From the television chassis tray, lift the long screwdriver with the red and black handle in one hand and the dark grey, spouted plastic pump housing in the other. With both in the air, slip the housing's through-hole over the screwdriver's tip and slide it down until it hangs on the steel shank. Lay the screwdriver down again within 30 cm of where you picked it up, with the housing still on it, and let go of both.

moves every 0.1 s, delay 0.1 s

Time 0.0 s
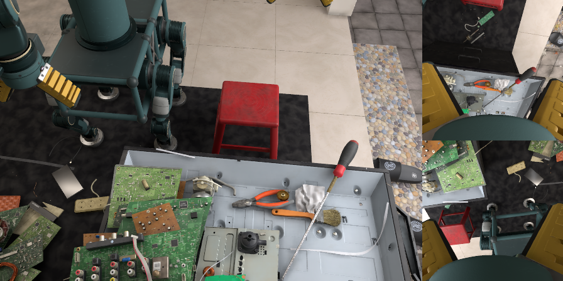C555 R423618355500600500400500510087e400508408 L549620433500600500600500490087e525493453

hold
R500503500 L500503500
R500509500e500509500 L500509500e500509500
R500515500e500515500 L500515500e499515501
R500515500e500516501 L500515500e499515501
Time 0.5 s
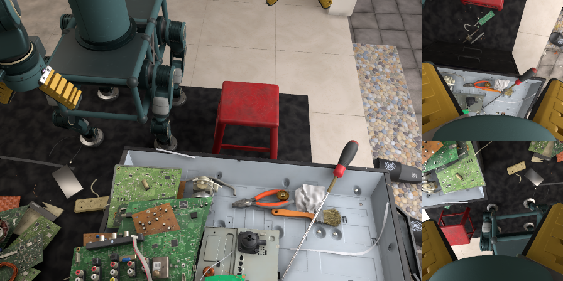C555 R423621355500600500400500510087e400509408 L550623433500600500600500490087e526494453

R500507500e500508501 L500507500e499507501
hold
R500500500
hold
hold
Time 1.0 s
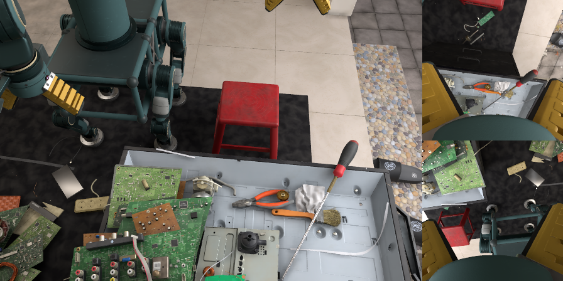C555 R423624355500600500400500510087e400513408 L549625433500600500600500490087e525498453

L501505495499503499496
L501511488498508499491
L501519478497514497500
L501526470496520495489
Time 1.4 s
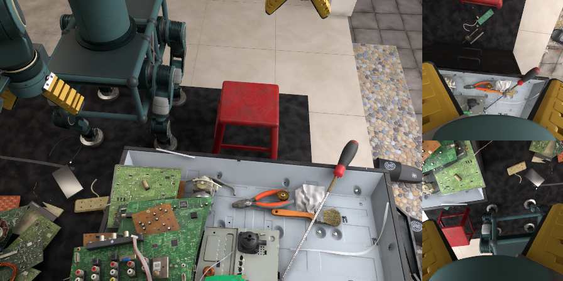C555 R423624355500600500400500510087e400513408 L550627430501600499599499485085e526500452

L501533462495526494500
L500537458495529492495
L498538455495532491500
L495535455496532489495
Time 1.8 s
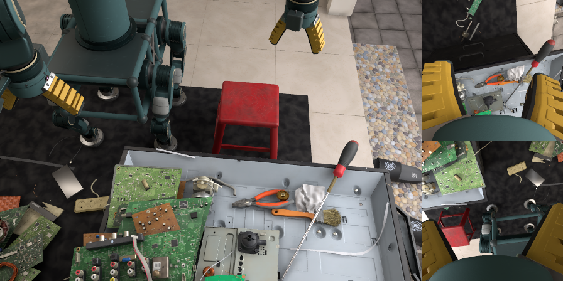C555 R423624355500600500400500510087e400513408 L550640416507599491588490453070e530511439

L494533458497531488500
L492531457497532487495
L491529459498531486500
L490526460498531485495e454536445
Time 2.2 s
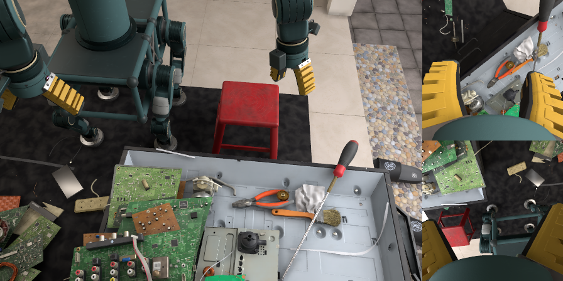C555 R423624355500600500400500510087e400513408 L548655398516597481556476421063e521525415

L488523460499531484500
L487521462499530484495
L484519462499529483500
L484517464499528483496
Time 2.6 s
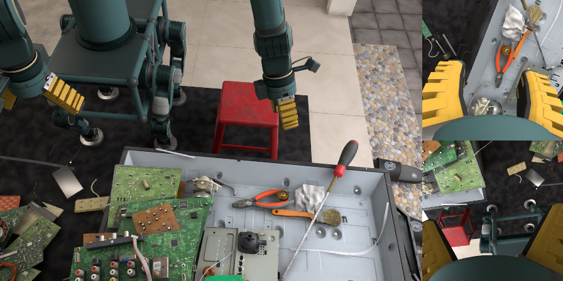C555 R423624355500600500400500510087e400513408 L543665382525592470510467406055e502540395

L482515462499529482500
L481512464499528482495
L477510464498529481500
L476508465498528481495
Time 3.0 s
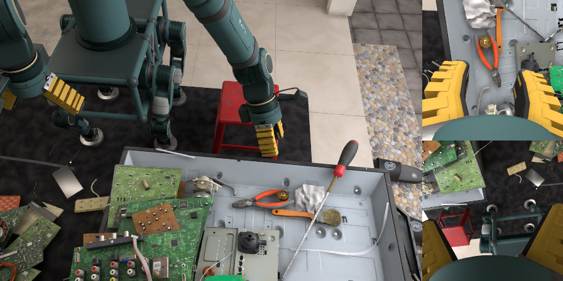C555 R423624355500600500400500510087e400513408 L536672367531585458464470412049e479556385

L474507464498528480500
L473506464498527480500
L473506467497525481500
L475506468497523483500
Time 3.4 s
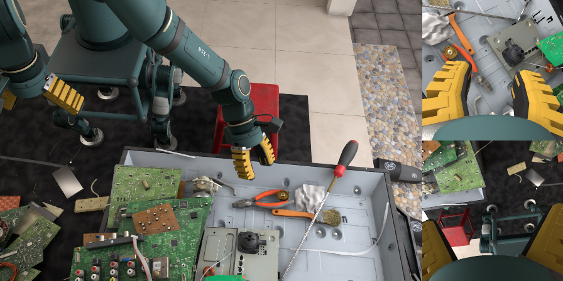C555 R423624355500600500400500510087e400513408 L525675352533575443426483435046e457571383

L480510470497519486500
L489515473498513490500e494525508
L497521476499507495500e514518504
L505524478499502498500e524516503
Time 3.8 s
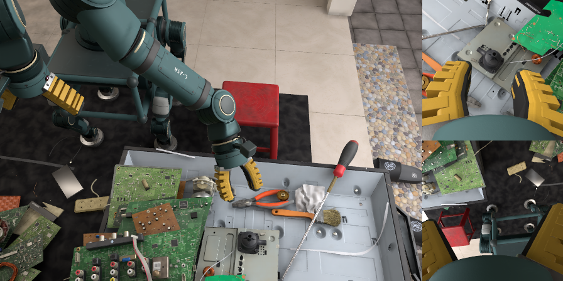C555 R423624355500600500400500510087e400513408 L517679339530567432409498458046e447584387

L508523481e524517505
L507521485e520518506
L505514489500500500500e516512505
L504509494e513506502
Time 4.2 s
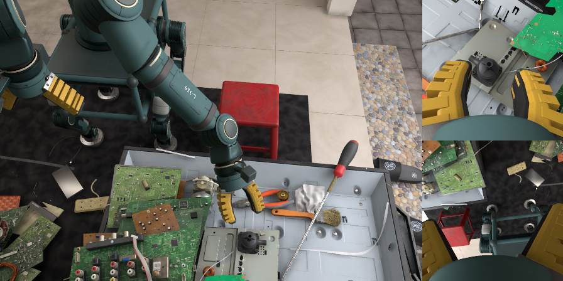C555 R423624355500600500400500510087e400513408 L519688331530566431408500460046e456591389

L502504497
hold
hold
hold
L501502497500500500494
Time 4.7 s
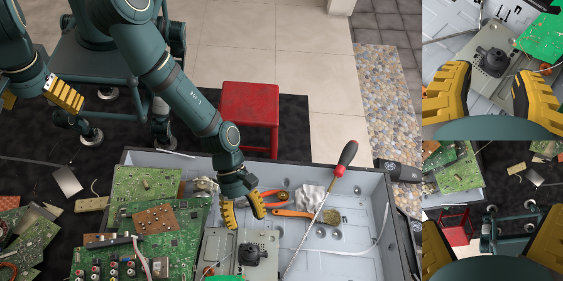C555 R423624355500600500400500510087e400513408 L520691329530566431408500460046e459593390

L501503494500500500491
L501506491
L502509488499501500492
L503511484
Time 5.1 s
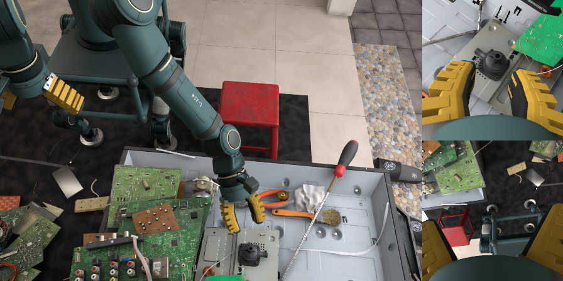C555 R423624355500600500400500510087e400513408 L520692327530566431408500460038e461594390

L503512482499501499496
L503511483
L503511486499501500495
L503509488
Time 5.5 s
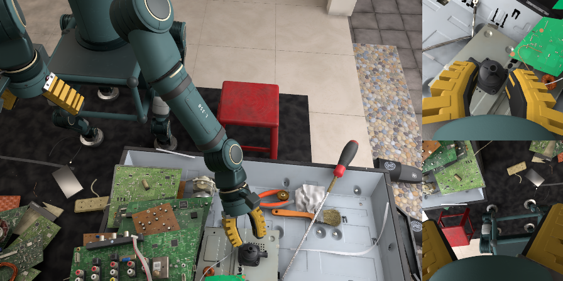C555 R423624355500600500400500510087e400513408 L522697320529565430408500461033e469602395

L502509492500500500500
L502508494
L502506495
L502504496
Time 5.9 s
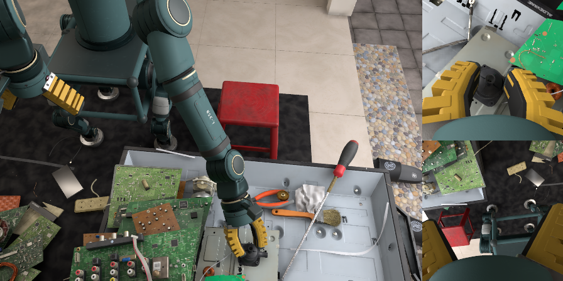C555 R423624355500600500400500510087e400513408 L523701316529565430408500462029e477609401

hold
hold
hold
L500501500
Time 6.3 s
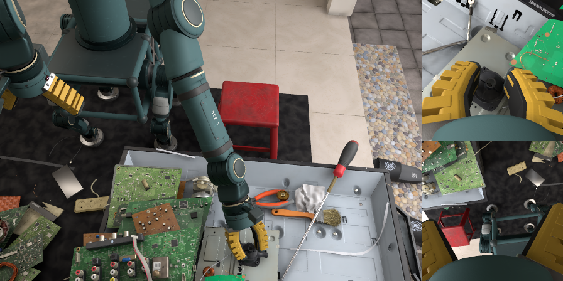C555 R423624355500600500400500510087e400513408 L523702315529565429408500462029e482613406

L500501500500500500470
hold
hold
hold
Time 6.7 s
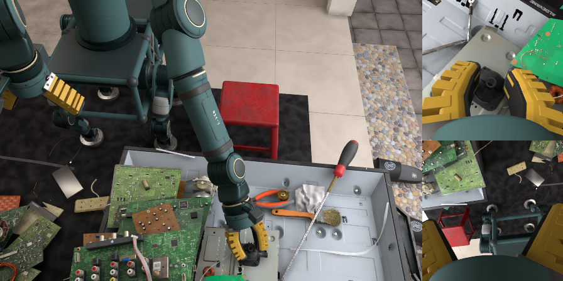C555 R423624355500600500400500510087e400513408 L523702315529565430408500462029e483614407

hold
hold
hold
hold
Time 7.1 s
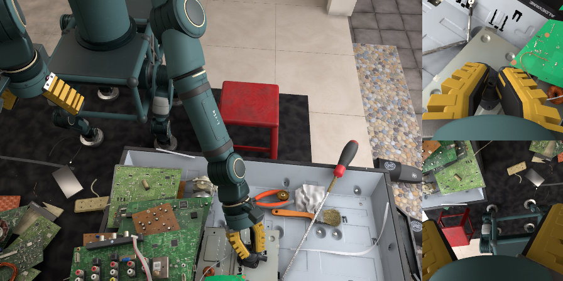C555 R423624355500600500400500510087e400513408 L523702315529565429408500462008e483614407

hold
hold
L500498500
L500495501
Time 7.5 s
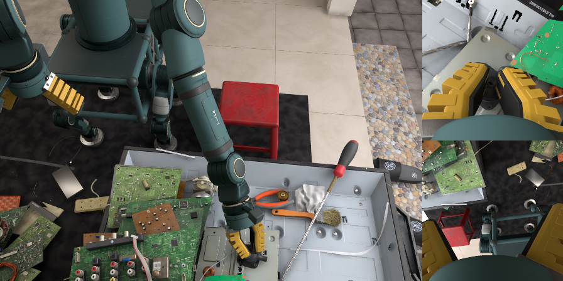C555 R423624355500600500400500510087e400513408 L523701315529565429408500462007e483614407

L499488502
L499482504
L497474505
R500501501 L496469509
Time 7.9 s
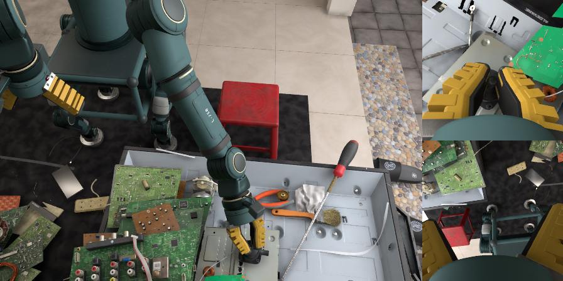C555 R423624355500600500400500510087e400513408 L523696316529564429408500462006e474605398

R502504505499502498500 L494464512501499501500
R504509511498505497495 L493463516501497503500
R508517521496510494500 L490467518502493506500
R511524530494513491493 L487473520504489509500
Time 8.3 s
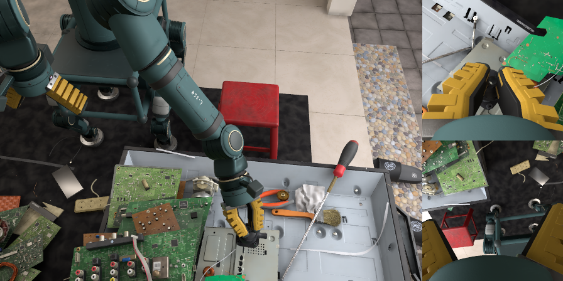C555 R425626358503600498401503515087e400513408 L520681322529566431409497459006e461588388

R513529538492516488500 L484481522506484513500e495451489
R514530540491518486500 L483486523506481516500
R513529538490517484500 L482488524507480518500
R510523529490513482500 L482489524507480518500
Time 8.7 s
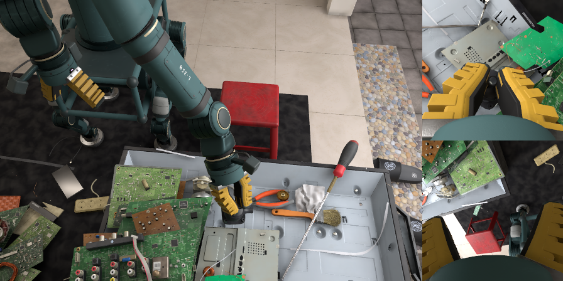C555 R430638374518597484409523536080e401513409 L513673331530576442422485439006e457568383

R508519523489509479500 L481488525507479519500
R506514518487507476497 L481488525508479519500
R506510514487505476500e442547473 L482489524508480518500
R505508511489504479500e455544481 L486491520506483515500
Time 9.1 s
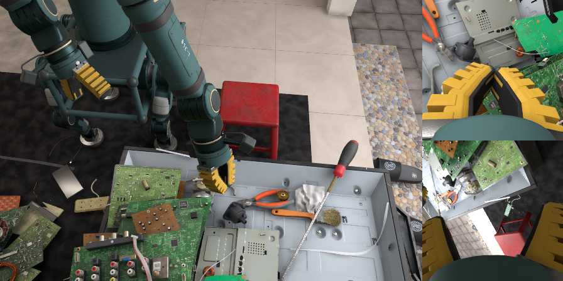C555 R433646383542584465426554540080e385524398 L505669342523588458449475418000e465551382

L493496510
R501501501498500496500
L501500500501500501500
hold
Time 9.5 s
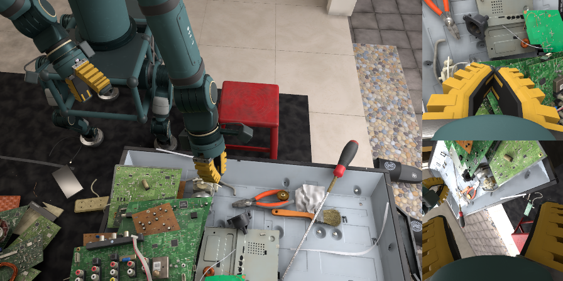C555 R434647385553574458436567537078e373535394 L502667345519591464461473412000e471543384

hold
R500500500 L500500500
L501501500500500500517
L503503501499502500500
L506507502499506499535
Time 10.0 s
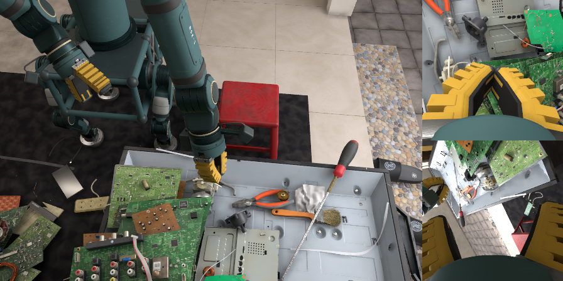C555 R434647385553574458436567537078e373535393 L502667345519592464461474412000e473543384

L511512503498510499500
L515516503497513498540
L519521505496517498539
L521524505495520498525
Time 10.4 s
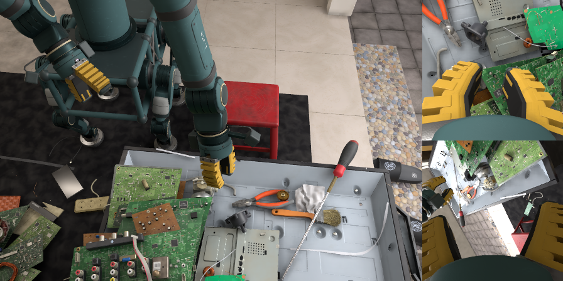C555 R434647385553574458436567537078e373535393 L507671346515590460450472418038e478548385

L522524505495520498500
L521525505496519497500
L516525502496516498500
L512525499497513499500
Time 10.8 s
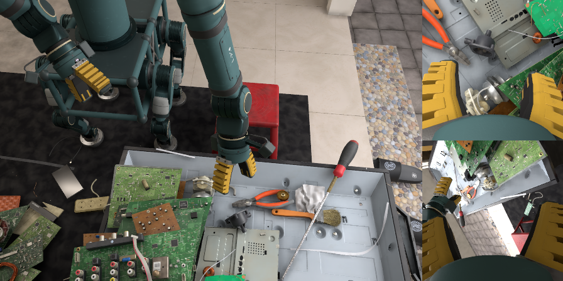C555 R434647385553574458436567537078e373535393 L515681348506587451428470437065e488559387

L506524495498508499500
L502523492499504499500
L498521491
L498519492
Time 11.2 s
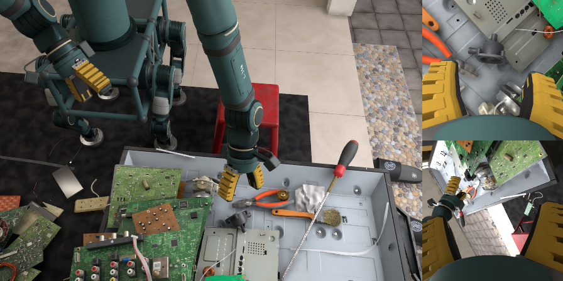C555 R434647385553574459436567537078e373535393 L518691347501586448420469448065e492571390

L498513494
L499508496
hold
hold
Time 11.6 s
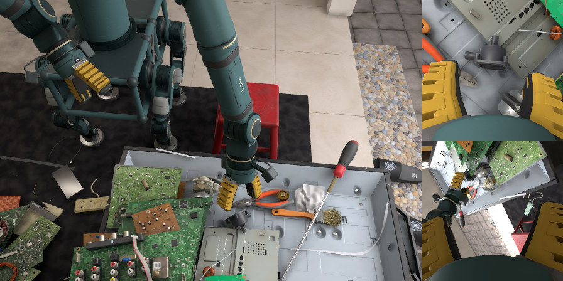C555 R434647385553574458436567537078e373535393 L518698344501586448420469448065e492578392

hold
L500500500
hold
L500503498
L500506496
L500510494
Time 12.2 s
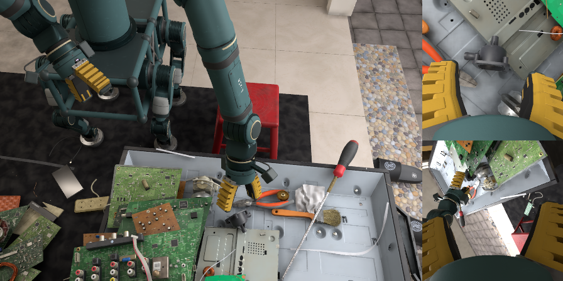C555 R434647385553574458436567537078e373535393 L518698344501586448420469448065e492579392

L500513492500500500497
L500514491
L500515492
L500512493
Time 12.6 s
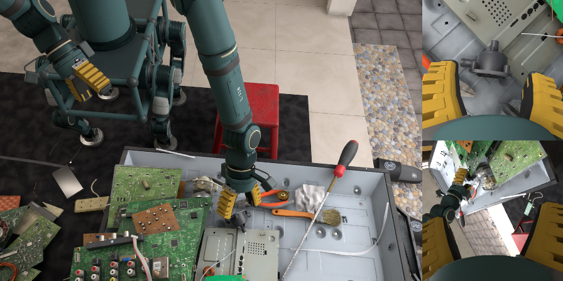C555 R434647385553574459436567537078e373535393 L518703341501586448420469448065e493585394

L500509494
L500506496
L500503498
hold
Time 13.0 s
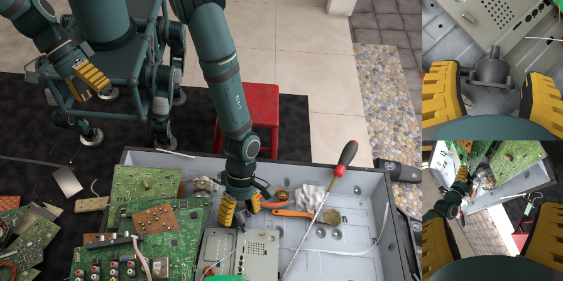C555 R434647385553574459436567537078e373535393 L518707338501586448420469448063e493591397

hold
L500501500500500501460
L500501500500500501460
L500500500500500500460
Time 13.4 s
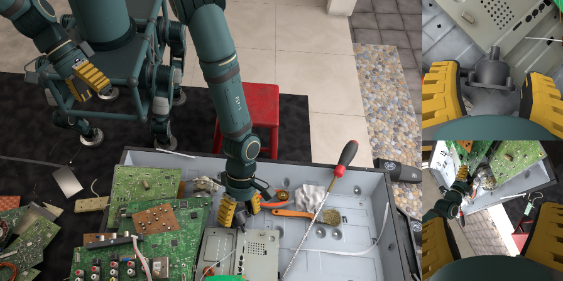C555 R434647385553574458436567537078e373535393 L518708338500586448420469448063e493592397

L500499500500500500460
L500500500500500500490
L500501500500500500490
L500500500500500500490
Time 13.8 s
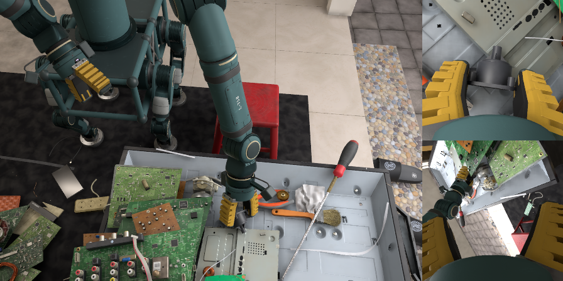C555 R434647385553574458436567537078e373535393 L518707338500586448420469448049e493592397

L500500500500500500490
hold
hold
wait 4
L500498500
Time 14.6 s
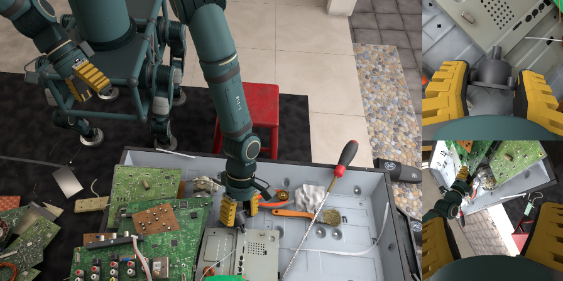C555 R434647385553574458436567537078e373535393 L518707338500586448420469448049e493592397

L500495501
L500490502
L500486503
L501480505
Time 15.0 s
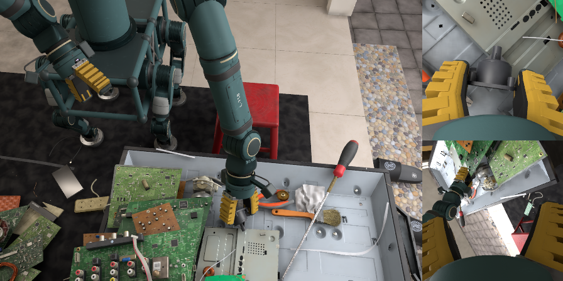C555 R434647385553574458436567537078e373535393 L518705339500585448420469448049e493589396

L501477507
L501475508
L501477508e502471494
L501482506e503479496
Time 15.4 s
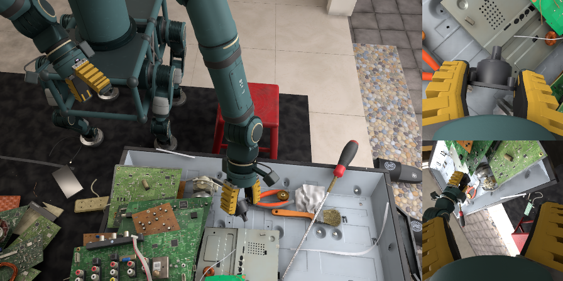C555 R434647385553574459436567537078e373535393 L518695342500585448420469448049e493578392

L501489504e501486498
L500495502e500494499
Le501498500
hold
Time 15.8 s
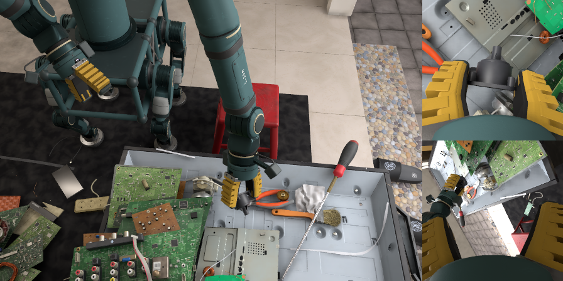C555 R434647385553574459436567537078e373535393 L518691343500586448420469448049e494571391

hold
R500500500500500500496 L500496501
L499491502
L498484503500499500500
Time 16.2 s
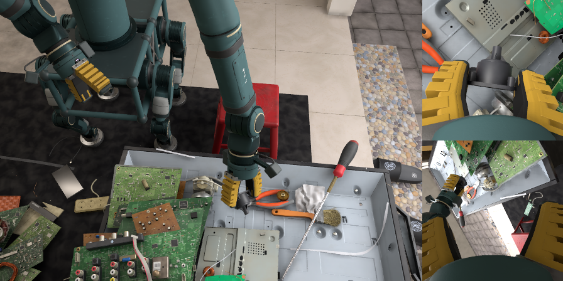C555 R434647385553574458436567537078e373535393 L518690343500586448420469448049e494571391

L497478505501498500500
L493474506502496500500
L488473507503492501500
L482476507505487502500
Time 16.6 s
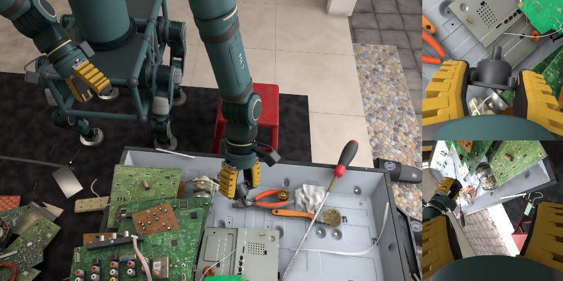C555 R434647385553574458436567537075e373535393 L516681345502586449423469444049e492561389

L479480508507483502500
L475483508508480502500
R500500500500500500497 L474484508509478502500
R501500500498501500500 L473484507509478503500
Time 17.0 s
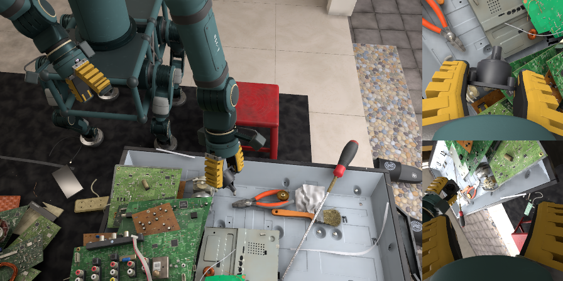C555 R434647385553574458436567537075e373535393 L507672349511591460441473424049e482549386

R504500499496502500500 L473485507509478503500
R507501499492503499500 L472485507509478503500
R510501498488504499492 L472485508509477503500
R512502498486506499500 L473484508509478502500
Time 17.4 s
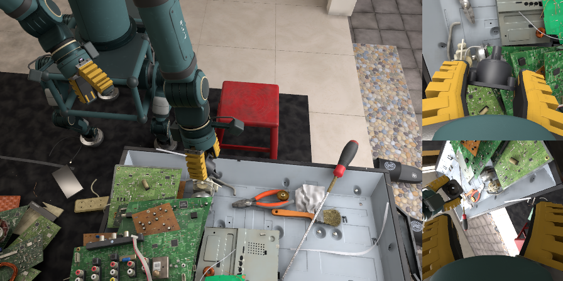C555 R436647384552570451437570534069e376537393 L496666352517595476469482407049e471540384

R515502497483507499497 L473484507509477502500
R516502497482507499500 L472484507509477503500
R515501498482507499496 L473485507509478503500
R515501498482507499500 L473484508509478503500
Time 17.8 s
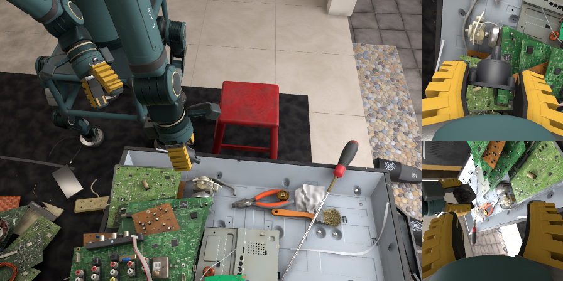C555 R442648383548556432441577522063e386544393 L484659355519598494501493400049e461533385

R515502498482507499497 L472484508509478503500
R516502497482507499500 L472484508509478503500
R515502497483507499496 L474484507509478502500e485492503
R515501498483506499500 L474484507508478502500e486493503
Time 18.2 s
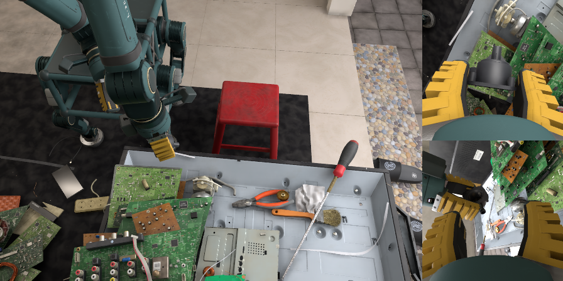C555 R448649382541535416443582507059e397556396 L473652358514598511533506406049e456528387

R515501498483506498500 L473485507508479503500e490493503
R513501499484506498500 L476487507508481503500
R511501499486505499500 L479488506507483503500
R507501499490504500500 L486492504505488502500
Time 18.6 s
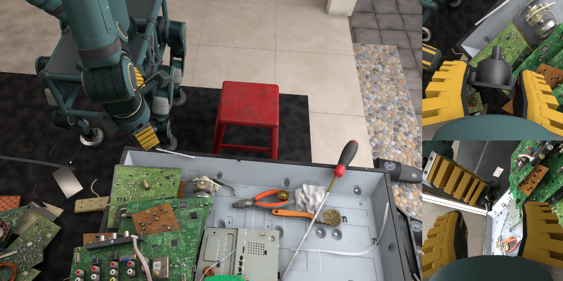C555 R454649381534514407445583493058e407567400 L462646361505597525558518421049e451525388

R506501499494503500500 L491495502503492501500
R503501500497501500500 L495497501
R501500500
hold
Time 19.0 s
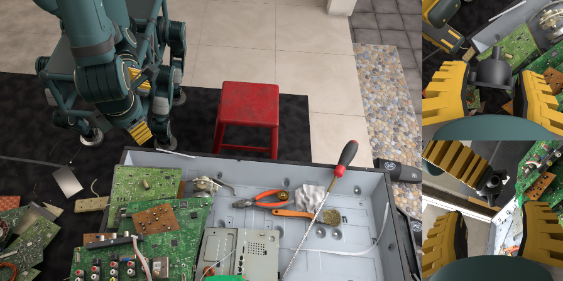C555 R456649381531506405445583488058e411572403 L459644362501596529565521427049e450524388

hold
R501500497
R502500493
R503500488499501500500
R504500485
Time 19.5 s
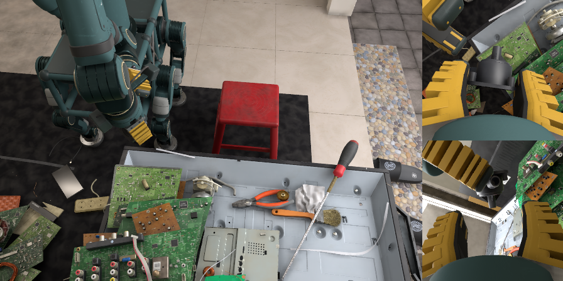C555 R457649380531506405445583488058e411571403 L459644362501596529565521427049e450524388

R505501483500501501500
R505500481500501501500
R505500482
R504500485
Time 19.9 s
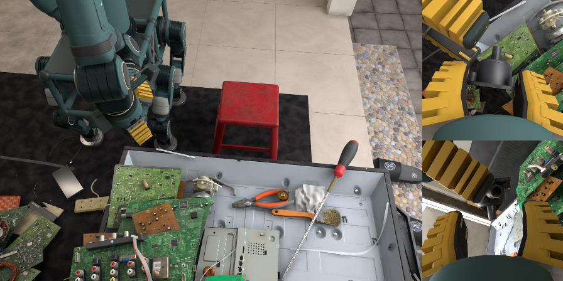C555 R459649373529505404444582488058e410571402 L459644362501596529565521427049e450524388

R503500487500500501500
R503500488
R503501490
R503501492
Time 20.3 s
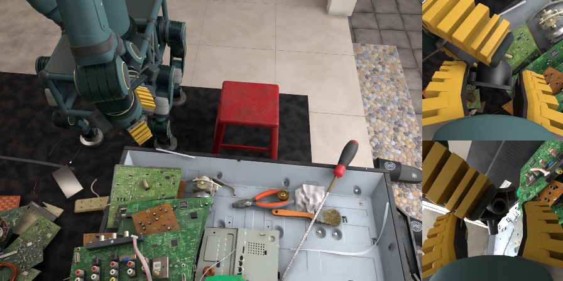C555 R460649367529505404443582488058e410571402 L459644362501596529565521427049e450524388

R502501494
R501500496
hold
hold
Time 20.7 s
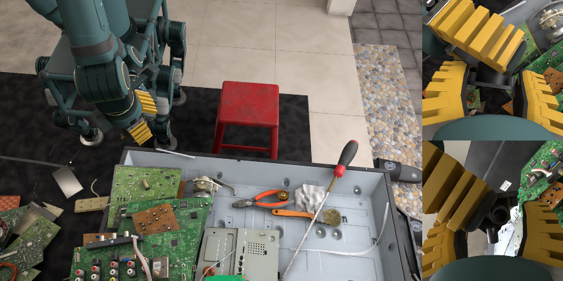C555 R461650364529506404443582488058e410572402 L459644362501596529565521427049e450524388

R500500500500500500460
R500500500500500500460
R500500500500500500460
R500500500500500500460
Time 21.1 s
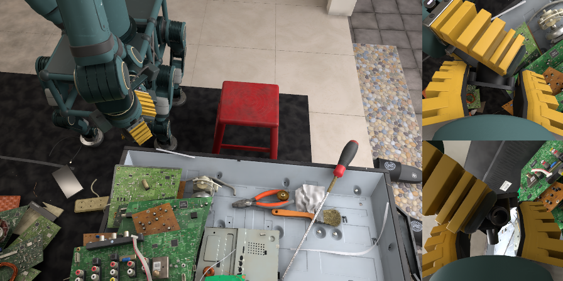C555 R461650364529506404443582488041e410572402 L459644362501596529565521427049e450524388

R500500500500500500490
R500500500500500500490 L501500501500499500500
R500500499500500500490
R500500499500500500490 L500500500
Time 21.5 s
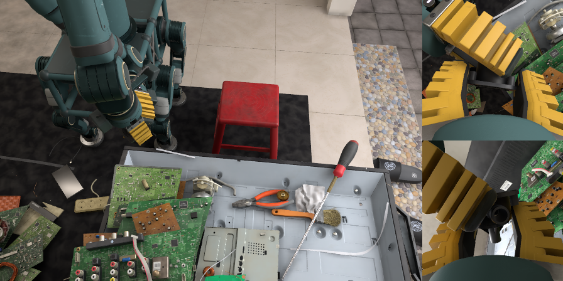C555 R461650364529505405444582487038e410572402 L459644362501596529565522428049e450524388

hold
hold
hold
hold
L500500501500500500515
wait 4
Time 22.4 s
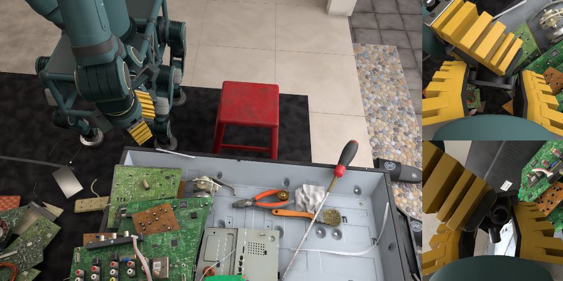C555 R461650364529505404444582487038e410572402 L459644362501596529565522428049e450524388

hold
L500500499
hold
L500498499
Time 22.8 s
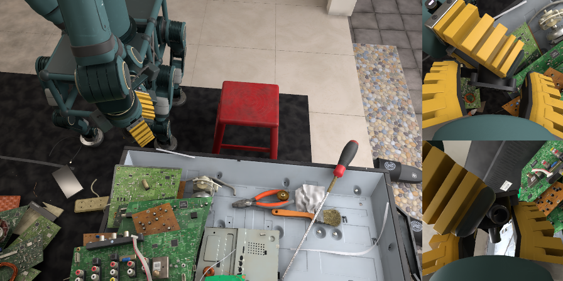C555 R461650364529505404444582487038e410572402 L459644362501596529566522428062e450524388

L500495499
L500488497
L501482494
L505477492
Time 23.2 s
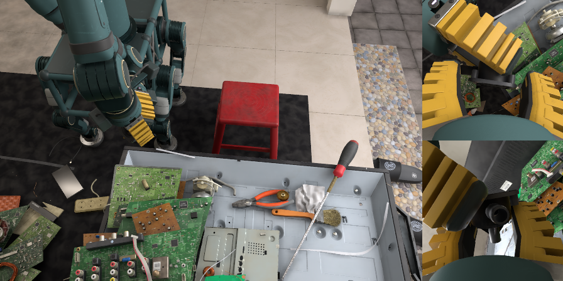C555 R461650364529505404444582487038e410572402 L459642362501596529566522428062e450522389

L512474490
L522476491500500499500
L533481492499500498500
L543492498497500496500
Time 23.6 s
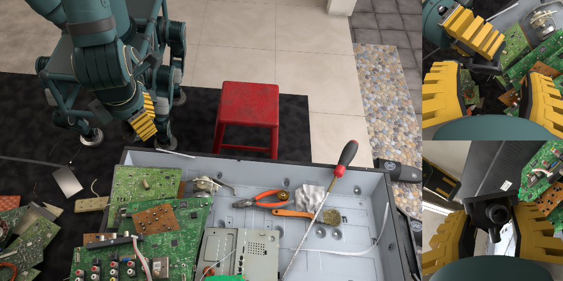C555 R461650364529505404444582487038e410572402 L464632358501596529566521428062e453516391

L549503503493500493500e511498501
L552515510491500490500
L553523514488500487500
R499499499500501500500 L554528517487500485500
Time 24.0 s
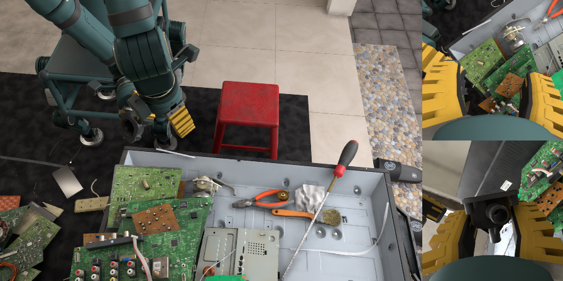C555 R461650364529505404444582487038e410572402 L483632359510597521567509426062e459515392

R497498497501501500500 L555530519486500484500
R493496493502502499500 L555531520485500484500
R489493489504502499500 L554531520485500484500
R486490486505503499500 L554531520485500484500
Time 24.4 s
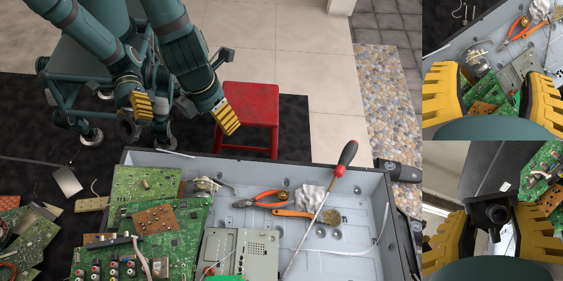C555 R460649363528506404444582489038e409571401 L505644366530595503566481428062e461522389

R482488482506504499500 L555531520485500483500
R481488481506505498500 L554530519486500484503
R481487481506505498500e483480492 L554531519486500484500e514558492
R481487481506505499500e483479493 L554531519485500484500e518563495
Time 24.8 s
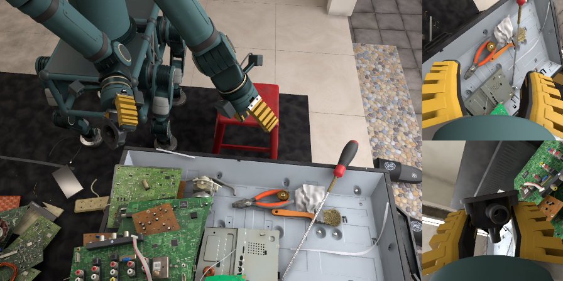C555 R453644356523513404445584499038e402564397 L528657375551585485559453434062e463541384

R481487481506504499500e483480494 L555531520485500484500e519568501
R482488482506504498500 L553531519485500484500
R485489484505504498500 L553531519485500484500
R488491487504503499500 L552532519486500485500
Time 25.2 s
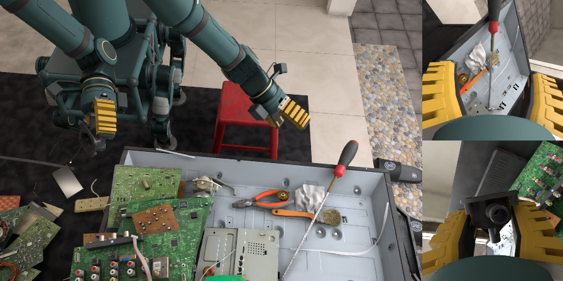C555 R445639348517521404447584509038e395555395 L551669382568567470546429447067e471567384

R492495492503502500500 L547530515488500487500
R494497495 L541531510491500490500
R498499498 L533532503493500493500
L525530498496500496500e524532525
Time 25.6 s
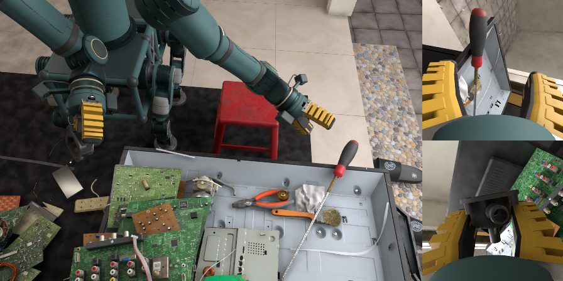C555 R441637344514526404448584515038e391552394 L571682389579548460532414460067e482592393

L518528496e526521522
L512520494e521512516
L508514496e513510512
L504508497e506506507
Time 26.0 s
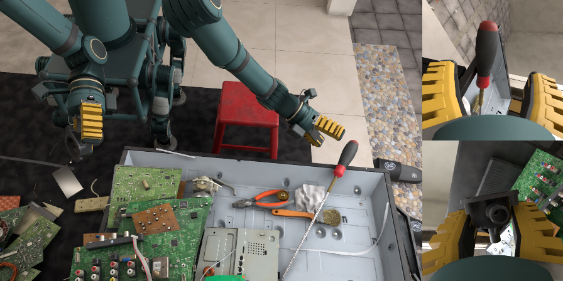C555 R441636344514526404448584515038e391552394 L579693387580543459528412463067e492602402

hold
hold
hold
L500500500
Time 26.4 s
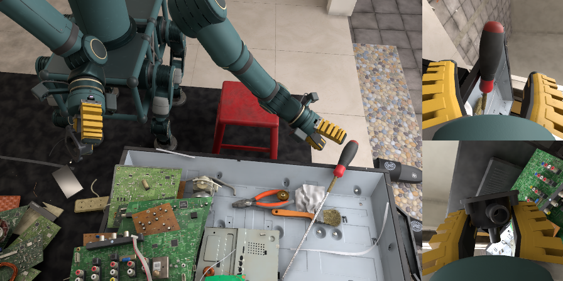C555 R441636344514525404448584515038e391552394 L580695386580543459528412463067e493604404

L501501499499500500496
L504503498
L508506497499500499500
L511508494498501499500
L514510492497501500497
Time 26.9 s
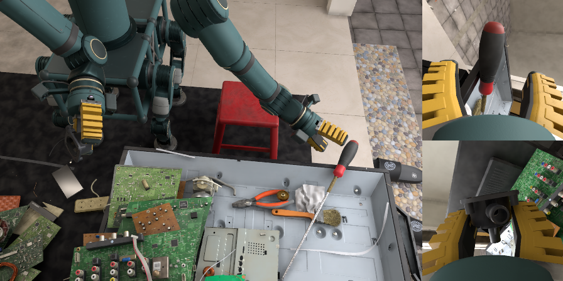C555 R441636344514525404448584515038e391552394 L582696386580542458528411464064e495606406

L516511492
L516510492498500500500
L513508492
L512507493
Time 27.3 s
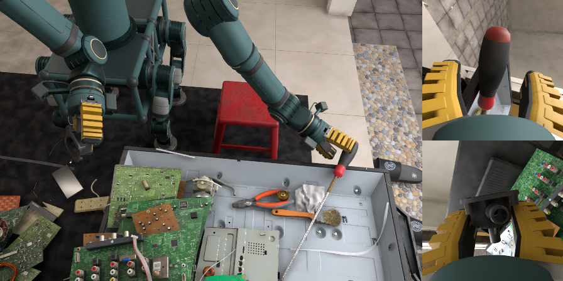C555 R441636344514526404448584515038e391552394 L588700382580541457527410466062e501612415

L510505495
L507504497
L505502497
hold
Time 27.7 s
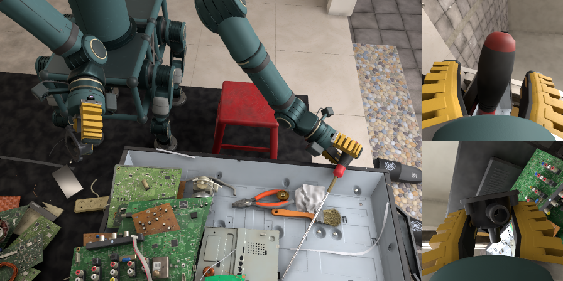C555 R441636344514525404448584515038e391552394 L592702380580540456527410467062e505617424

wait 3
L500500500500500500460
L500500500500500500460
L500500500500500500460
hold
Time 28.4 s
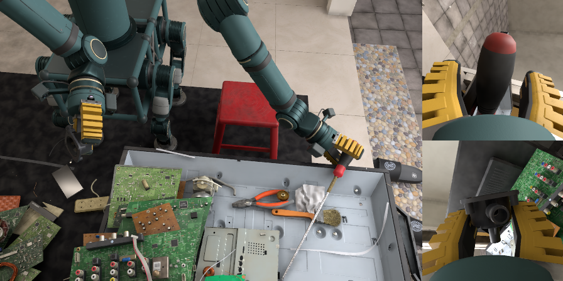C555 R441636344514525404448584515038e391552394 L593703380580540456527410467062e506618426

hold
L500500500500500500460
L500500500500500500471
hold
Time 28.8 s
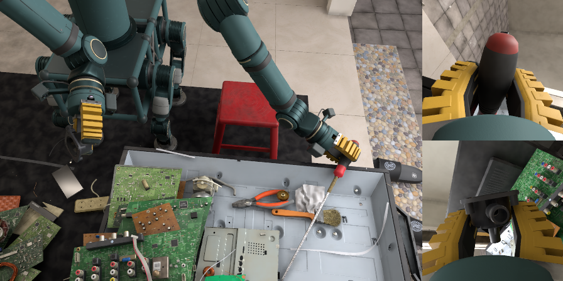C555 R441636344514525404448584515038e391552394 L593703380580540456527410467029e506618426

hold
hold
L500498500500500497500
L500496501499501495500
L499492504498501492500
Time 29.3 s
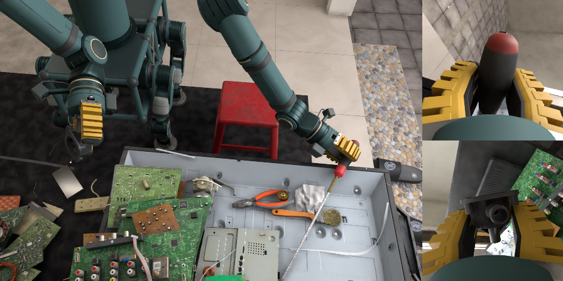C555 R441636344514525404448584515038e391552394 L593702380581539456525409467029e506618427

L498487504497501489500
L498483505495501487500
L498479506494501486500
L498475507493501487500
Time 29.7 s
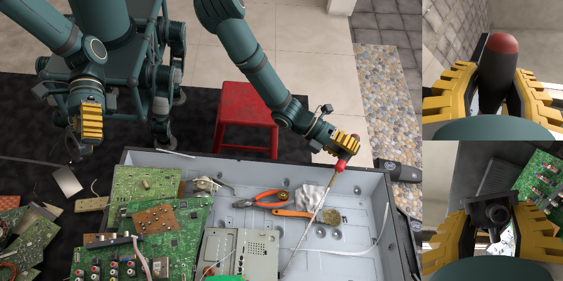C555 R441636344514525404448584515038e391552394 L593697382585523453510405471029e504618425

L497472506492500489500e496488482
L497471505491499493500e496483478
L497472504491499497500e495481477
L497473503490500500500
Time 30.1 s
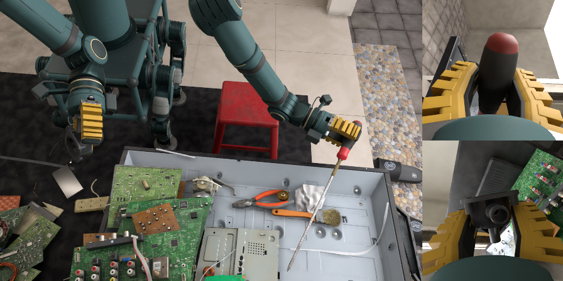C555 R441636344514525404448584515038e391552394 L591686384587507451498402482029e502613417

L498475503489499503500
L498478502489499505500
L498481501489499506500
L498483501490499506500
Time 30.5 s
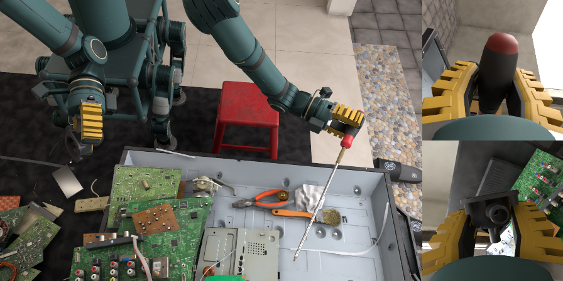C555 R441636344514525404448584515038e391552394 L590676385587504451502400496029e500605409

L499485501491499505500
L499490501494499503500
L500493500495499502500
L500497500
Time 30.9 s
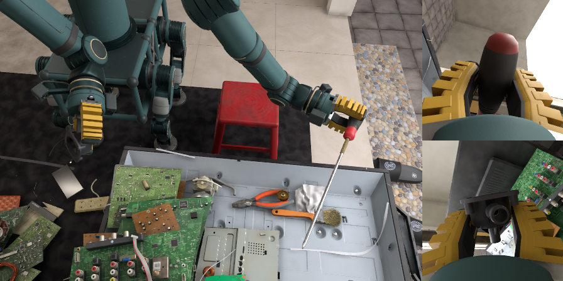C555 R441636344514525404448584515038e391552394 L589671386588504452508401507029e500599404

hold
hold
L495498502498501501500
L489497504497501502500
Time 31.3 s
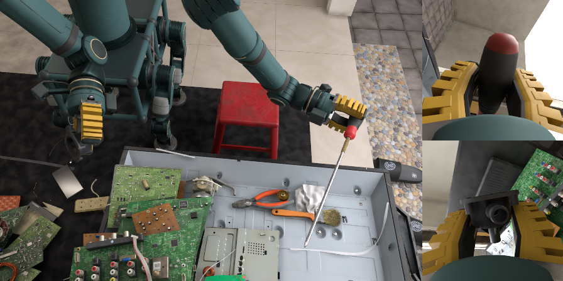C555 R441636344514526404448584515038e391552394 L589670386588503452508401509029e500599404

L481495506496502503500
L474493508494503503500
L466493511493504504500
L460494513493504504500
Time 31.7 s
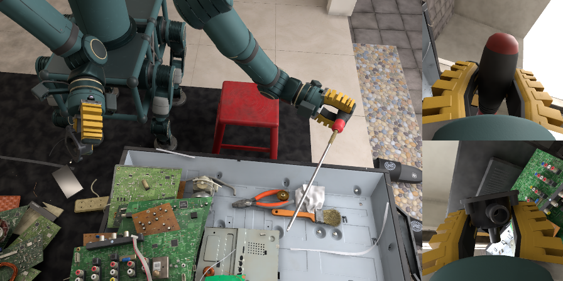C555 R441636344514525404448584515038e391552394 L581668389586503449513402515029e496596400

L457497516494505504500
L457501518495506503500
L457505519496507502500
L457507520497507501500
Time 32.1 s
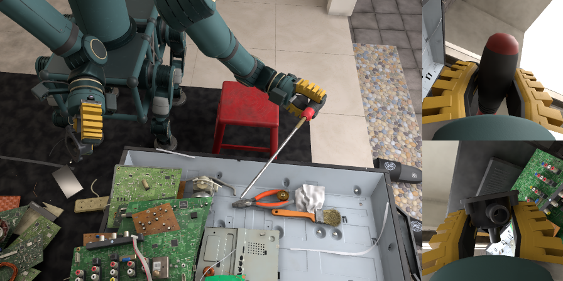C555 R441636344514525404448584515038e391552394 L563667395581504442519404521029e488594396

L455508521498508501500
L455509521498508501500
L456508521498508501500
L456508521498508502500
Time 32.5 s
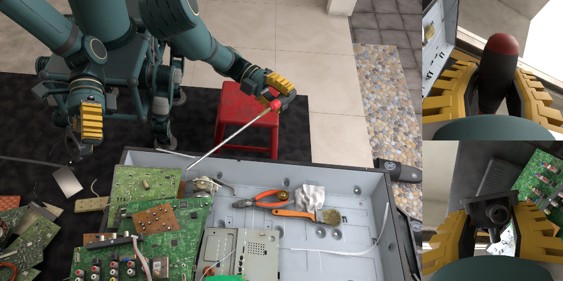C555 R441636344514525404448584515038e391552394 L544670404574503433523405521029e480599396

L458507519498507501500
L459507516498506501500
L463504511498505501500
L468501504499505501500
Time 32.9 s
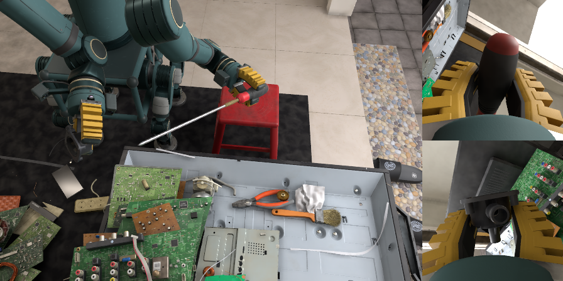C555 R441636344514525404448584515038e391552394 L527673411567503426527406520029e472606398

L476498497
L482496493
L489496492
L493497494
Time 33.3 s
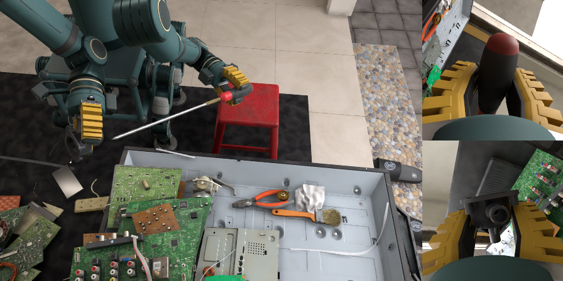C555 R441636344514525404448584515038e391552394 L517672410564503424528406519029e466606397

L497498497
hold
L500500500499500501500
hold
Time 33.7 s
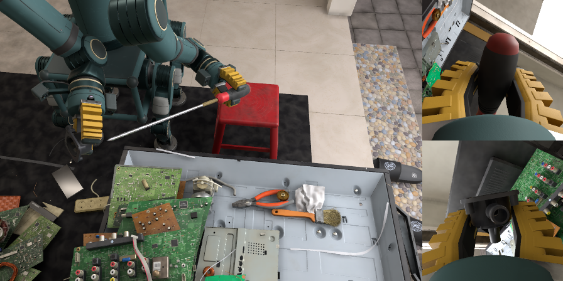C555 R441636344514525404448584515038e391552394 L516672408564503424528406520029e465605396

hold
R501500499
R503501499501500500500
R505503499501499500500
R506504499501498499500
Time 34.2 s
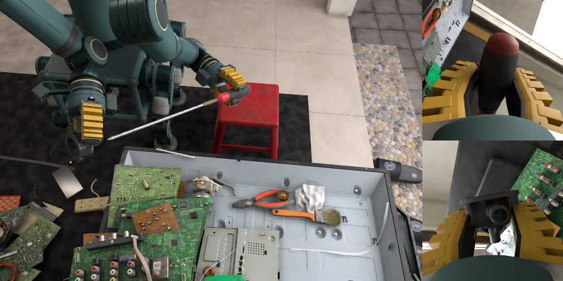C555 R442637344514526404448584515038e391552394 L516672408564503423528406520029e465605396

R507504499
R507504501
R508504504
R507503505500499500500
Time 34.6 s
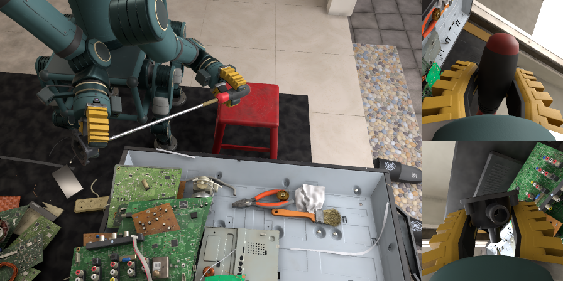C555 R445638344516527405449585515038e392553394 L516672408564503424528406520029e465605396

R507502505
R506502506
R506503506
R505503505
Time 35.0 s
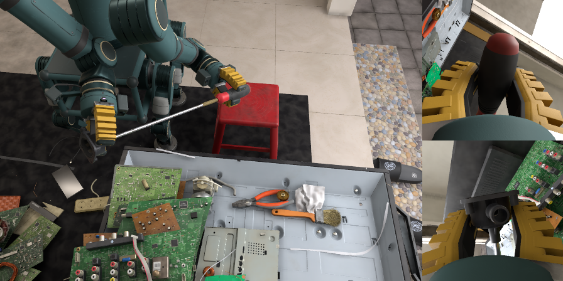C555 R447639346517527405449585515038e394555395 L516672408564503424528406520029e465605396

R504502504
R503501503
hold
hold
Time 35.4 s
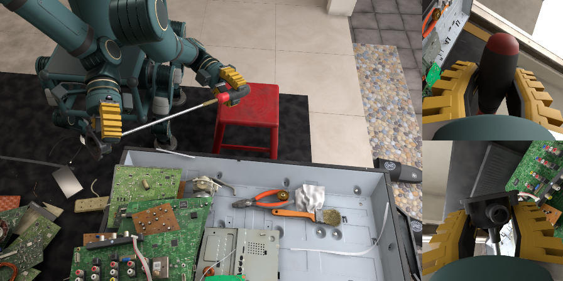C555 R449640348517527405449585515038e396556395 L516672408564503424528406520029e465605396

hold
R501500501
R502501502499500499500 L499499500
R504502503498499497500 L498499499
R505502504497498495500 L498499498
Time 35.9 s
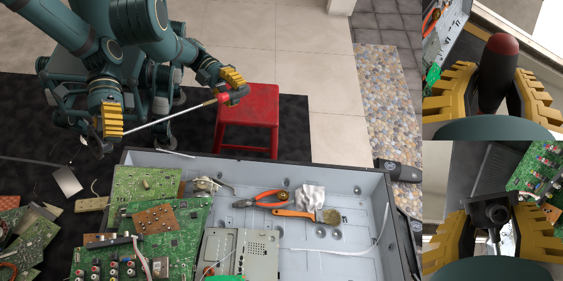C555 R450641348517526405449585514038e396556395 L516672408564503423528406520029e465605396

R506502506496497494500 L497498497
R507503508495497494500 L497498497
R508504509494497493500 L496498497
R510504509493497493500 L496498497
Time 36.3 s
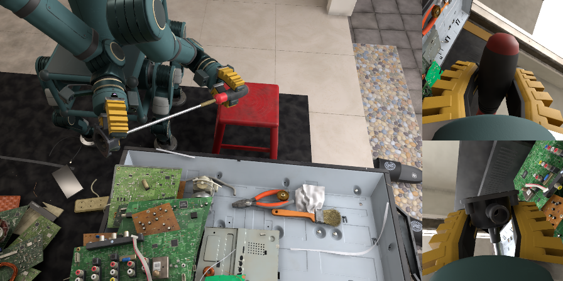C555 R453642351523518404456590507038e397560395 L515671407564503424528406520029e464604395

R512505510493496493500 L495497495
R513505512492496493500 L495497494
R514506514492496492500 L494497494
R515506514491496492500 L493497495
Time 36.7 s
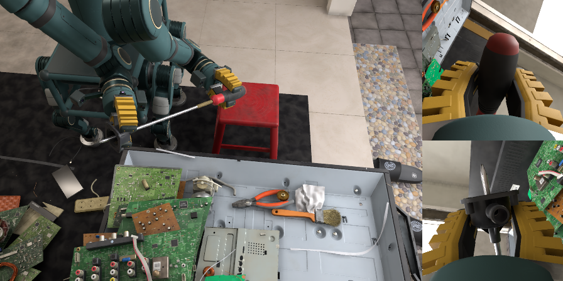C555 R457644355529506404466594495038e400567397 L513670405564503423528406520029e463602394

R516507515491496492500 L493497494
R516507515492496493500 L493497494
R515507514493496494500 L494497494
R513506512494497495500 L494497495
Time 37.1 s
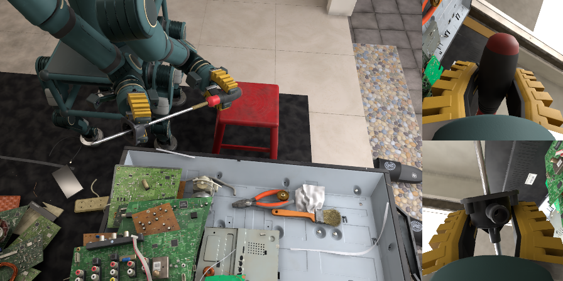C555 R464647361534491406477596483038e406576401 L510669403564503423529406520029e461600393

R509505509496498496500 L496498496
R506503506498499498500 L497499497500500500500
R503501503499499499500
R502500501
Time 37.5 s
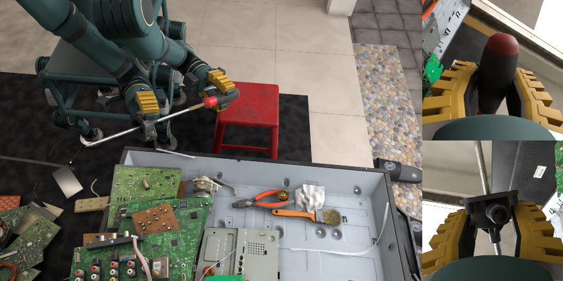C555 R467648365536485408482596477038e409582404 L508668401564503423529406520029e459598392

hold
hold
R500500500500501500540
R500500500500501500540
R500500500500500500540
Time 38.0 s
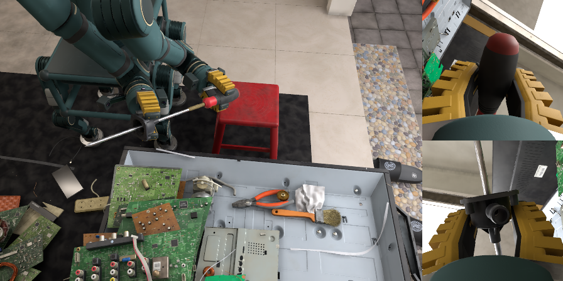C555 R468648365535484408482596477038e409582405 L508668401564503423529406520029e459598392

R500500500500500500540 L500499500
R500500500500500500536
hold
hold
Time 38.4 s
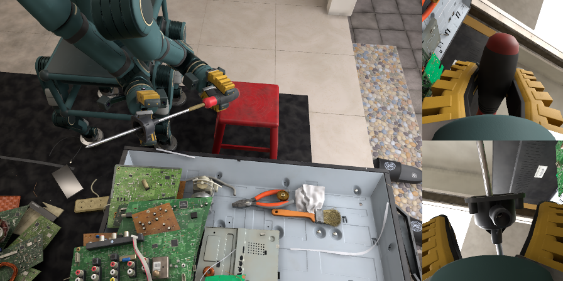C555 R468648365535484408482596477076e409582405 L508668401564503423528406520029e459598392

L500500500
hold
hold
hold
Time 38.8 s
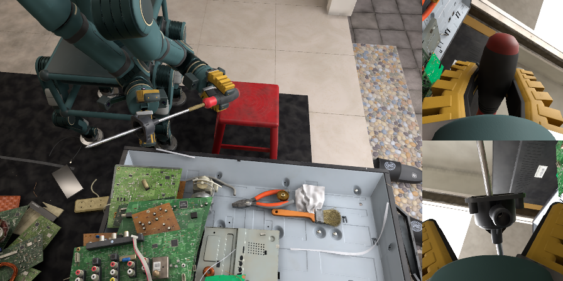C555 R468648365536484408482596477087e409582405 L508668401564503423528406520029e459598392

hold
R499500501
R497500503
R494500505
R490501509
R486501514 L501500500
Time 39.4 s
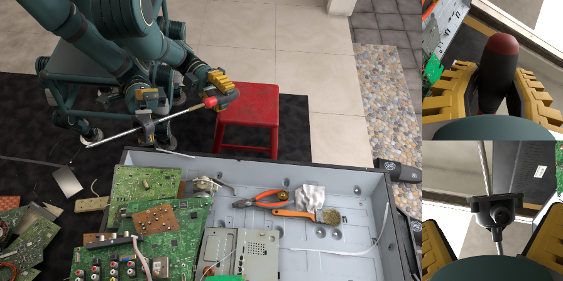C555 R467648366536484408482596477087e409582404 L508668401564503423528406520029e459598392

R480500517 L504501499500499501500
R475499518 L510502498500497500500
R470497515 L518503495501494499500
R466495513 L526505494502491499500
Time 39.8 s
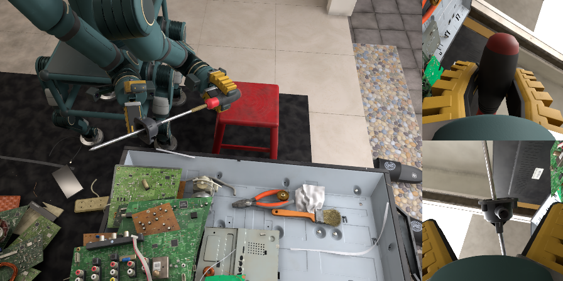C555 R459648372536484408482596477087e406581402 L510668401566503425527406520029e460598392

R462493510 L534507492503488499500
R459491509e484488491 L539509492504487499500
R463491507e481490491 L540509491504486499500
R468493505e466500490 L540509491504486498500
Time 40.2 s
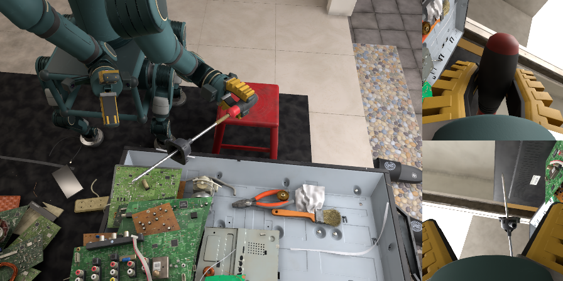C555 R443646377536485408482596477087e399577398 L524671398577504436522404519029e467596392

R475495503e461506491 L542508490503486498500
R484496502e471506495 L540508491503486499500
R493498502e486503498 L541509491503486499500
L540509491504486498500
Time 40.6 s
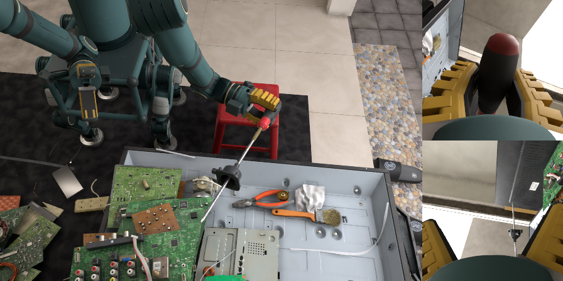C555 R433643379536485408482596477087e386577395 L541675394588505453514403517029e477595393

R500500500 L540510491504486498500
L538510491504487499500
L534513492505490499500
L529517493505493500500
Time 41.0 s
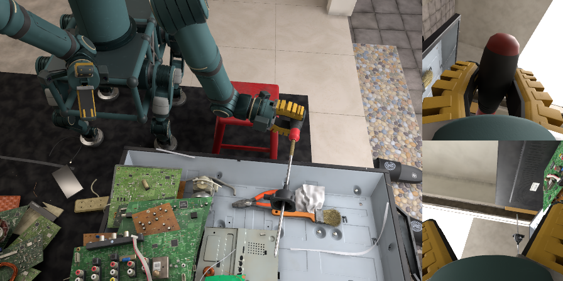C555 R432643379536484408482596477087e385578395 L557679390596504472508401513029e487597397

L523523495507495500500
L518525496508498501500
L513525497508500501500
L510521498506500501500
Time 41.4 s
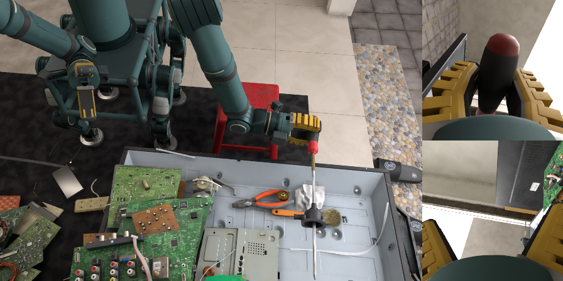C555 R432643379536484408482596477087e385578395 L568688388598506481507400503029e493605405

L506516499504500501500
L504510499502501501500
L502505499501501501500
hold
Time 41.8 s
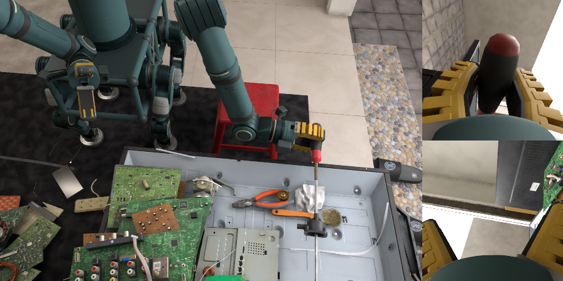C555 R432643379536484408482596477087e385578395 L571695388598509481508400495029e494613411

L499500500499500500500
hold
hold
L500501499
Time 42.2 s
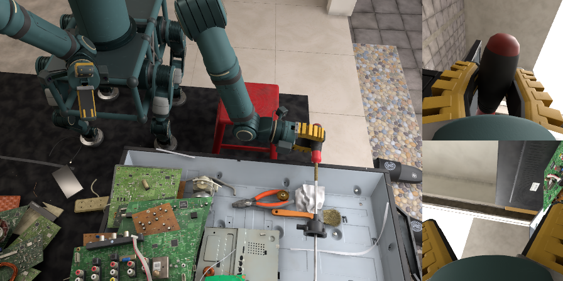C555 R432643379536484408482596477087e385578395 L571695388598509481508400495029e494613412

L500502499500500502500
L500504500501500504500
L500506500502501506500
L499508500503501507500
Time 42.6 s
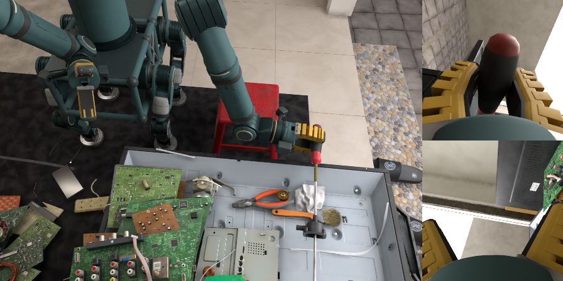C555 R432643379536484408482596477087e385578395 L571696387597512481511401493029e495613412

L499508499503501508500
L499508499503500508500
L500508499502500508500
L500508500502500506500
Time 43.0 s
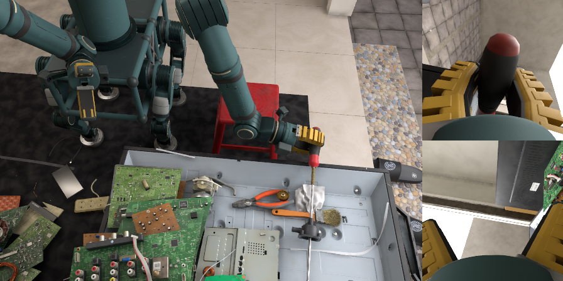C555 R432643379536484408482596477087e385578395 L571700387595523481521403488029e495610410

L500506500502500505500
L500504500
L500502500500499502500
hold
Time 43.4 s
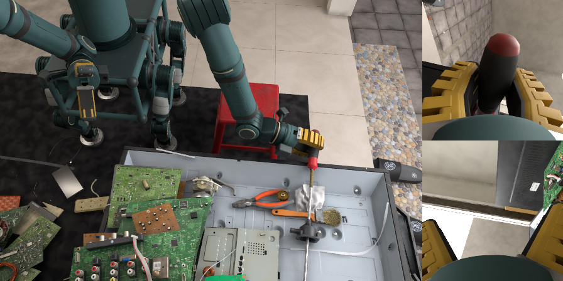C555 R432643379536484408482596477087e385578395 L571702387594530482527405485029e496610410

L500501501500500501500
hold
hold
L499502501501500500534
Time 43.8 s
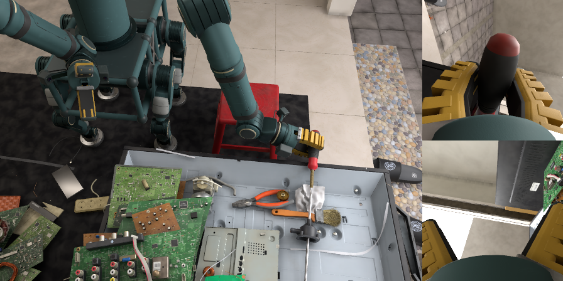C555 R432643379536484408482596477087e385578395 L571702387593531482529405485029e497609410

hold
hold
L500502501
hold
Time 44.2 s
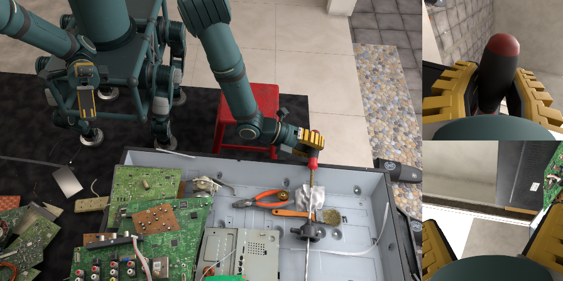C555 R432643379536484408482596477087e385578395 L571702387593531482528405485029e497609410

hold
hold
hold
hold
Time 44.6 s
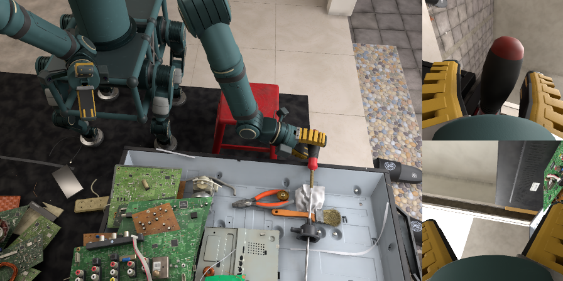C555 R432643379536484408482596477087e385578395 L571703387593531482529405484062e497610410

hold
L499499500
L496499500
L493497501500500500504
L487495503
L480492504500500500514
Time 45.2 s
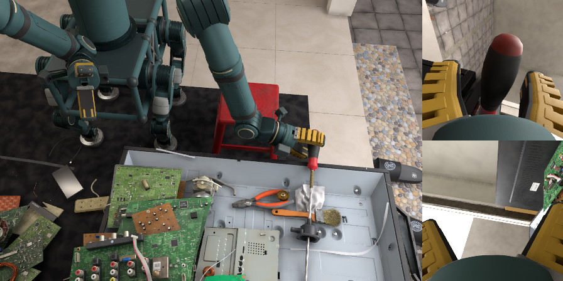C555 R432643379536484408482596477087e385578395 L570702387593531482529405484062e496608409

L473487504
L467483506500500500515
L463478507
L462476508
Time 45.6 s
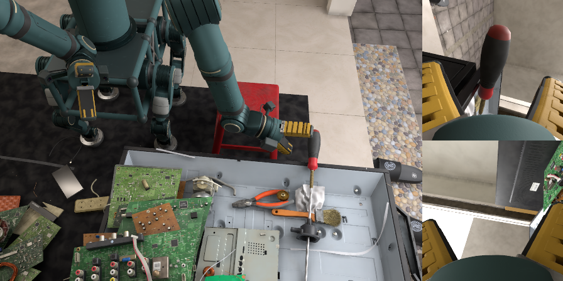C555 R432643379536484408482596477087e385578395 L559697389593532482529406484087e490601400

L465476507500499499500
L470480506
L478484504
L486490503
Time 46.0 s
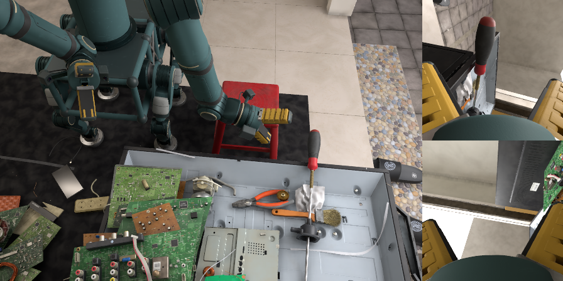C555 R432643379535484408482596477087e385578395 L545688392593531482529405484087e482590392

L493495501
hold
hold
hold
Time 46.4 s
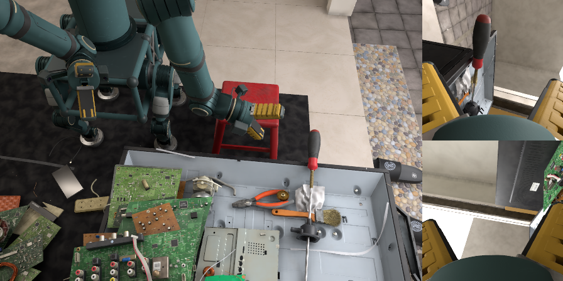C555 R432643379536484408482596477087e385578395 L541685393593531482528405484087e480587390

hold
hold
hold
hold
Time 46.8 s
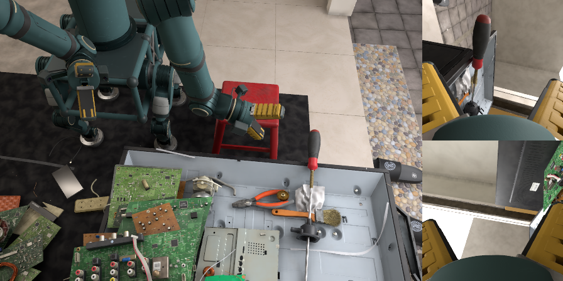C555 R432643379536484408482596477087e385578395 L541685393593531482528405484087e480588390

hold
hold
hold
hold
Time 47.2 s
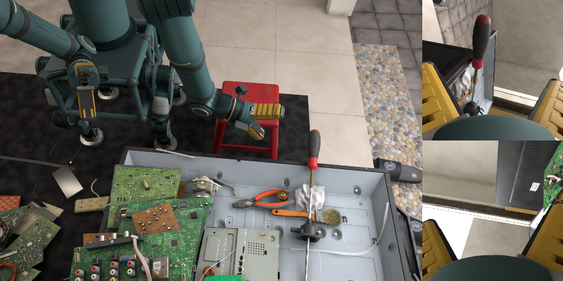C555 R432643379536484408482596477087e385578395 L541685393593531482528405484087e480588390

done
